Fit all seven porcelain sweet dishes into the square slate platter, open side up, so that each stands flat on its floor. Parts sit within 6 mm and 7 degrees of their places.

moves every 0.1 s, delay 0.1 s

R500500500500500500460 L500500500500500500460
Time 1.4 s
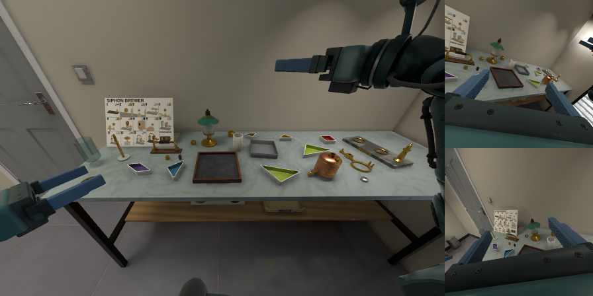C533 R544508348442506581581502558110e618566293 L434559313555507584582474449110e415616225

R503508504498499499460 L494501503497498503460
R507519511496498497460 L484503508493495507460
R512532519494497495460 L477505512490493510460
R515542523492496493460 L474508512488492510460
R517549524491496493460 L475511510486492511460
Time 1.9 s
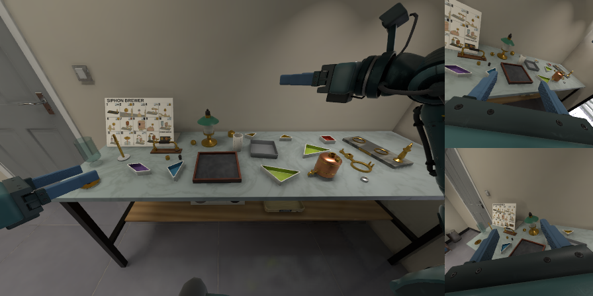C533 R547518353439515578579502561076e620569289 L427560316547521586588478457076e407612227

R517551524491496493460 L477513508485492511460
R516552524492497493460 L479514506485492510460
R516552523492497493466 L481516503485492509466
R516553522492496492500 L481518502485492509500
R515551521492496492500e496510498 L480519503484492509500e482479505
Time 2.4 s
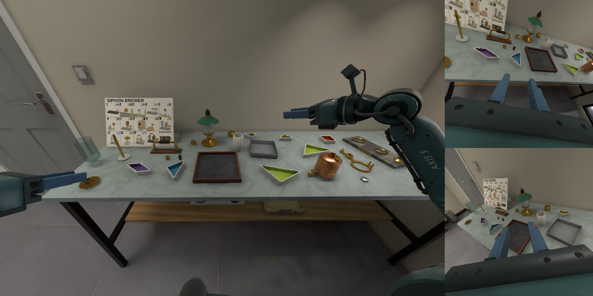C533 R555542365438533571575501566036e622575282 L416567319530548582595484474035e391599229

R514552521492497493500 L481517503486494507500e485482506
R515553521492497493500 L485514503490496506500
R516553521493496492500 L491510502494499505500
R515551521494496492500 L497504501498501503500
R514552520493497493500 L500501500500502502500
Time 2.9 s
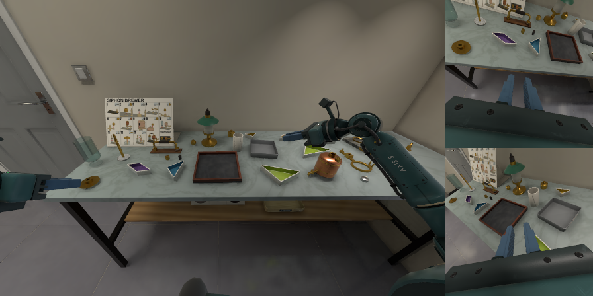C533 R563572378439552560570500572020e620580282 L408575321516568571599493485019e384591230

R515553520493497493500 L500500500501502503500
R515552519494497493500 L500500500501502503500
R514553519494497492500 L500500500501502503500
R512545516495497493500 L500500500500503503500
R509534512496498495500 L500500500500503503500
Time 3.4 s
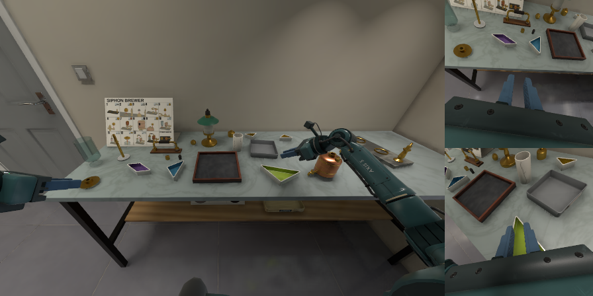C533 R571600388443566549565500576020e613583288 L408575321515568572598498481019e384590230

R505520507498499497500
hold
hold
R501499500
R501500500
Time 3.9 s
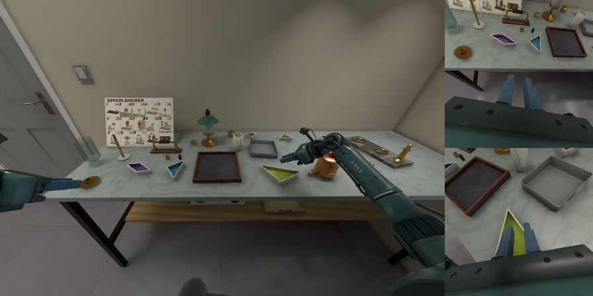C533 R572607391444569546564500577020e610584292 L408575321515569571598500479019e383589230

B501500500
B506497502
B516493505
B528488509
L501501502500500500500 B539483512
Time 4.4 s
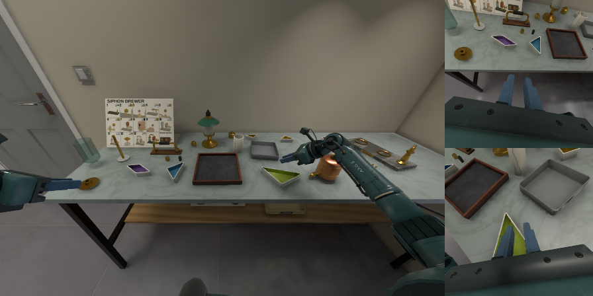C533 R573606391445569547564500577020e610584292 L408575321515568571598500479019e384589230

B548480515
B554477517
B558476519
L500500501 B561475520
B561475519
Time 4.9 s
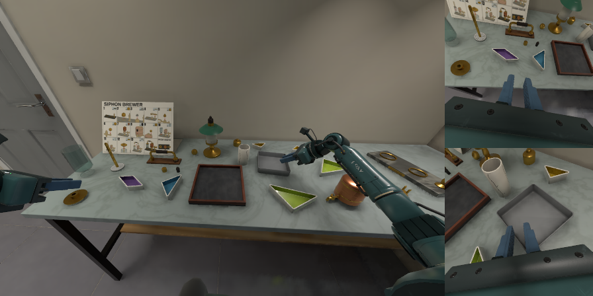C533 R573607391445569546564500577020e610584287 L408575321515568571598500479019e383590227

B559475519
B555477518
B549479516
B540483512
B530487510
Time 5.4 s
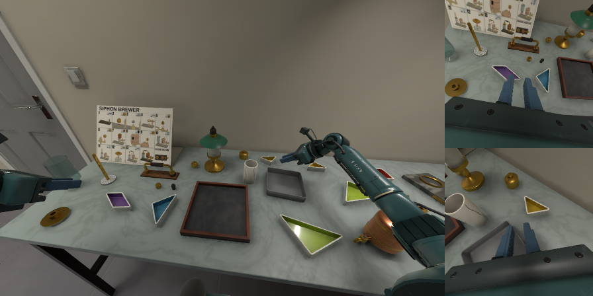C534 R573607391444569546564500577020e610584291 L408575321515568571598500479019e383589229

B520492507
B509496503
hold
hold
hold
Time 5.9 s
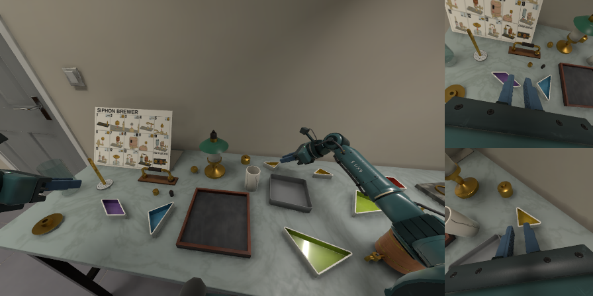C533 R573607391444569546564500577020e610584292 L408575321515568571598500479019e383589230

hold
hold
hold
R492507505500502500500
R484514510500504500500
R479518512500504500500
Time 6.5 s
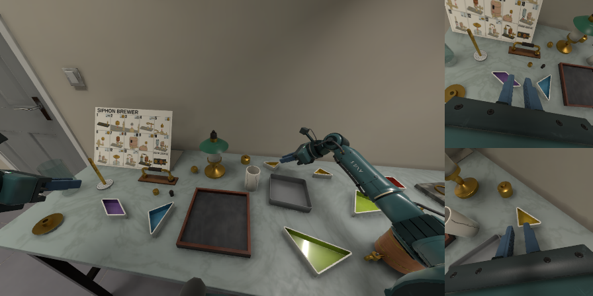C533 R572607392445569547565500576020e609584292 L408575321515568571598500479019e383590230

R481517512500504500500
R484520512
R487522511
R492520507
R497514502
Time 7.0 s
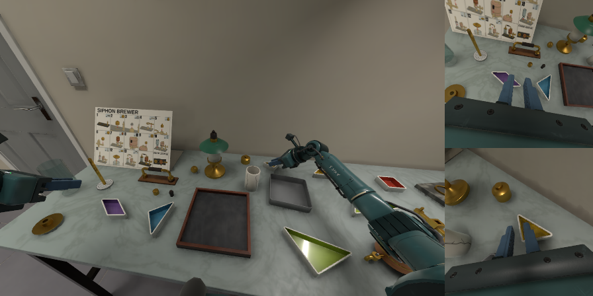C533 R562618398447569550569500573020e601588296 L408575321515568571598500479019e383589230

R500508500
hold
hold
hold
hold
R500500500500500500481
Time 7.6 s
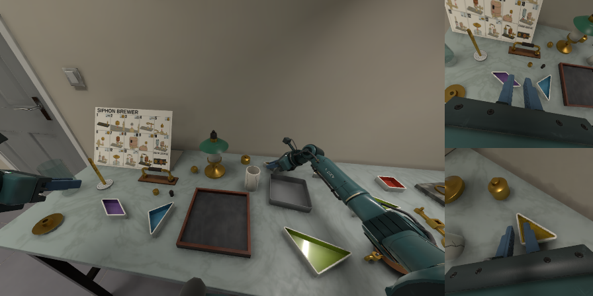C533 R562622399447569550569500573020e600589296 L408575321515568571598500479019e383589230

hold
hold
hold
hold
hold
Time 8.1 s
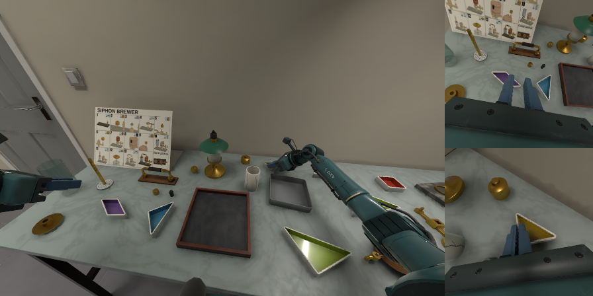C533 R562622399447569550569500573003e600589296 L408575321515568571598500479019e383589230

R500486500 L505504502500505500500
R499471500500501500500 L512508505500510500500
R496458498500505500500 L517514507500515500500
R491458493500509500500 L520518508500518500500
R485464490500514500500e508498494 L522522508500519500500
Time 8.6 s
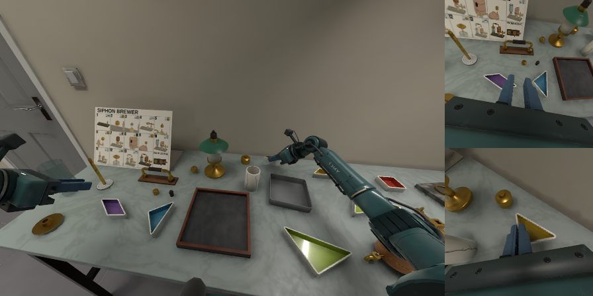C533 R560609398450569552572500569003e602586297 L413580323527568568593500463019e384591230

R481474487500517500500 L522523508500519500500
R479480485500519500500 L522525509500519500500
R479481484500519500500 L522527509500520500500
R479481484499519500500 L521528508500520500500
R479482485499520500500 L520529507500519500500e511510514
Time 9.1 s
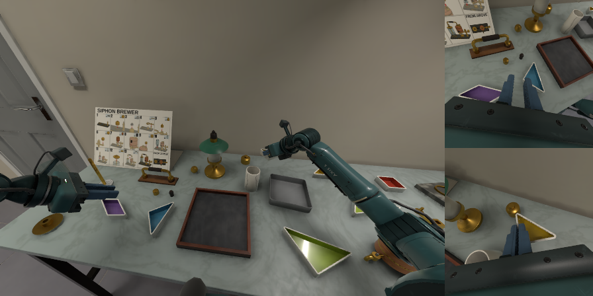C533 R550596390469569566590499543003e605587294 L425593328549569554574500433019e388594234

R479483485500520500500 L521530507500519500500
R480485484500520500500 L520532507500518500500
R481491484500519500500 L515526506500514500500
R480496483500519500500e481497515 L511519504500510500500
R480499483500519500500e484490517 L506510502500505500500
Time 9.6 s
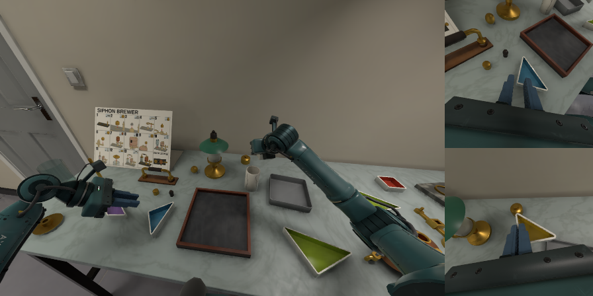C533 R540589381494569572600500508003e595589300 L435608331563569537550500414019e393599242

R480499483500520500500e482486519 L502504500500502500500
R479500482499520500500e478486520
R479500482499520500500e476485520 L499500500
R480500482500519500500e474484519
R480500482500519500500e473479520
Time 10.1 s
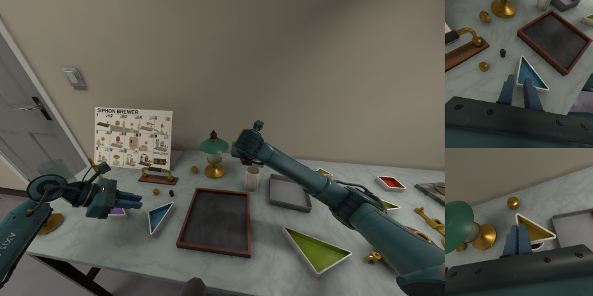C533 R529589372520569569596500472003e584583309 L436610332564569534547500412019e394599243

R480501483499517500500e481459524
R483502484499515500500e485441525
R485506484499516500500e481442520
R484517482499518500500e469457514
R481527481500520500500e461474509
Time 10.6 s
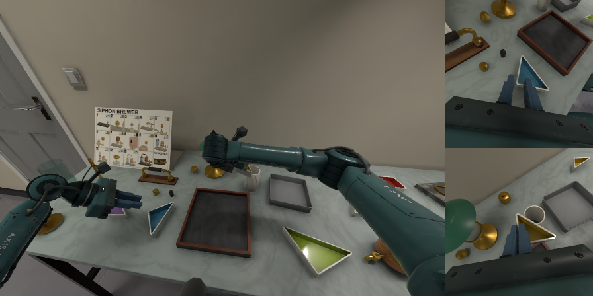C533 R521590364539569561585500447003e573561321 L435610332564569535548500412019e394599243

R480534480500520500500e458491504
R482534482500517501500e463502500
R486530486500513501500e470502499
R492521491500508500500e481501499
R496510496
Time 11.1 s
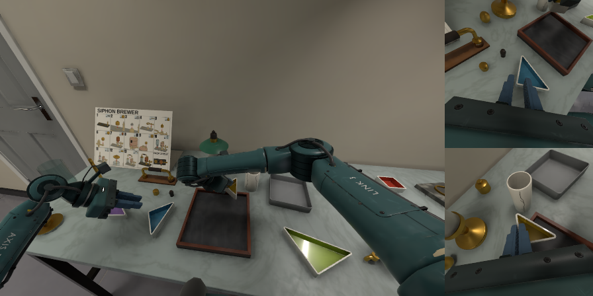C533 R512606355556569546564500423003e554555322 L435610332564569535548500412019e394599243

hold
hold
hold
R510504494e510495501
R520509487500501500500e516488502
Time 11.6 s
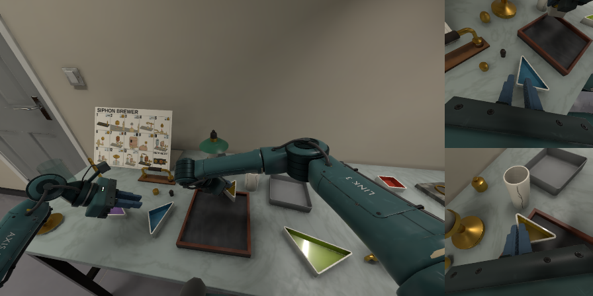C533 R511609354557569545562500421003e552555322 L436610332564569535548500412019e394599243

R525511483499502500500e518484502
R523511484499502500500e512482502
R514506490
R506502496
hold
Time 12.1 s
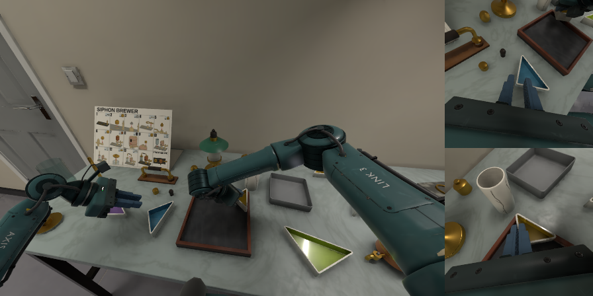C533 R521612347558569544560500420003e559548323 L436609332564569535548500412019e394599243

hold
hold
R499502500
R499505500e496498500
R500506500e496497500
R500505500e496496500
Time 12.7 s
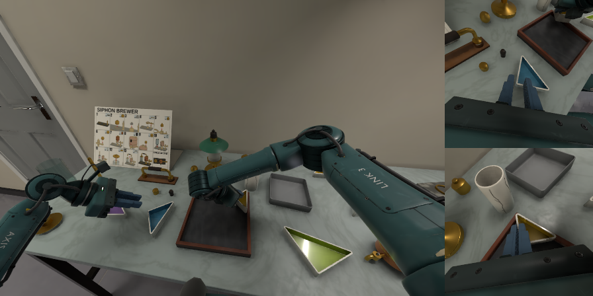C533 R521614347558569543560500420003e558548323 L435609332564569535548500412019e394599243

R500506500500501500500e495497500
R500506500
R500506499
R500506499
R500505500
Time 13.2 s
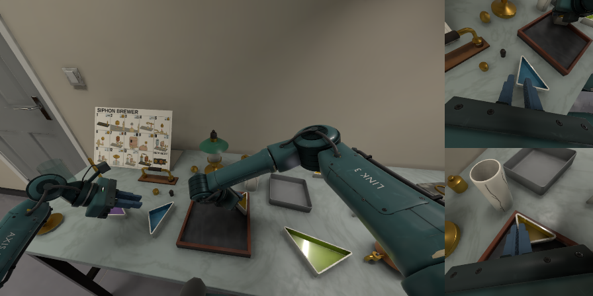C533 R521617347558569543559500420003e556548323 L436610332564569535548500412019e394599243

R500505500
R500504500
R500500500
hold
hold
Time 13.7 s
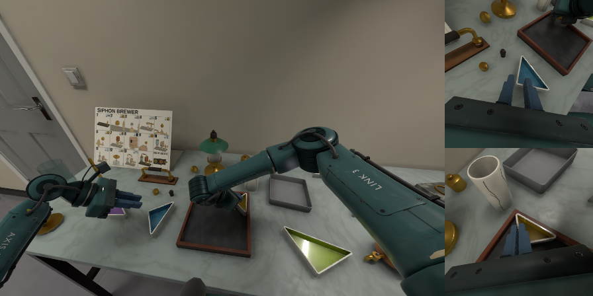C533 R521619347559569543559500420003e556549323 L435610332564569535548500412019e394599243

hold
hold
hold
R500500500500500500516
hold
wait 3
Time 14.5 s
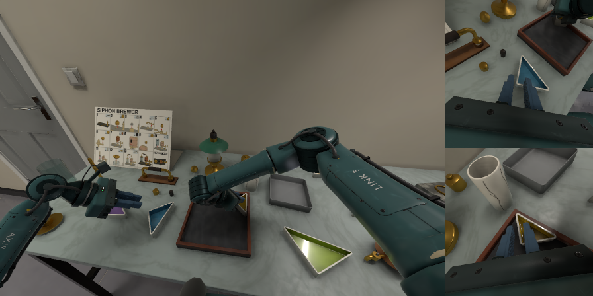C533 R521619347559569543559500420019e556549323 L436609332564569535548500412019e394599243

hold
L515514507
L529528513
L529531514
L519526510
L509520505
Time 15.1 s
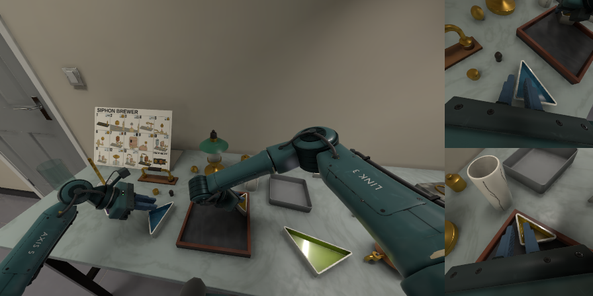C533 R521619347559569543559500420019e556549323 L444618335564569534547500412019e399603246

L503515501
L501507500
hold
hold
hold
L499500500500500500481
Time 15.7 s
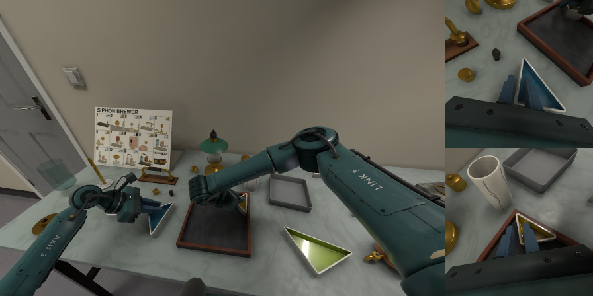C533 R521619347559569543559500420019e556549323 L447625337564569534547500412019e401605246

hold
hold
hold
hold
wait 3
R501486500 L500481500
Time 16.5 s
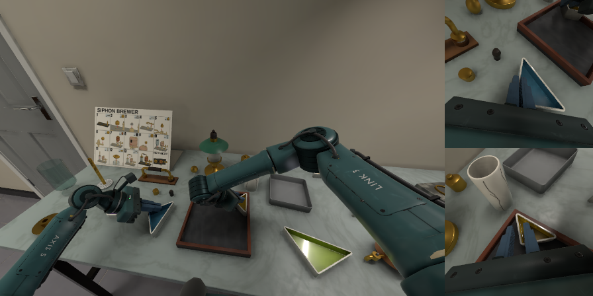C533 R521619347559569543559500420019e556549323 L447625337564569534547500412003e401605246

R502472500500498500500e506475500 L500462500500499500500e496493510
R508463501500493500500e514462499 L501458503500493500500
R515463502500487500500e525460496 L501468505500487500500
R520469502500483500500e535468494 L500479508500483500500
R521478502500481500500 L500489508500481500500
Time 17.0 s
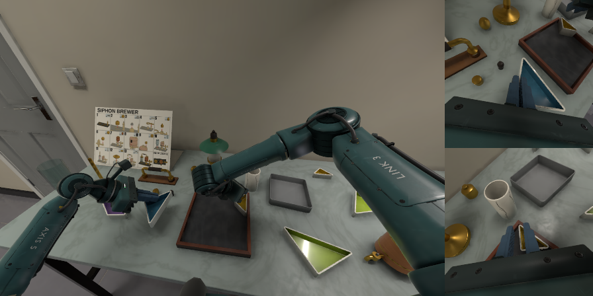C533 R523607347555569547565500424019e562536322 L447612338561569539553500415003e400603249

R521483503500481500500 L500494508500480499500
R521485502500481500500 L500495508500480500500
R521486502500481500500e546491485 L500494508500480500500
R521487502500480500500 L499494508500480500500
R521488502500480500500 L499495507500480500500
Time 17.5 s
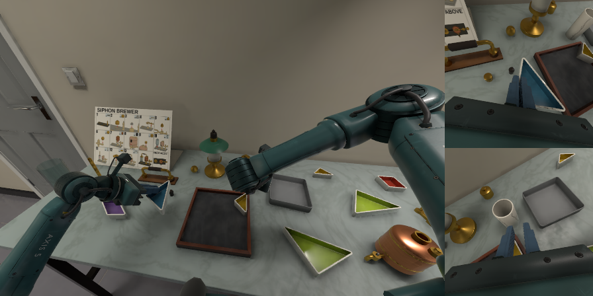C533 R534596348536569563587500451019e584526317 L447606342544569557579500439003e402604248

R519489503500481500500 L499495507499480500500e515509508
R518489506500481500500 L499494507500480500500e517509511
R519490509500480500500 L498494507500480500500e517507511
R519491509501480500500e549520460 L498494506500481500500
R521491508501480500500e546526456 L499494506500480500500
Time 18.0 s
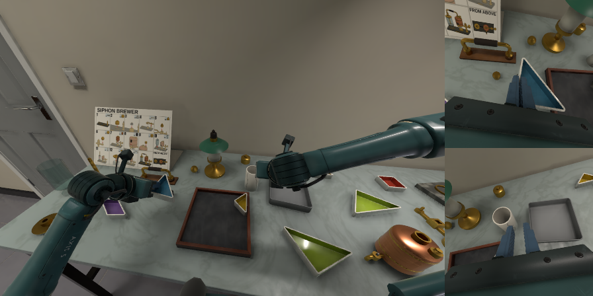C533 R546590351508569572599500488019e610525302 L446603346518569570597500475003e410608252

R523493505500481500500e541526452 L500495506500480500500e508497516
R523493501500481500500e535526450 L500494506500480500500e485480521
R522495494500480500500 L498494506500480500500e468464526
R522496490500480500500 L497494505500480499500e469457529
R520497489500480500500 L498495504499481499500e481461529
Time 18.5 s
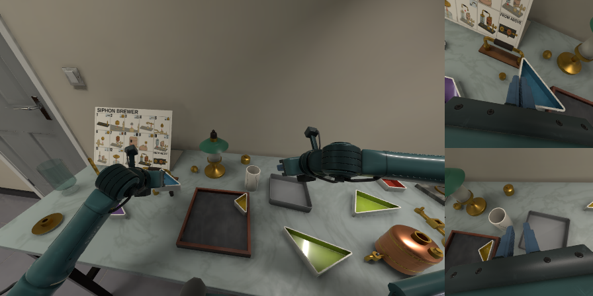C533 R556586353485568571598500521019e631539276 L445600349494569572600501507003e407601262

R519500490500481500500 L498495504499481499500e492467528
R515501494501485500500 L498496504500480499500e501473527
R511501497501489500500 L499496504500479500500e507477526
R505501499500494500500 L500497504500480500500e512481524
L500497503500480499500e513481523
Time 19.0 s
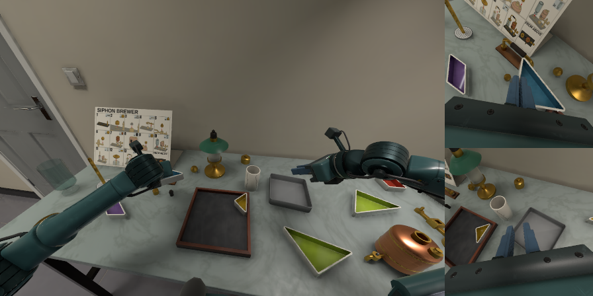C533 R566586348462568563586500551019e637549258 L444597352467569564589500546003e404585277

L500498503500481499500e513481521
R500500500 L500497503500481500500e515480521
L501497503499481500500e515477521
L502497503499480500500e512465522
L501497503500480500500e512455522
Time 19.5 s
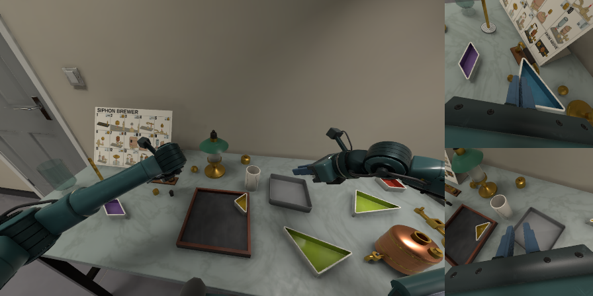C533 R566586348461568562585500553019e637550257 L444596354446569548567500574003e411574288

L500496502500481500500e512456518
L500497501500485499500e513469513
L501498501500490499500e510480508
L501500500500495500500
L500500500500498500500
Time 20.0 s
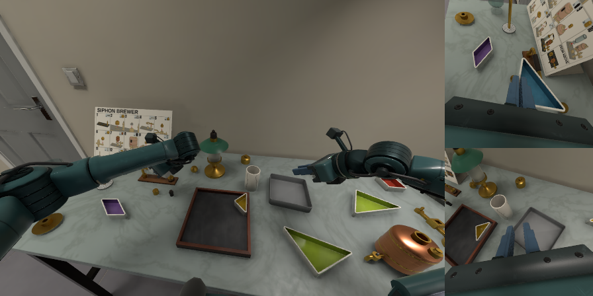C533 R566586348461568562585500553019e637549258 L444595355434569530542500591003e417556297

hold
hold
hold
B499498501
B497495502
B495491504
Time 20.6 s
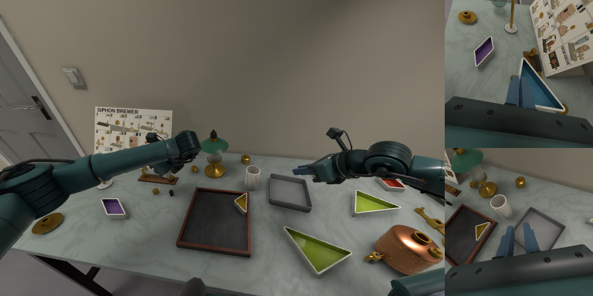C533 R566586348461568562585500553019e637549257 L444595355434569529540500591003e417555297

B493488506
B491484508
B489480509
B487477511
L501499500 B485474512
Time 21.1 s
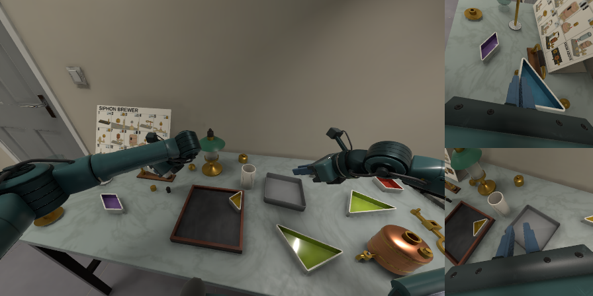C533 R566586348461568562585500553019e636549258 L444595355434569529541500591003e416555298

B484471514
B483469514
B482467516
B480465517
B479463518
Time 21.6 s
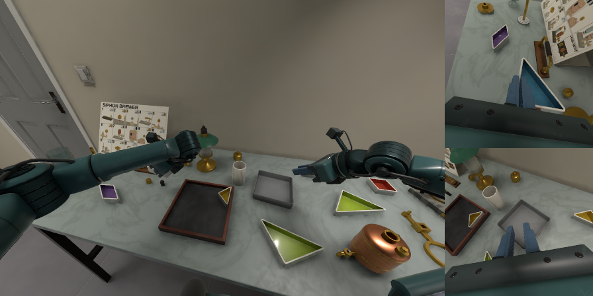C533 R566586348461568562585500553019e635549257 L444595355434569529541500591003e416555298

B479462517
B478461518
B478460519
B477459519
B478459519
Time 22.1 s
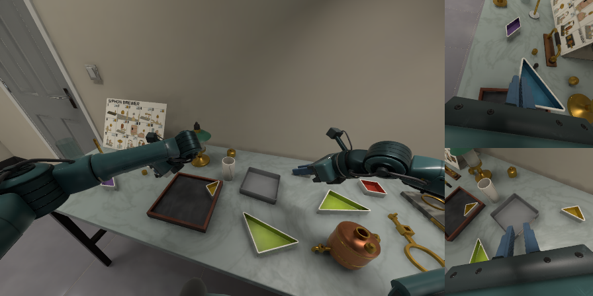C533 R566586348461568562585500553019e635549258 L444595355434569529541500591003e416555299

B478460519
B478461519
B479462518
B480463517
B480465517
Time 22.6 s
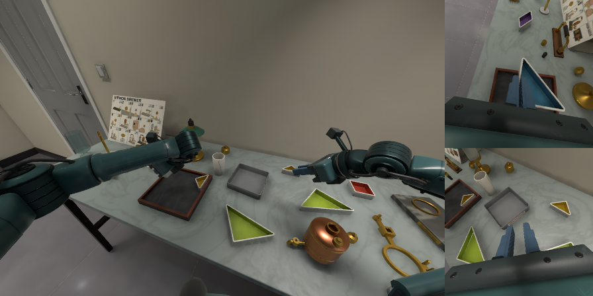C533 R566586348461568562585500553019e637549258 L444594355434569529541500591003e417555297

B481467516
B483470514
L500500500 B485472513
B486475512
B488478510
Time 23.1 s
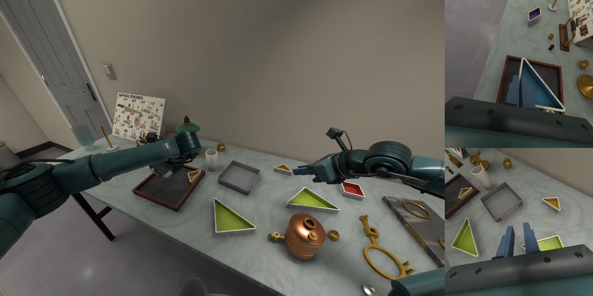C533 R566586348461568562585500553019e636549257 L444595355434569529541500591003e416555298

B489481509
B491485507
B493489506
B496492504
B498496502
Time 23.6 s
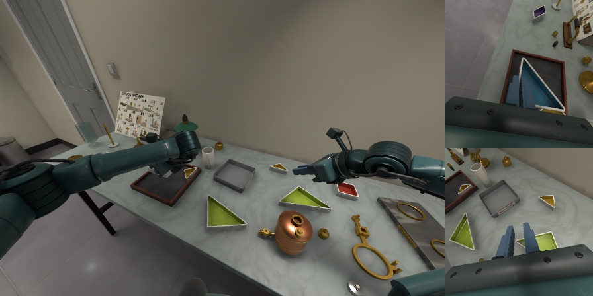C533 R566586348461568562585500553019e637550258 L444595355434569529541500591003e417555297

hold
hold
hold
hold
L502522500e502499501
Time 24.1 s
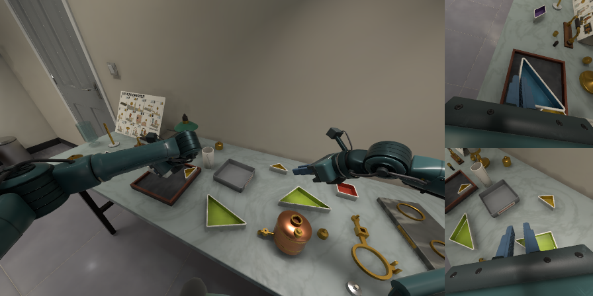C533 R566586348461568562585500553019e637549257 L444595355434569529541500591003e417555297

L502543499e505500502
L502544499e506501502
L502530499e505500502
L501515500e504500502
hold
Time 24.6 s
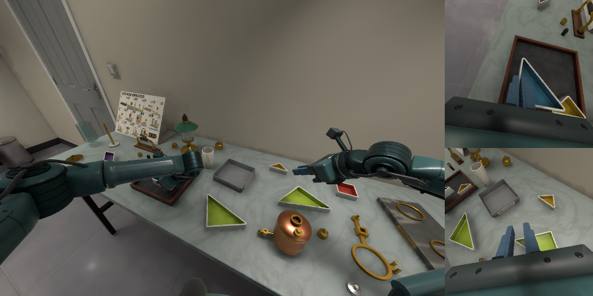C533 R566586348461568562585500553019e637549258 L445611354434569529541501591003e420555298

hold
hold
L498501491501501500500e493494498
L496502483e489489497
L496504486500501500500e493492498
L498506495e499495500
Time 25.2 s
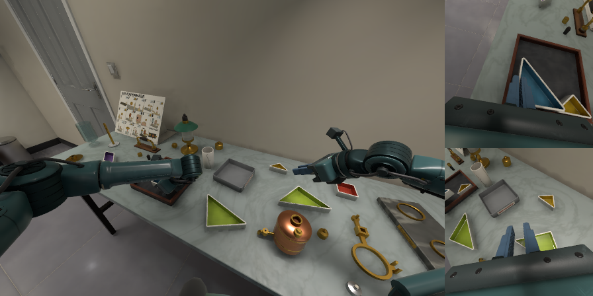C533 R566586348461568562585500553019e637549258 L444612351434569531542499591003e418553297

L500508500e504497502
L500508501e504498502
L500509500e503502501
L500510499e503504501
L501511499
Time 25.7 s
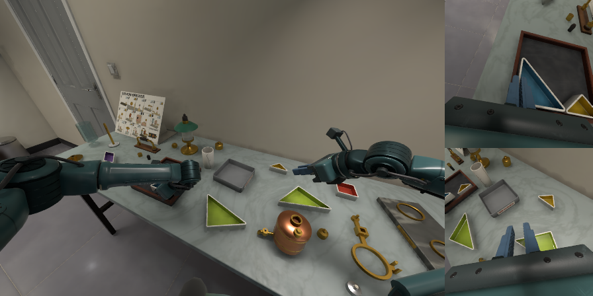C533 R566586348461568562585500553019e637550258 L443616350434569530542500591003e418552298

L501509499
L500507499
L500506500
L500503500
hold
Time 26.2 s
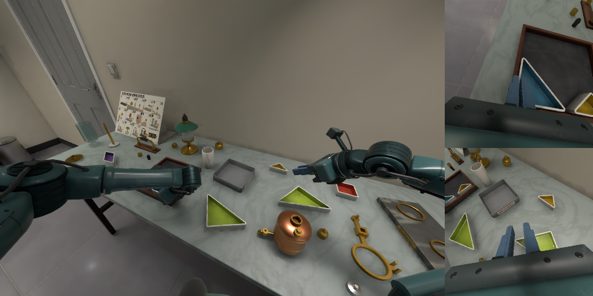C533 R566586348461568562585500553019e637549258 L444621350434569530542500591003e419554298

hold
L500500500500500500516
hold
hold
hold
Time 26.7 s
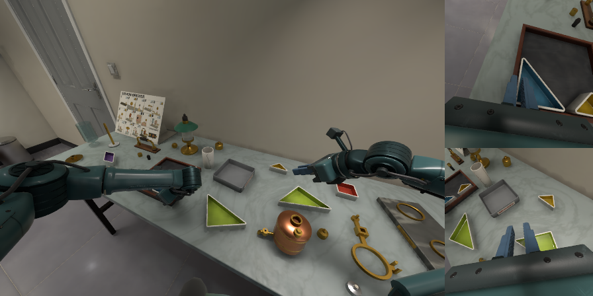C533 R566586348461568562585500553019e637549258 L444621350434568531542500591013e419555298

hold
hold
R516499502500508500500 L499486500
R532500505500516500500 L498471499500502500500
R539503505500520500500 L493460495500507500500
R539506505499520499500 L487459492500512500500
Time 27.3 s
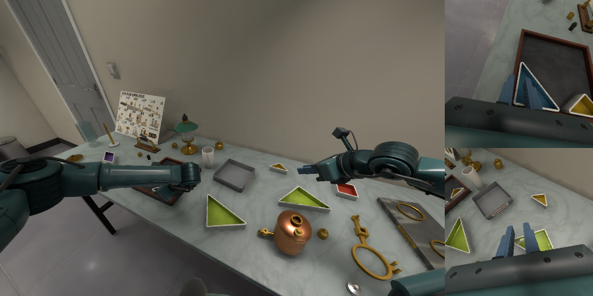C533 R571586349466568565589500546019e637551254 L443617349434569531542500591019e418551297

R539509505499520499500 L482463489500516500500
R539512505499520499500 L481470488500519500500
R540515505500520500500e499506494 L481475487500520500500
R539516504500520500500e499506496 L481478487500519500500
R539518504499520500500e500499500 L481479487500519500500
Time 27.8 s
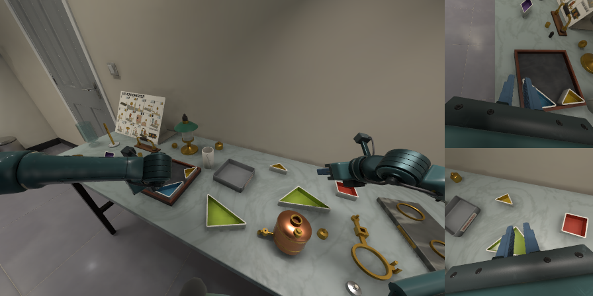C533 R593591352494569572600500508019e637554249 L435597344447569549568500574019e398539286

R539520503499520499500 L481480487500520500500e464487457
R539523503499520499500 L481481487501520500500e465491452
R538524503500519500500e500492508 L481482486501519500500e468497449
R532524502500516500500e500489511 L482483486500519500500
R525521501500513500500e500491511 L482484486500520500500
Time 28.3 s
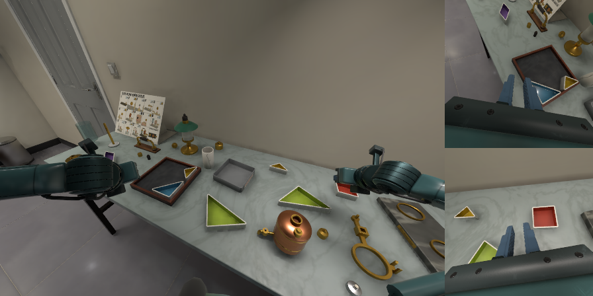C533 R614602354520570569596500472019e638552251 L425587336468568565589500545019e380533262

R514513500499508500500 L482485486500520500500
R505505500 L481486485500520500500
L482487484500520500500
L483489484500520500500
L483491484500520501500
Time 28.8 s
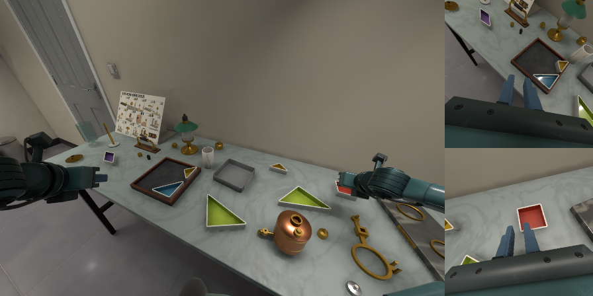C533 R621608355528570565592500460019e637550254 L416579329490569572599499514019e370540231

L483494485500519501500
L487496488500516500500
L490498491500511500500
L495500495500506500500
hold
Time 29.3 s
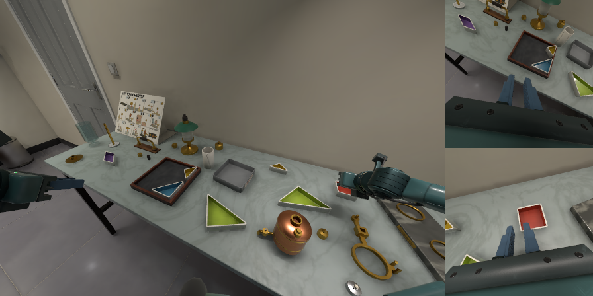C533 R621608355528570565592500460019e637550254 L408576321514568572598499482019e371548213

hold
hold
R506512516501501499500
R512524530
R512529530500501500500
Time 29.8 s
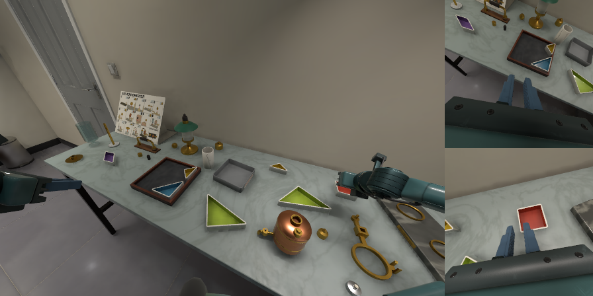C533 R621609355528570565592500460019e637549257 L407576321516568571598499479019e371548212

R509526520
R504519509
R501514503
R500508500
hold
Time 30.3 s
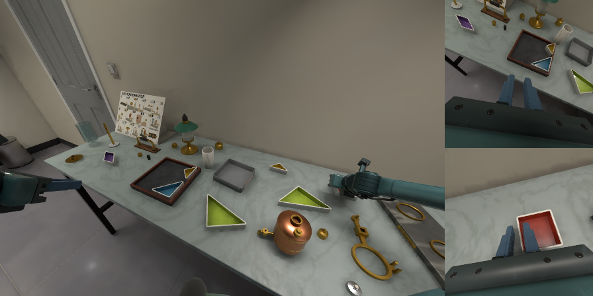C533 R626622366530570565591500459019e634547270 L407576321516568571598500479019e371548212

hold
hold
R500500500500500500481
hold
hold
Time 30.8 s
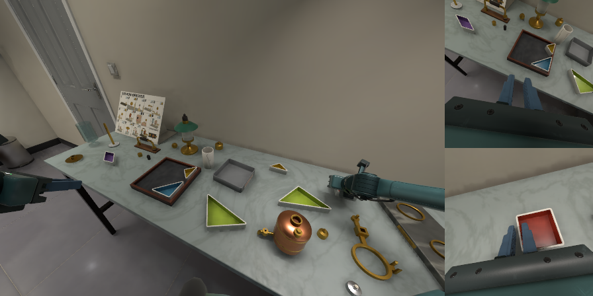C533 R626623366530570565591500459009e634547270 L407576321516568571598500479019e371548212

hold
hold
hold
R500486501
R498471501
R487462501500498500500
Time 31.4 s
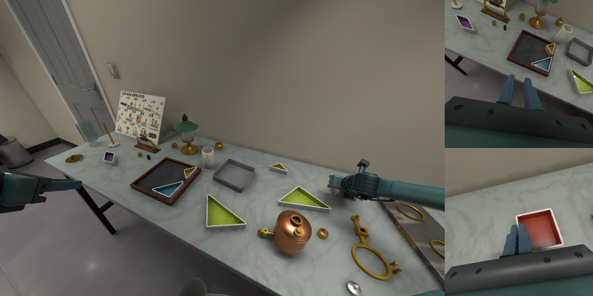C533 R626621366530570565591500459003e634547269 L407576321516568571598500479019e371548212

R474464501500497500500
R459475503500495500500
R448489503500493500500
R442496503500493500500
R442497503500493500500
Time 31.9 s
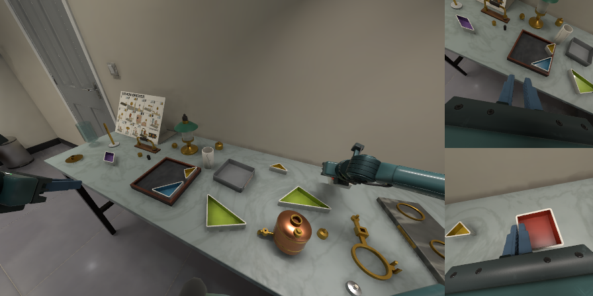C533 R610606367525570567594500465003e634546269 L407576321516568571598500479019e371548212

R442497503500493500500
R443497503500493500500
R443497502500492500500
R442497502500492500500e478496535
R443497502500493500500e475493536
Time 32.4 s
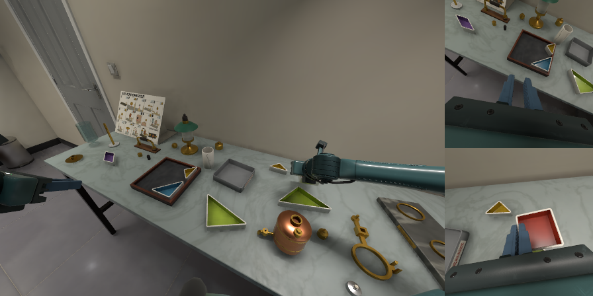C533 R579605368516570570598500478003e627544286 L407576321516568571598500479019e371548212

R442497503500493500500
R442498503500492500500 L500500500
R442499502500492500500e466499533
R443498502500493501500e463498531
R443498502500493500500e462498529
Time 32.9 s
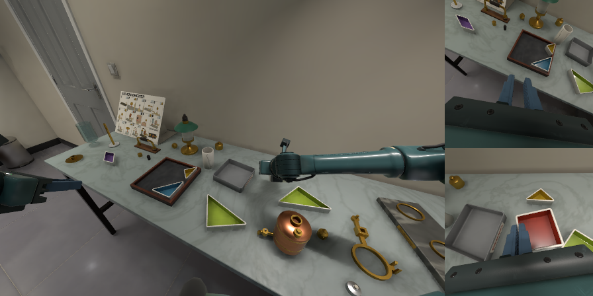C533 R549604369507570571600500491003e611542304 L407576321516568571598500479019e371548212

R442498502500492500500e461499526
R443500502500492500500e460500523
R443501502500493500500e457502521
R442500502500493500500e457501518
R443501501500492501500e458503514
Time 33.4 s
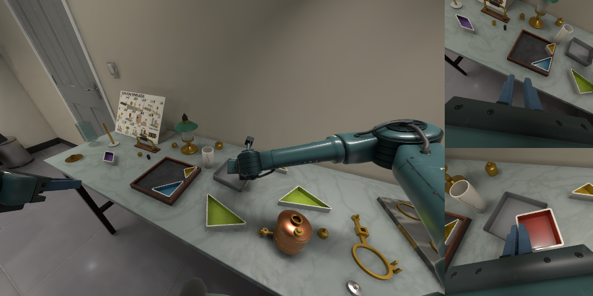C533 R518603370497570571600499504003e589542317 L407575321516568571598500479019e371548212

R443502501500492501500e455505512
R443501502500493500500e456504509
R443501502500493500500e454507507
R443504502500492500500e454509504
R443504502501492501500e454507500
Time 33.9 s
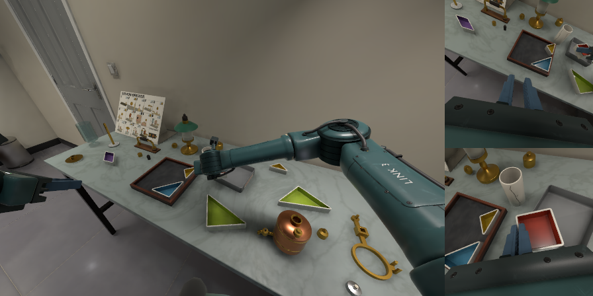C533 R488604371488570570598500518003e565545323 L407576321516568571598500479019e371548212

R443504501501493501500
R443504501500493500500
R444505502500493500500
R446506502501493500500
R457507501501494500500
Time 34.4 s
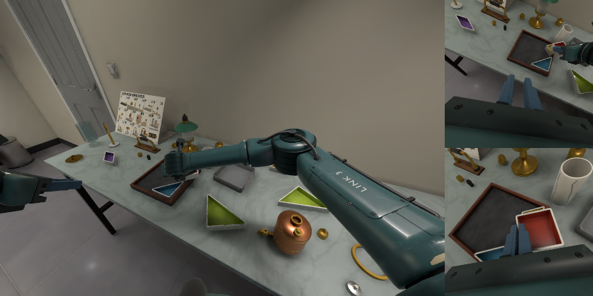C533 R457607372479571568595500530003e540550320 L407576321516568571598500479019e371548212

R471508501500496500500
R487505501500498501500
hold
hold
hold
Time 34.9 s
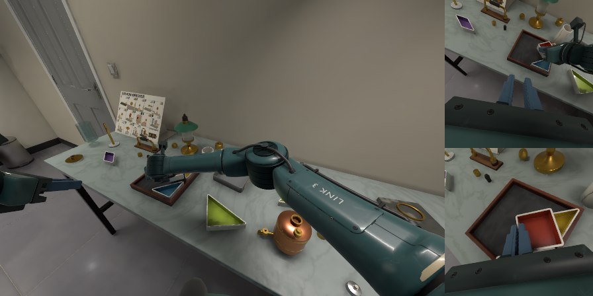C533 R444610372474570566593500536003e528554316 L407576321516568571598500479019e371548212

R501503503
R501506505
R501509504500501499500
R501510502
R501511500501500500500
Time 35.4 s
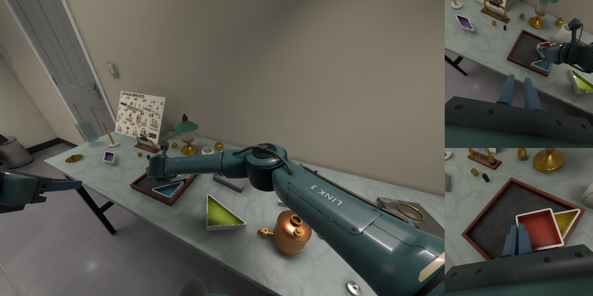C533 R444612373475570566593500536003e527555315 L407576321516568571598500479019e371548212

R501512500
R501512500
R500510500
R501508499
R501505500
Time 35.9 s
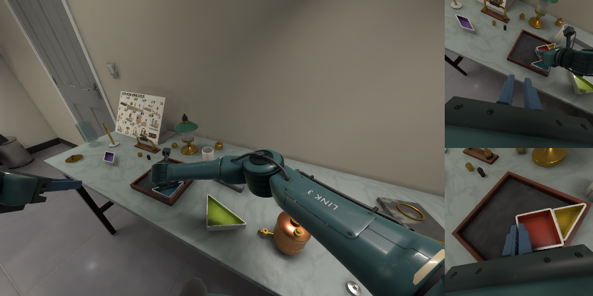C533 R444618373475570567593500536003e527559314 L407576321516568571598500479019e371548212

R500502500
hold
hold
R500501500500500500516
hold
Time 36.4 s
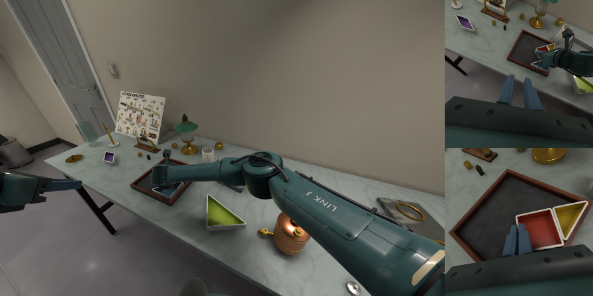C533 R445619373475570567593500536003e526560314 L407576321516568571598500479019e371548212

hold
hold
hold
hold
R505478501500499500500 L517501504500498500500
R513459502500498500500e522471514 L535503509500496500500
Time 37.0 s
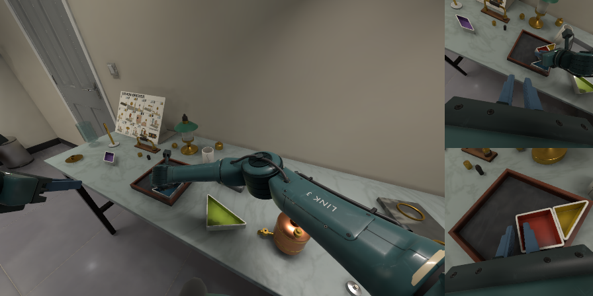C533 R445619373475570567593500536019e527560314 L408576321515568571598499480019e371548212

R531460505500495500500e542468519 L546506517500495501500
R546477506500493500500e556477518 L547510523500494501500
R554486507500492501500 L549514524500495500500e508475567
R555491506500491501500 L550515520500495499500e515477567
R556493506501490500500 L551515513500495499500e522484567
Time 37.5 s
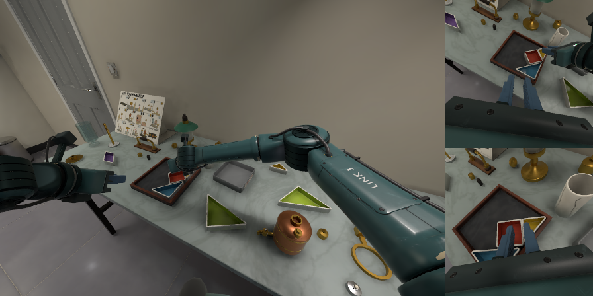C533 R464604375467569564589500546019e549547322 L432581331509569572599500488019e371538237

R556495506501490500500 L552516508500495500500e526492565
R557495507501491501500 L554517502500496500500e531498563
R557497506500491501500 L553518496500496500500e538501560
R556498506500490501500 L551520489500496500500e541505555
R556498506501490501500 L549522484500495500500e547510552
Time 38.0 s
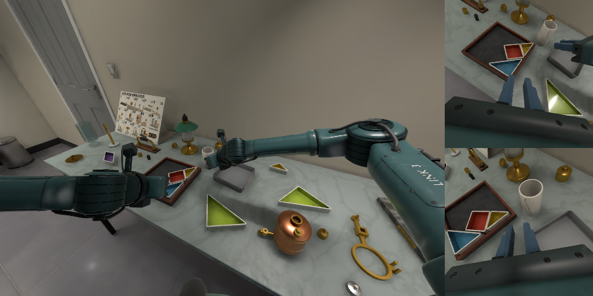C533 R494601379455568558579500561019e581543320 L460590333503569573600500496019e386533271

R555499506501491500500 L545524479499495499500e549515545
R555499505500491500500 L542526476499496499500
R551499505500492501500 L537528479500496500500
R548500505501492501500 L534529483500496500500
R548502505501492500500e531518477 L530526488500497500500
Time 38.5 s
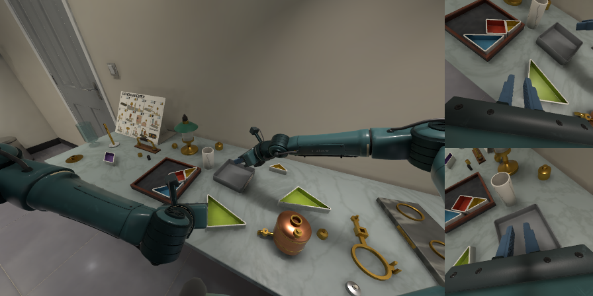C533 R522601382445566551569501573019e603538310 L483604322497569572600500504019e411543294

R551503505501491500500 L523521493500497500500e532517512
R553504505500491501500 L515514498
R554503505501490501500 L507506500
R554505504501490501500
R554506505501490501500
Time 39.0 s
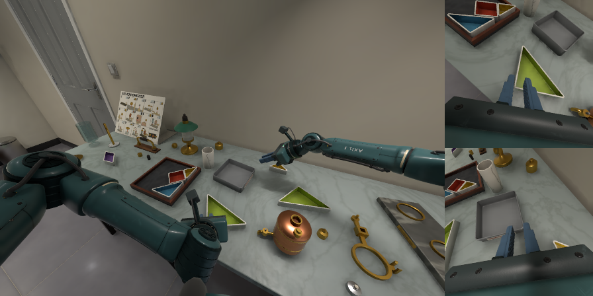C533 R547602384438565543558501582019e617548298 L492611320495569572600500507019e425551300

R555508505501490501500
R554510505501491501500
R549510504501492500500
R540510503500493500500
R527507502500495500500
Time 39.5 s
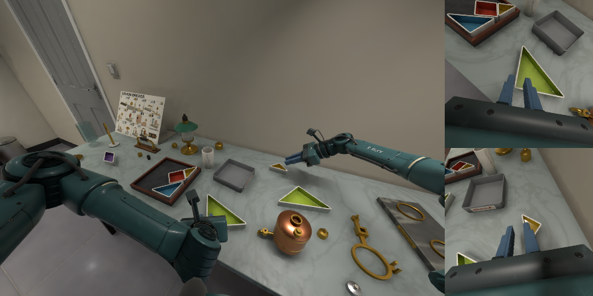C533 R577606387430563532542500591019e619556296 L491611320495569572600500507019e425551300

R513504501
hold
hold
hold
hold
L498511516499500501500
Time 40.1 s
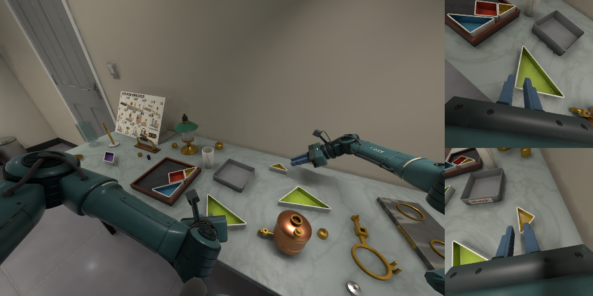C533 R582608388429563530539500592019e616557298 L491611320495569572600500507019e425551300

L497522532499501501500
L497527531499501500500
L499525521
L500520511
L500514503
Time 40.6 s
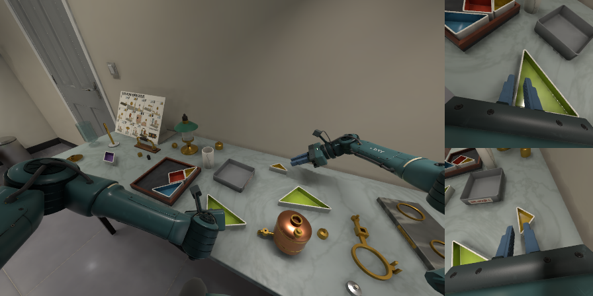C533 R583608388429563530539500592019e616557298 L490621331495570571600501507019e423555299

L500507500
L500503499
hold
hold
L500500500500500500481
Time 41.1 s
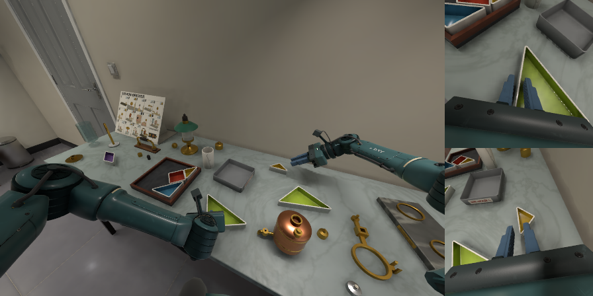C533 R583608388429563530539500592019e616557298 L490625332495570571600501506019e424557299

hold
hold
hold
hold
hold
L499477501e496483501
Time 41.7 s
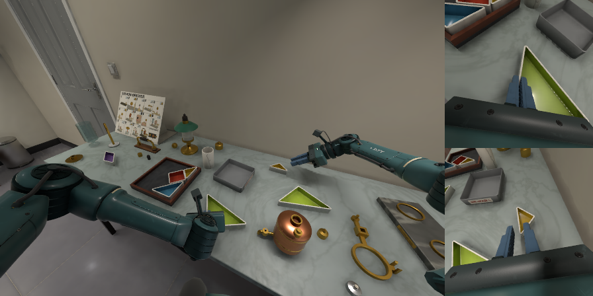C533 R582608388429563530539500592019e616557298 L490625332495570571600501506003e424557299

L495456504500499500500e490470500
L483455514500497500500e480467496
Re500498501 L469470525500495499500
L459481533501494499500
L456488536501494500500
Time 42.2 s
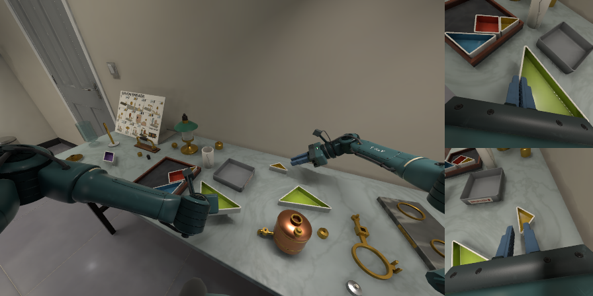C533 R582607388429563530539500592019e616557298 L485610336493570571600501509003e416545297

L456493535501494500500
L456494536501493499500
L455496536500493499500e482496488
L455499536500493500500e486495490
L455502536501494500500
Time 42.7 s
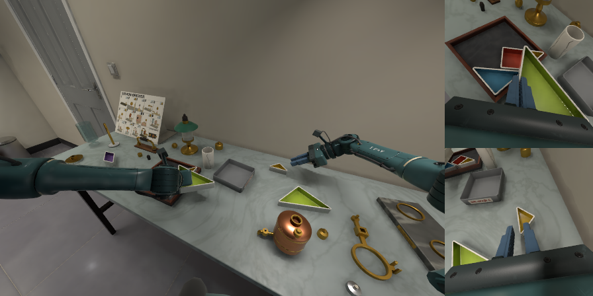C533 R583608388429563530539500592019e616557298 L459606356484570570598500522003e403542289

L455505535501493500500
L455507535500493499500
L458510533500494499500
L468512526501496500500e502506502
L479511517501497500500
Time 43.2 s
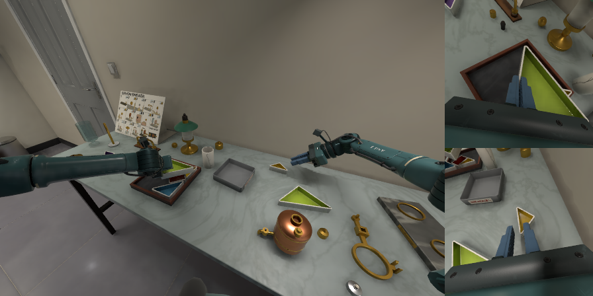C533 R583607388429563530539500592019e617556298 L437608373477570568595500532003e399544287

L491507508
L497503502500499500500
hold
hold
hold
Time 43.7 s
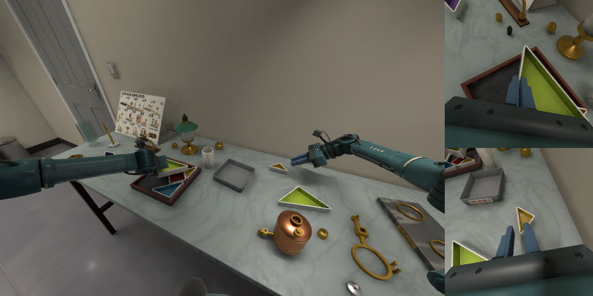C533 R582608388429563530539500592019e616557298 L429612379474570567593500536003e400546288

L507500511
L513502522500501499500
L516503527
L513503525500501500500
L508504515
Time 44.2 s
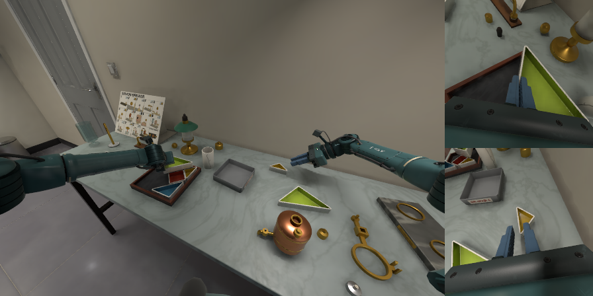C533 R582608388429563530539500592019e616557298 L434613388475570567594500535003e407548292

L503506505
L500508500
L500508500
L501509500
L501510500
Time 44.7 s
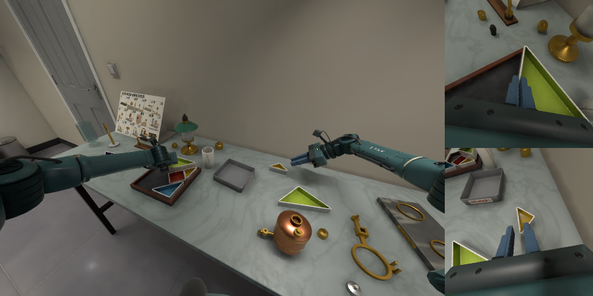C533 R583608388429563530539500592019e616557298 L435617391475570567594500535003e411551295

L502510499
L502509499
L502507500
L501506500
hold
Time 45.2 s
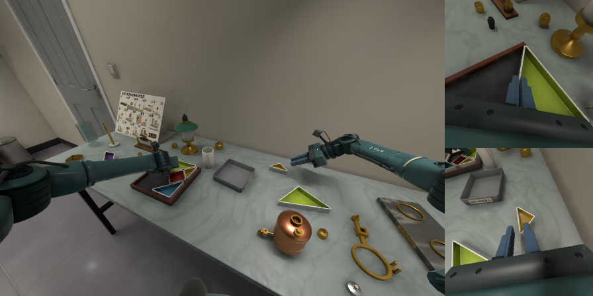C533 R583608388429563530539500592019e616557298 L436622391475570567594500534003e413554295

L500501500
hold
hold
L500500500500500500500
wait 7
L500500500500500500516
hold
hold
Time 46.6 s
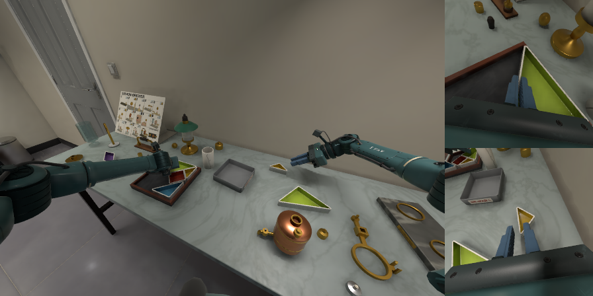C533 R582608388429563530539500592019e616557298 L436622391475570567594500534009e413554295

hold
hold
hold
R481511506500501500500
R464521512500502500500
R463527512
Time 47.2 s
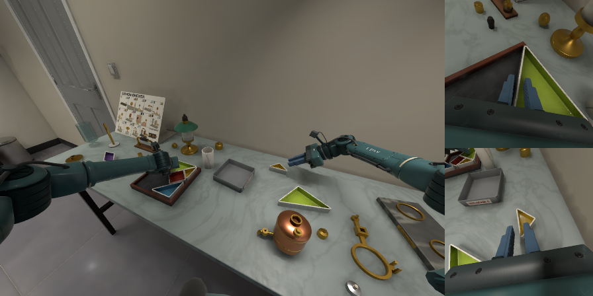C533 R577611389429563531540500592019e615557299 L436622391475569567594500534019e413554295

R477525509
R490520504
R496515501
R500508500
hold
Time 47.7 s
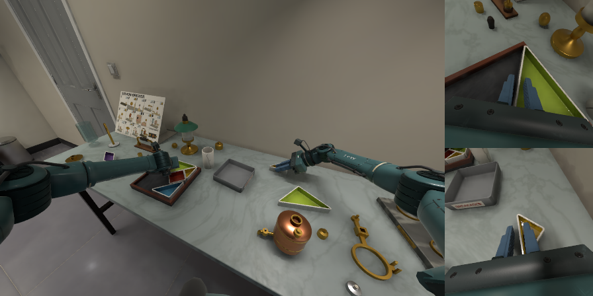C533 R569621392429563531541500591019e609564304 L436622391475570567594500534019e413554295

hold
hold
R500500500500501500481
hold
R500500500
hold
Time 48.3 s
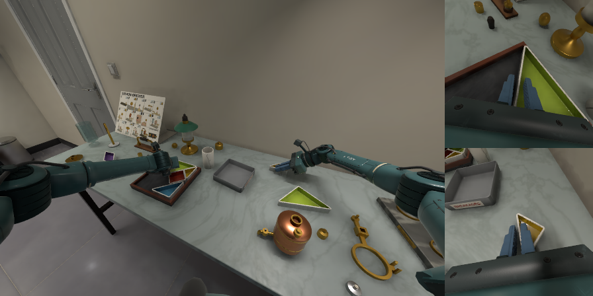C533 R569622392430563532542500591009e609564303 L436622391475570567594500534019e413554295

hold
hold
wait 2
R499477500 L500487500
R494456500 L498472497
R478456496 L494459488500503499500
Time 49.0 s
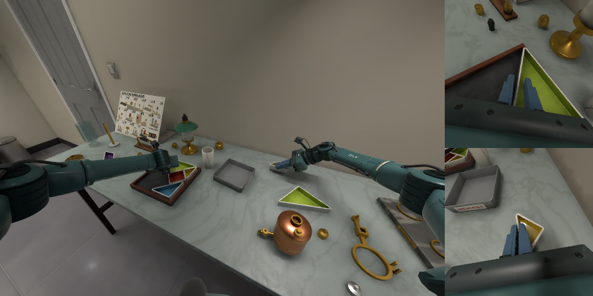C534 R568615392430563532542500591003e610562303 L436618391475569568594500534019e412553294

R459473492500499500500 L490457478500505500500
R448486491e500489502 L486460469500507500500e461472473
R444492491e495490506 L484464462500509500500e457473464
R443494491e491493509 L481468457501510500500
R444495490e488493512 L481471456500511500500
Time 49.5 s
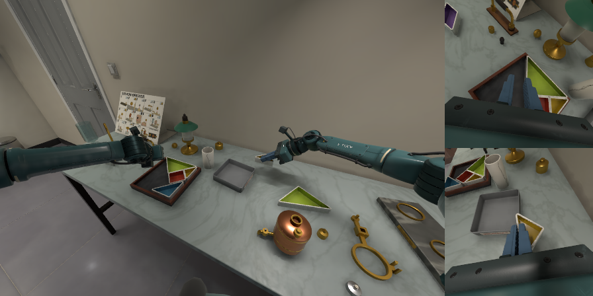C533 R548605389430564532541500591003e612554303 L431599378482569570597500525019e395540283

R444496490e486492512 L481473455500511500500
R444495491501500501500e482491515 L481475454500511500500
R443495491 L480476453500511500500
R444497490 L479479452500511500500
R445498490 L480481452500512500500
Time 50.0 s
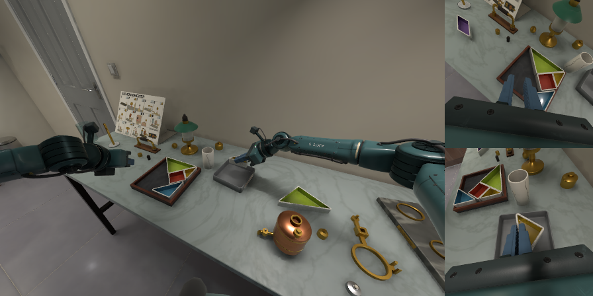C533 R515603383429563532541500591003e603550310 L420584352497568573600500504019e377535256

R443498490500499500500 L480482450500512500500
R444499490 L479485450500512500500
R445500491 L480490451500512500500
R444501491 L484495460500510500500
R444501491e450481511 L488499472500507500500
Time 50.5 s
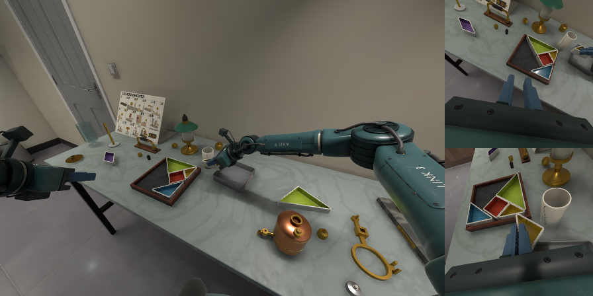C533 R486602378429563531540500592003e585544319 L410576326512568572599500483019e370544221

R444503490e447483508 L493500486
R444503491 L497500495
R445504491
R444505490
R444506490
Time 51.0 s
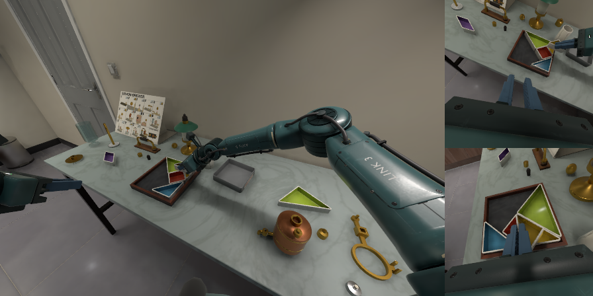C533 R459604373429563531540500592003e557538323 L407576321515568572598500479019e371548212

R446507490
R457509493
R472509495
R487506498
R496502500
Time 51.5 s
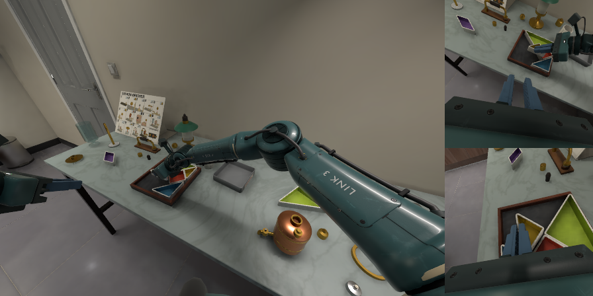C533 R434608368429563531540500591003e534544319 L407576321515568572598500479019e371548212

hold
hold
R500506501
R500511502500501500500
R500513501
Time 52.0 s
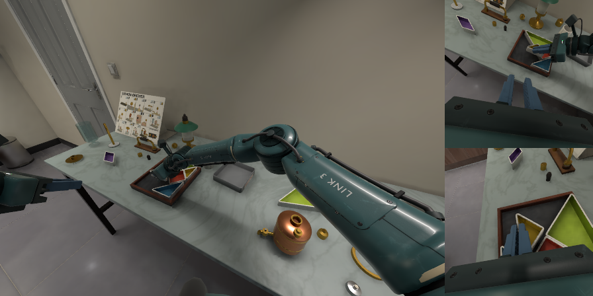C533 R433610369429563532541500591003e533546318 L407576321515568572598500479019e371548212

R500511501
R500512501
R500513500
R501512500
R501510500
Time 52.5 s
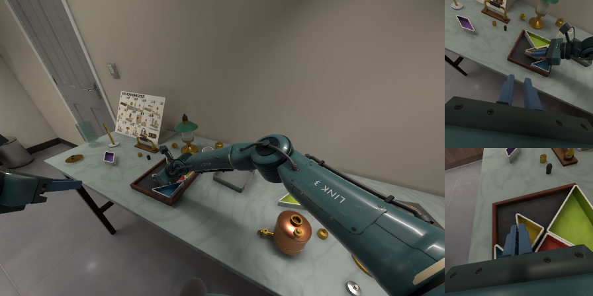C533 R433617369429563532541500591003e532551317 L407576321515568572598500479019e371548212

R501507501
R500505500
R500503500
hold
hold
R500500500
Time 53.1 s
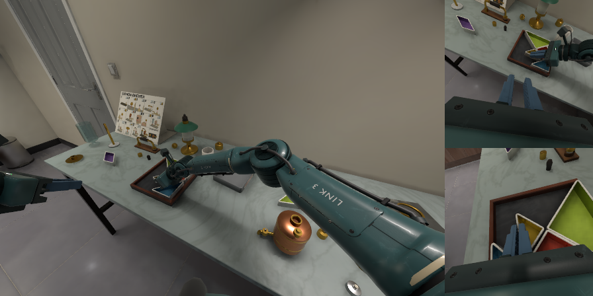C533 R434619369429563532541500591003e531554317 L407576321515568572598500479019e371548212

hold
hold
hold
R500501500500500500516
hold
hold
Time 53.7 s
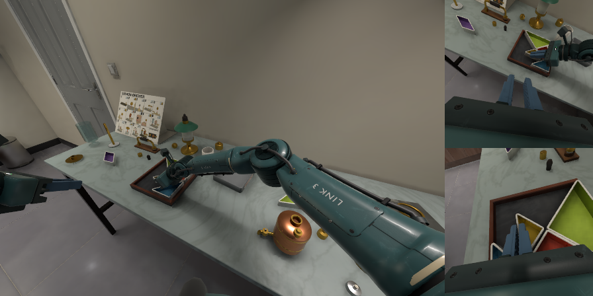C533 R434619369429563532541500591008e532554317 L407576321515568572598500479019e371548212

hold
hold
hold
R502483500
R507468499
R523466497501499500500
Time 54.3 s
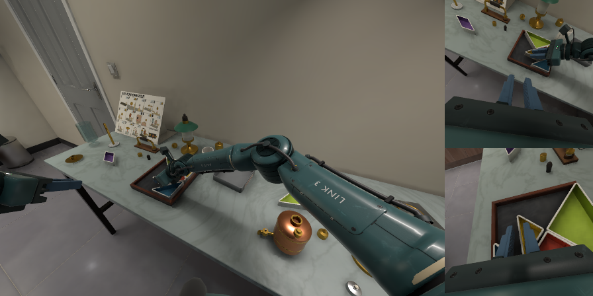C533 R434617369429563532541500591019e532552318 L407576321515568572598500479019e371548212

R540475492500498500500
R551483490499498499500
R555489489499497499500
R556493488
R558494488500497500500
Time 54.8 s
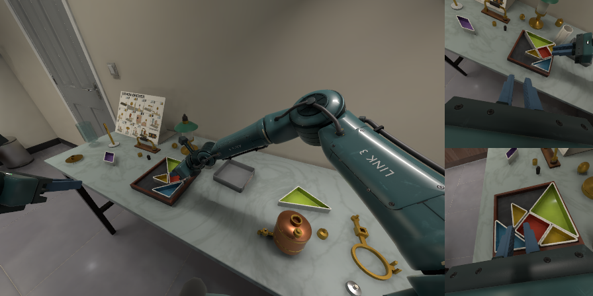C533 R457604365429563530538500592019e550530321 L407576321516568572598500479019e371548212

R556494488500497499500
R556496488499497499500
R556496488499497499500
R557496488499497500500
R556495488500497500500
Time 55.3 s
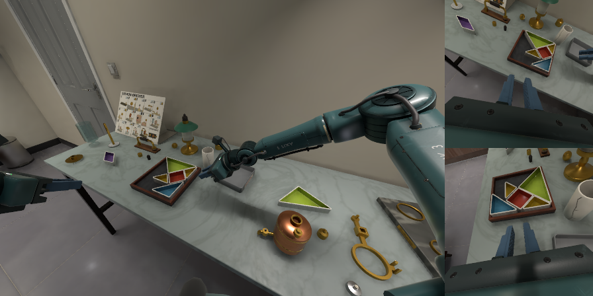C533 R487601359428564527534500594019e581527318 L407576321516568572598500479019e371548212

R557495489500497499500
R556495489500497499500
R557495489500497499500
R557495489499497500500
R557496489499497500500
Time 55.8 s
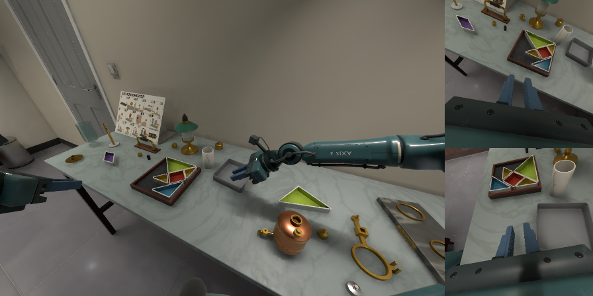C533 R516598353427564523530499595019e612538303 L407576321516568572598500479019e371548212

R557497489500497499500
R557498488500497499500
R557502488499497499500
R557506489499497500500
R557510489500497500500
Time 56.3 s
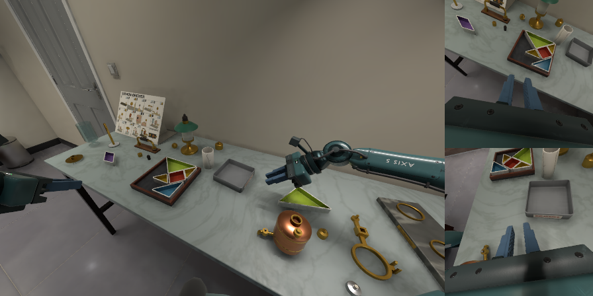C533 R543596348427565520526500597019e630545281 L407576321515568572598500479019e371548212

R557514490500497499500
R555516489500497499500
R554516489499497499500
R554517489499497499500
R552516490
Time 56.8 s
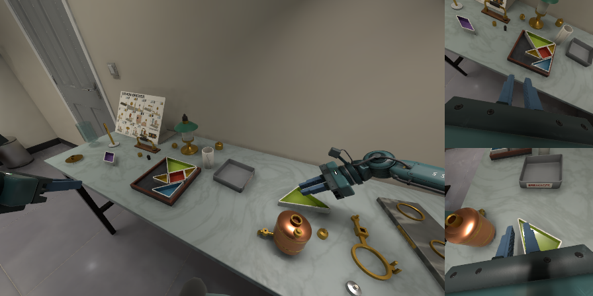C533 R572603343426566516521500598019e635547265 L407576321515568572598500479019e371548212

R543513492500498500500
R529509494
R514505497
hold
hold
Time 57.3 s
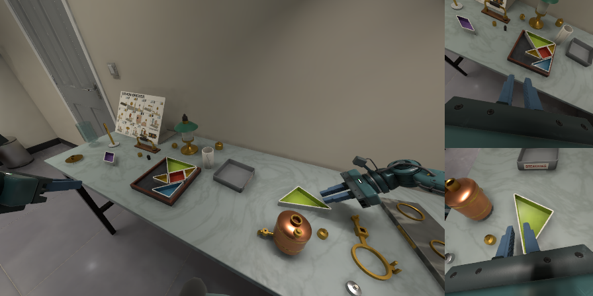C533 R591609339426566514518500598019e636547261 L407576321515568572598500479019e371548212

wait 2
R481510502
R463520504500499499500
R464525504
R477523503
R489520501
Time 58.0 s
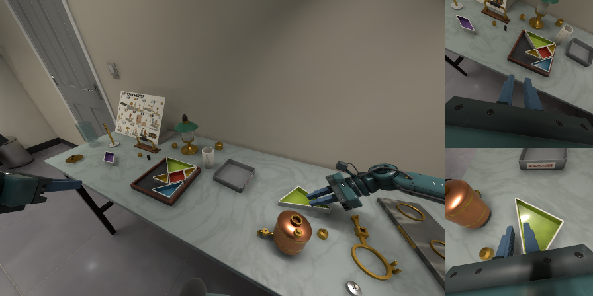C533 R580616340426566513517500599019e635548267 L407576321515568572598500479019e371548212

R496515500
R501508500
hold
hold
hold
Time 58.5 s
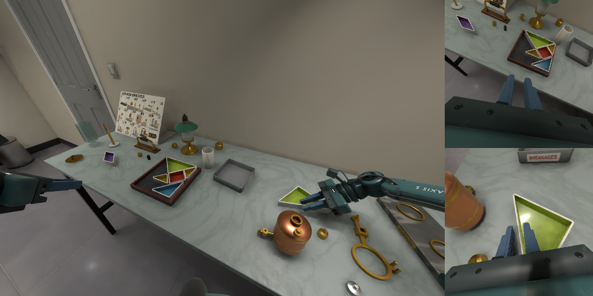C533 R578622341426566513517500599019e634549270 L407576321515568572598500479019e371548212

R500500500500500500481
hold
hold
hold
hold
hold
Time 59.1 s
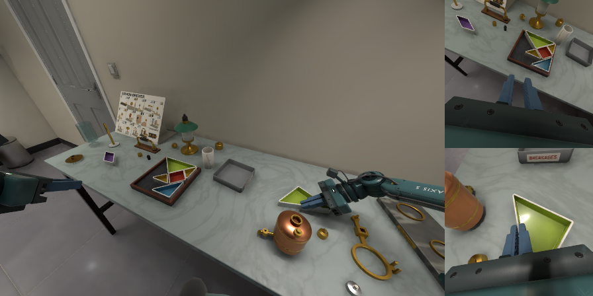C533 R578622341426566513517500599003e634549270 L407576321515568572598500479019e371548212

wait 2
R499477501
R495454502500502500500
R484448506500508500500
R471459508500514501500
R464469511500518501500
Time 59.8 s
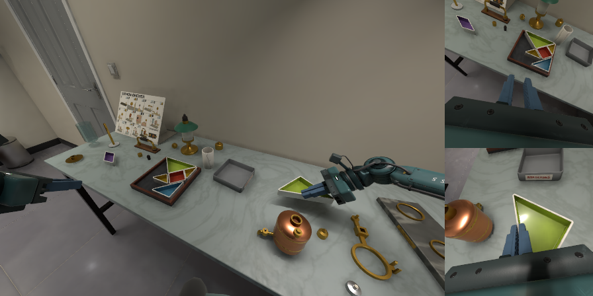C533 R573606342428567518525500597003e636547265 L407576321515568572598500479019e371548212

R461474511500519500500
R461482511500519500500
R462489510500519500500
R464494509500518501500
R466497508500517501500
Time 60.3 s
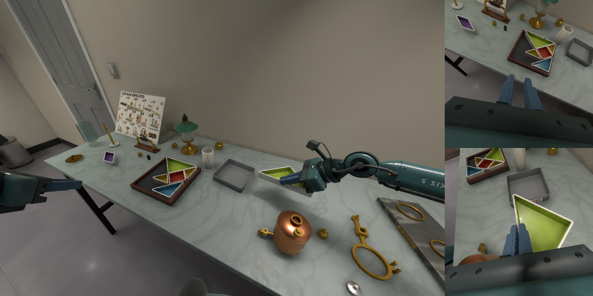C533 R553596347438567541556500583003e635547267 L407576321515568572598500479019e371548212

R467500508500517500500
R466501509500518500500
R465501510500519500500
R464502510500519500500
R463503510501520500500
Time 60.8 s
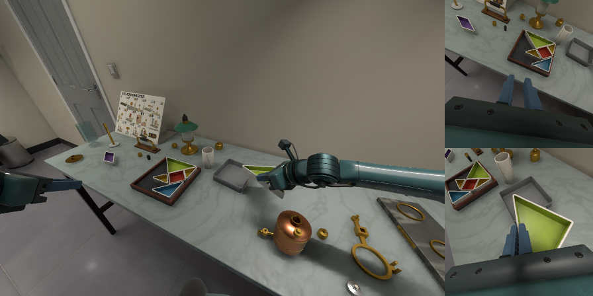C533 R535597352455567559579500561003e627549284 L407576321515568572598500479019e371548212

R462503510501521500500e459511550
R463503509500520500500e450509548
R463503509500520500500e444505545
R463504508500520500500e440507539
R462503509501520500500e437508533 L500500500
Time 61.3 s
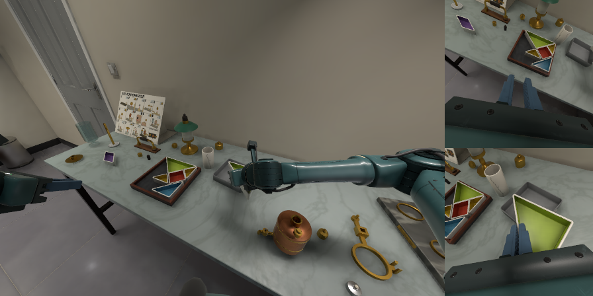C533 R517598356476567570595500532003e604554309 L407576321515568572598500479019e371548212

R462504508501520500500e436510526
R463504507500520500500e436510519
R462503506500520500500e434503514
R462504506500519499500e433493509
R463504506500519499500e433488503
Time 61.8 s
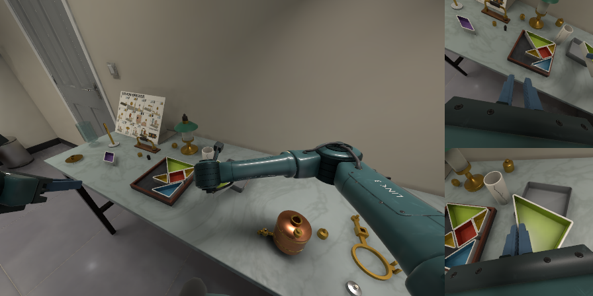C533 R495601361506567574600500492003e569557322 L407576321515568572598500479019e371548212

R462503506500519500500e433485497
R465502505501518500500
R473501504501514500500
R482502502500509500500
hold
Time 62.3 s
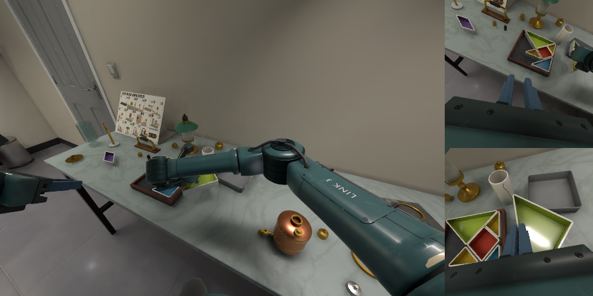C533 R478603363529566569592500461003e537554319 L407576321515568572598500479019e371548212

hold
R500499501
hold
hold
B501501500
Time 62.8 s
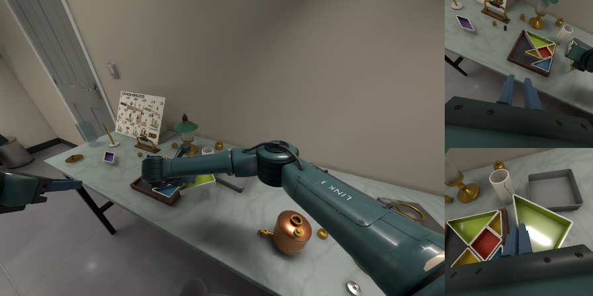C533 R477603364530566569592500460003e534555318 L407576321515568572598500479019e371548212

B503504500
B506509500
B510515500
B514521500
B518526500
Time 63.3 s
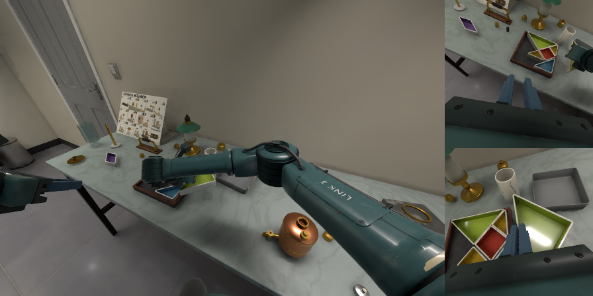C533 R477603364530566569592500460003e535555318 L407576321515568572598500479019e372548211

B521530500
B522533500
B524536500
B525536499
B525537499
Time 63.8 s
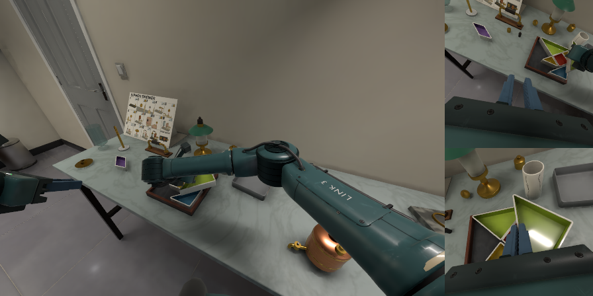C533 R477603364530566569592500460003e536555317 L407576321515568572598500479019e373548211

R500500500 B524536500
B524535500
B523533500
B520530500
B517526500
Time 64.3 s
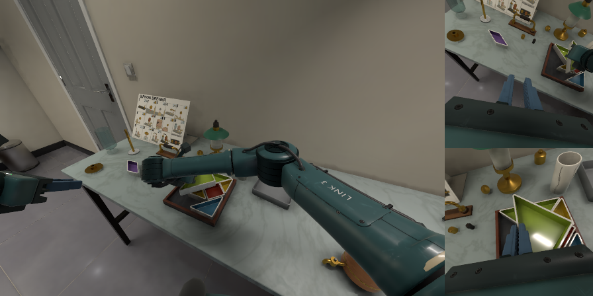C533 R477603363530566569592500460003e536555317 L407576321515568572598500479019e373548211

B514521500
B511516500
B508510500
B504505500
hold
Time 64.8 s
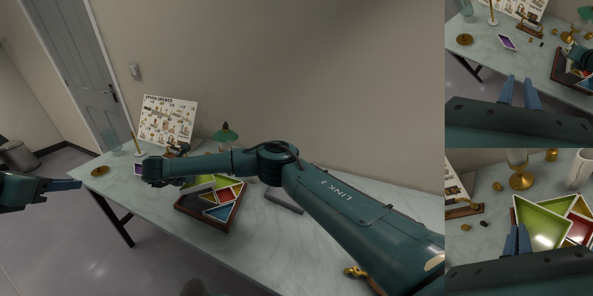C533 R477603363530566569592500460003e534555318 L407576321516568572598500479019e372548211

hold
hold
hold
R501512500
R501522500
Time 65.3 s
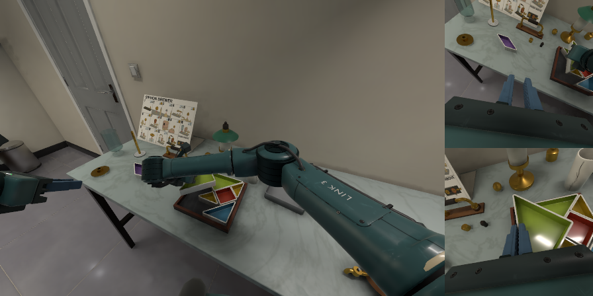C533 R477603363530566569592500460003e534555318 L407576321515568572598500479019e371548212

R501518500500501499500
hold
R500500500500500500500
hold
R499500501
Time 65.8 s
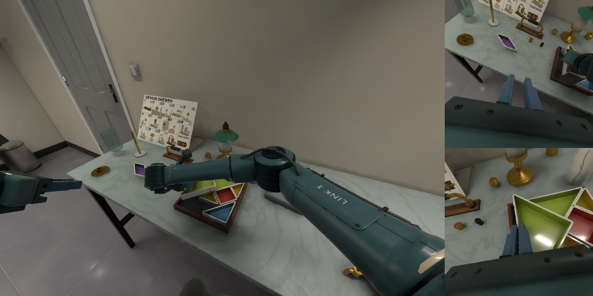C533 R477609364530566569591500460003e533558317 L407576321515568572598500479019e371548212

R493502504
R488505507
R491507506
R496506502
R500507500
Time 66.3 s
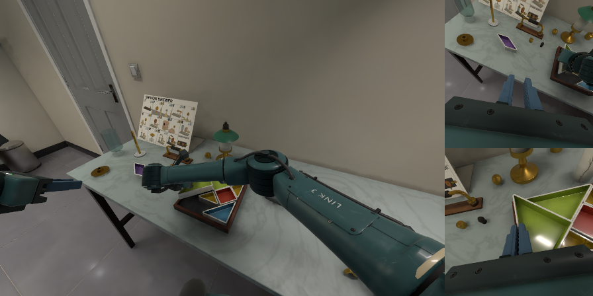C533 R474611366531566568591500459003e529559315 L407576321515568572598500479019e371548212

R500508500
R500510500
R500510499
R500510499
R500509500
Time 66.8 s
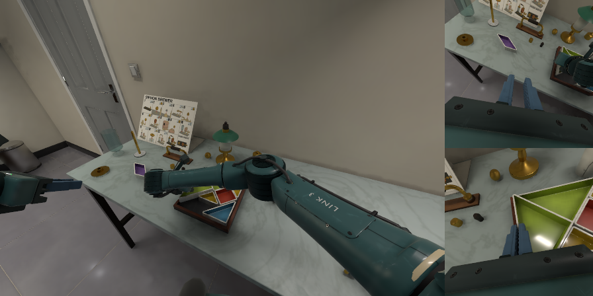C533 R474616366530566569591500460003e528562314 L407576321515568572598500479019e371548212

R500507500
R500505500
hold
hold
hold
R501502500500500500516
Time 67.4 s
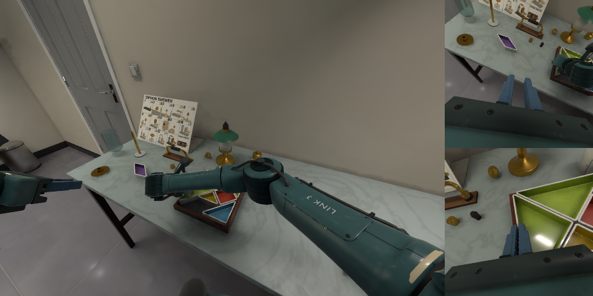C533 R473619366531566569591500459003e527563314 L407576321515568572598500479019e371548212

hold
hold
hold
hold
hold
R503480500499499500500 L499504523500492500500
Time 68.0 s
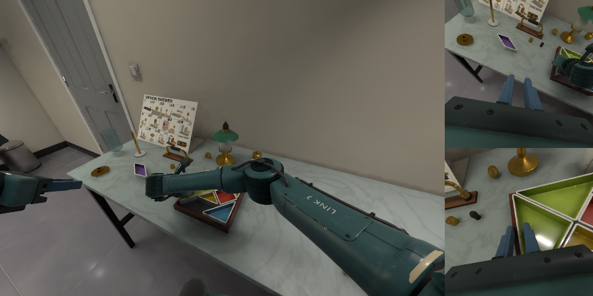C533 R474619366531566569591500459019e528564314 L407576321515568572598500479019e371548212

R508461500499498500500 L497510545500484500500
R521457499500494500500 L498517555500480500500
R536463495500490500500 L497521554500480500500
R545470492499487501500 L498525551500481500500
R549476491499485501500 L498529549500481500500e516492563
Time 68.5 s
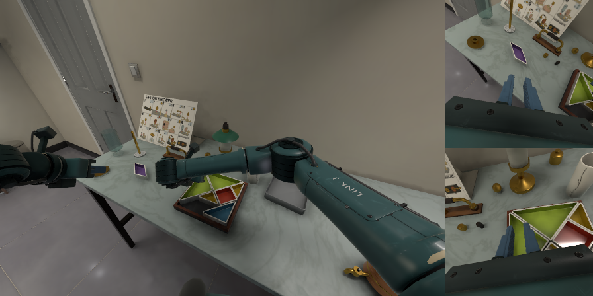C533 R484602364523566572595500470019e542554321 L406584344495568573600500507019e371540235

R551480491499485500500 L497532548500481500500
R552482491499485499500 L497533546500482500500
R551484491499485500500 L498536543500483500500
R552485490499484500500 L498538541500484500500
R552487490499484500500e574488468 L499533533500487500500
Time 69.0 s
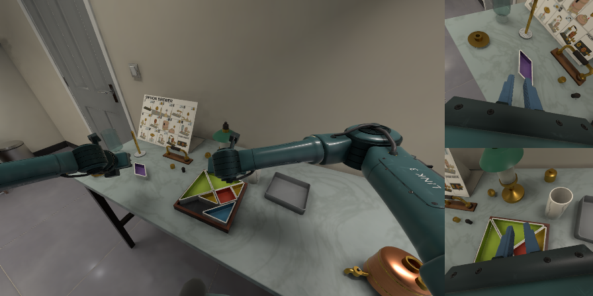C533 R509592360504567574600500495019e581545321 L404599366475569568593500535019e381541266

R552487489499485500500e572489459 L499527524500491500500e524513528
R552489489499485500500e568494450 L499515513500495500500
R553490489500484500500e566499439 L499506504
R552492488500484500500
R554493488499484500500
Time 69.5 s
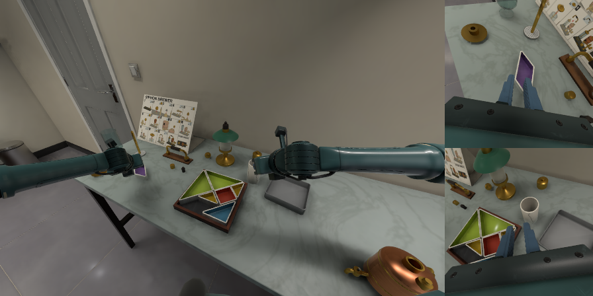C533 R539586354480568571596500526019e618542298 L404611376465569563588500548019e390547278

R554498489499484500500
R552500489500485500500
R542501491500488500500
R529502494500491500500
R514502498
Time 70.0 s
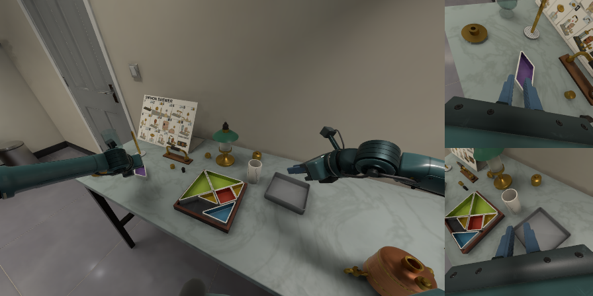C533 R562585349464568564587501548019e636546262 L404611376465569564588500548019e390547279

hold
hold
L490511515500501501500
L482522528
R500501500 L482528528
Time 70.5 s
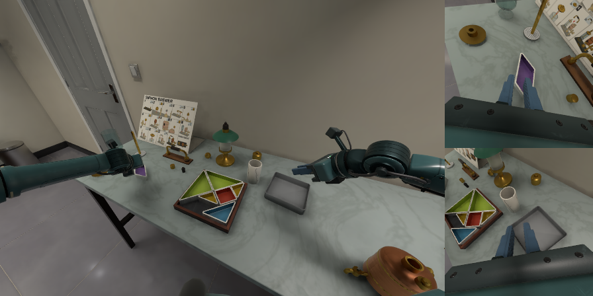C533 R566586348462568562585501552019e637547258 L401614380465569564588500547019e391548280

L488525520501501500500
L494520510
L498514503
L500507500
L500503499
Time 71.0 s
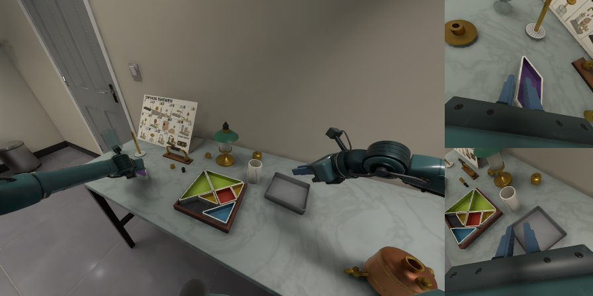C533 R566586348462568562585501552019e637547258 L397624387466568565589500546019e398555285

hold
hold
L499500500500500500481
hold
hold
hold
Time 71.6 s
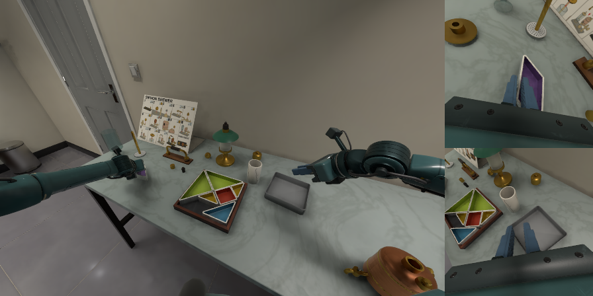C533 R566586348462568562585501552019e637547258 L397624387466568565589500546005e398556285

hold
hold
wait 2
L500486500
L502472499500499500500
L511461494500497500500e494475498
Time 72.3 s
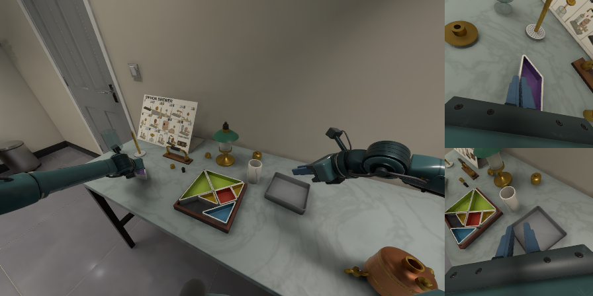C533 R566586348462568562585501552019e637547258 L397623387466568565589500546003e397555284

L522463487500495500500e496475499
L534472480500492500500e500483501
L542485474499490500500
L547492472499489500500
L547494472500488500500
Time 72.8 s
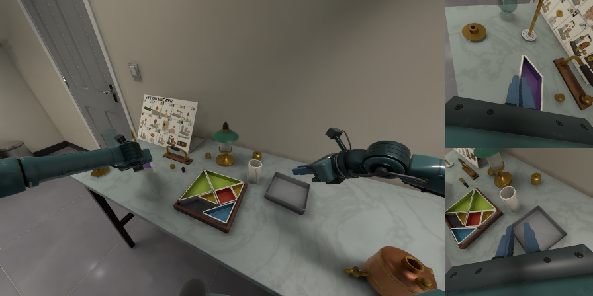C533 R566586348462568562585501552019e637547258 L410607379459569560583500556003e396546284

L549494471500488500500
L548496470500488500500
L549498470500488500500e529499518
L549500470499488500500
L548500471499488500500
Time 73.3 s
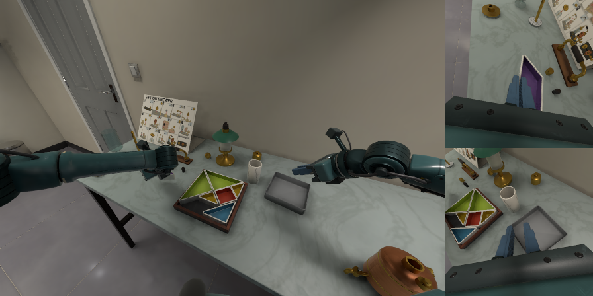C533 R566586348462569562585501552019e637547258 L437605363446568550568500573003e407545292

L548503470499488500500
L548504470500488500500e543503517
L549506470500488500500e548495516
Re500499500 L548507471500489500500e552488512
L545510472499489500500e552486508
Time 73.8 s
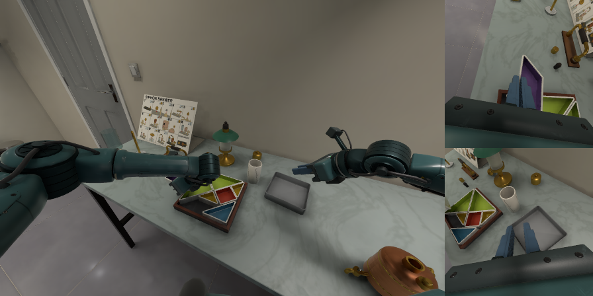C533 R566586348462568562585501552019e637547258 L463607347437569536550500587003e427546301

L535511478500491500500e542493504
L524510485500494500500e529496501
L511507492e515497500
hold
hold
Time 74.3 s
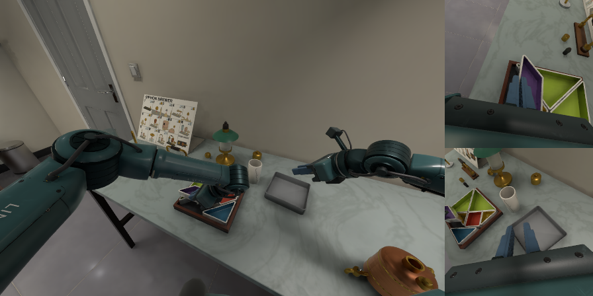C533 R566585348462568562585501552019e637547258 L476611339433569529540500592003e447542304

hold
L500501492
L500504484500501500500
L500506487
L500507495
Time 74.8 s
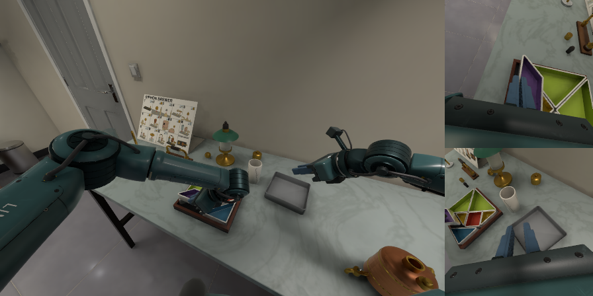C533 R566585348462568562585501552019e637547258 L476612336434569529541500591003e446542304

L501508499
L501508500
L500509500
L500510500
L500511500
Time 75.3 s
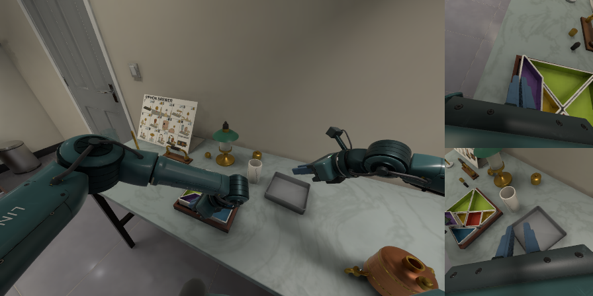C533 R566585348462568562585501552019e637547258 L476616335434569529541501591003e447544304

L500510500
L500507500
L500505501
hold
hold
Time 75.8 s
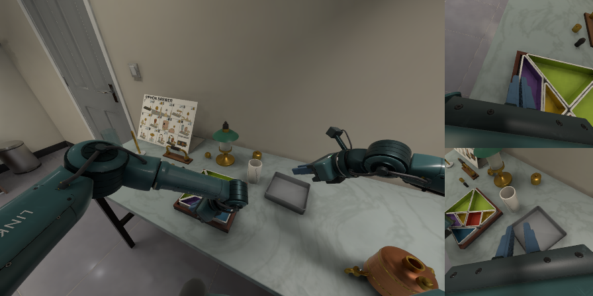C533 R566585348462568562585501552019e637547258 L476620335434569529541500591003e448547304

hold
hold
L500500500500500500516
hold
hold
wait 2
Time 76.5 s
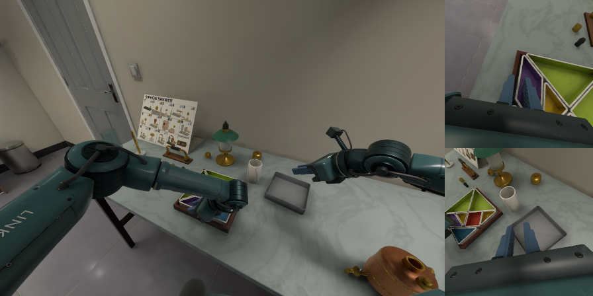C533 R566585348462568562585501552019e637547258 L476621335434569530541500591018e448547304

hold
L497477499500502500500
L493455498500504500500e487463499
L480449496501509500500e473446494
L468457493500514500500
L460464490500517500500
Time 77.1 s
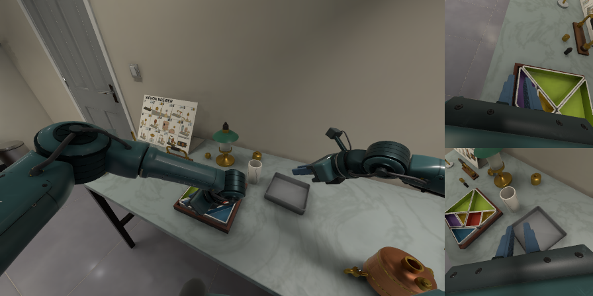C533 R566586348462568562585501552019e637547258 L473607334436569534547500588019e442535303

L459468489500519500500
L457473486500520501500
L458477484500520501500
L459480486500519500500
L460483491500519500500
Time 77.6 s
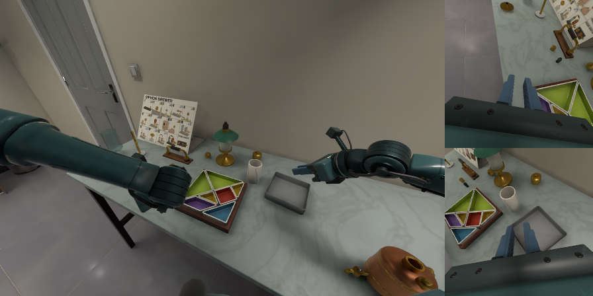C533 R566585348462568562585501552019e637547258 L451591327452569554575500566019e412517289

L459487498500519500500
L460492503500518500500
L466496504500515500500
L474499502500511501500
L486500501500506501500
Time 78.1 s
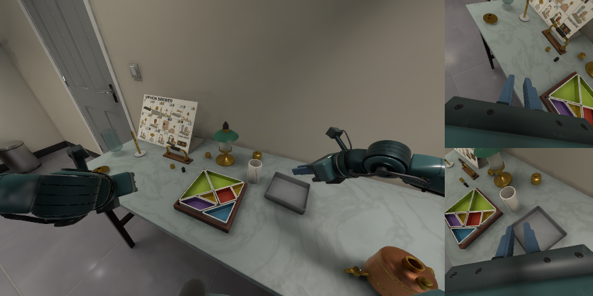C533 R566585348462568562585501552019e637547258 L431585325472569567592500539019e382520259

hold
hold
L500500500
hold
hold
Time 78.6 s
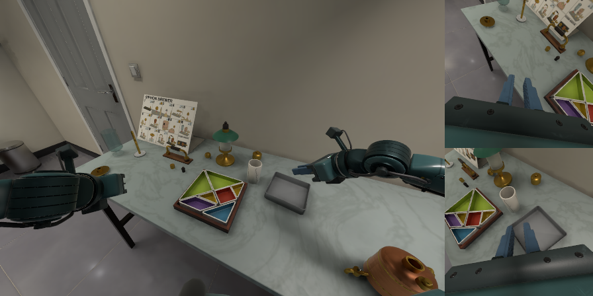C533 R566586348462568562585501552019e637547258 L427585326475569568594500534019e379522253

hold
hold
hold
hold
hold
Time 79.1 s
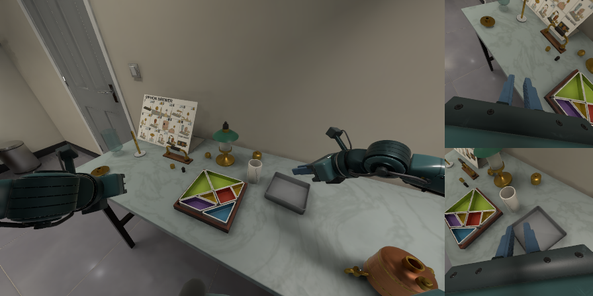C533 R566585348462568562585501552019e637547258 L427585326475569568594500534019e379522253

hold
hold
hold
hold
hold
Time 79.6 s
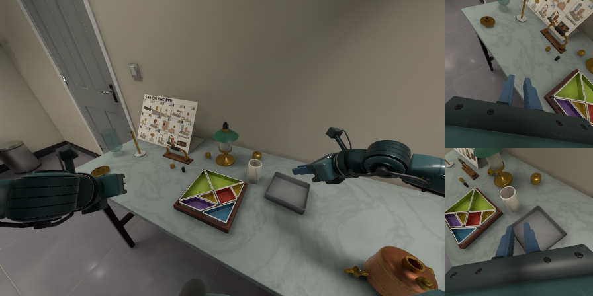C533 R566585348462568562585501552019e637547258 L427585326475569568594500534019e379522253

done
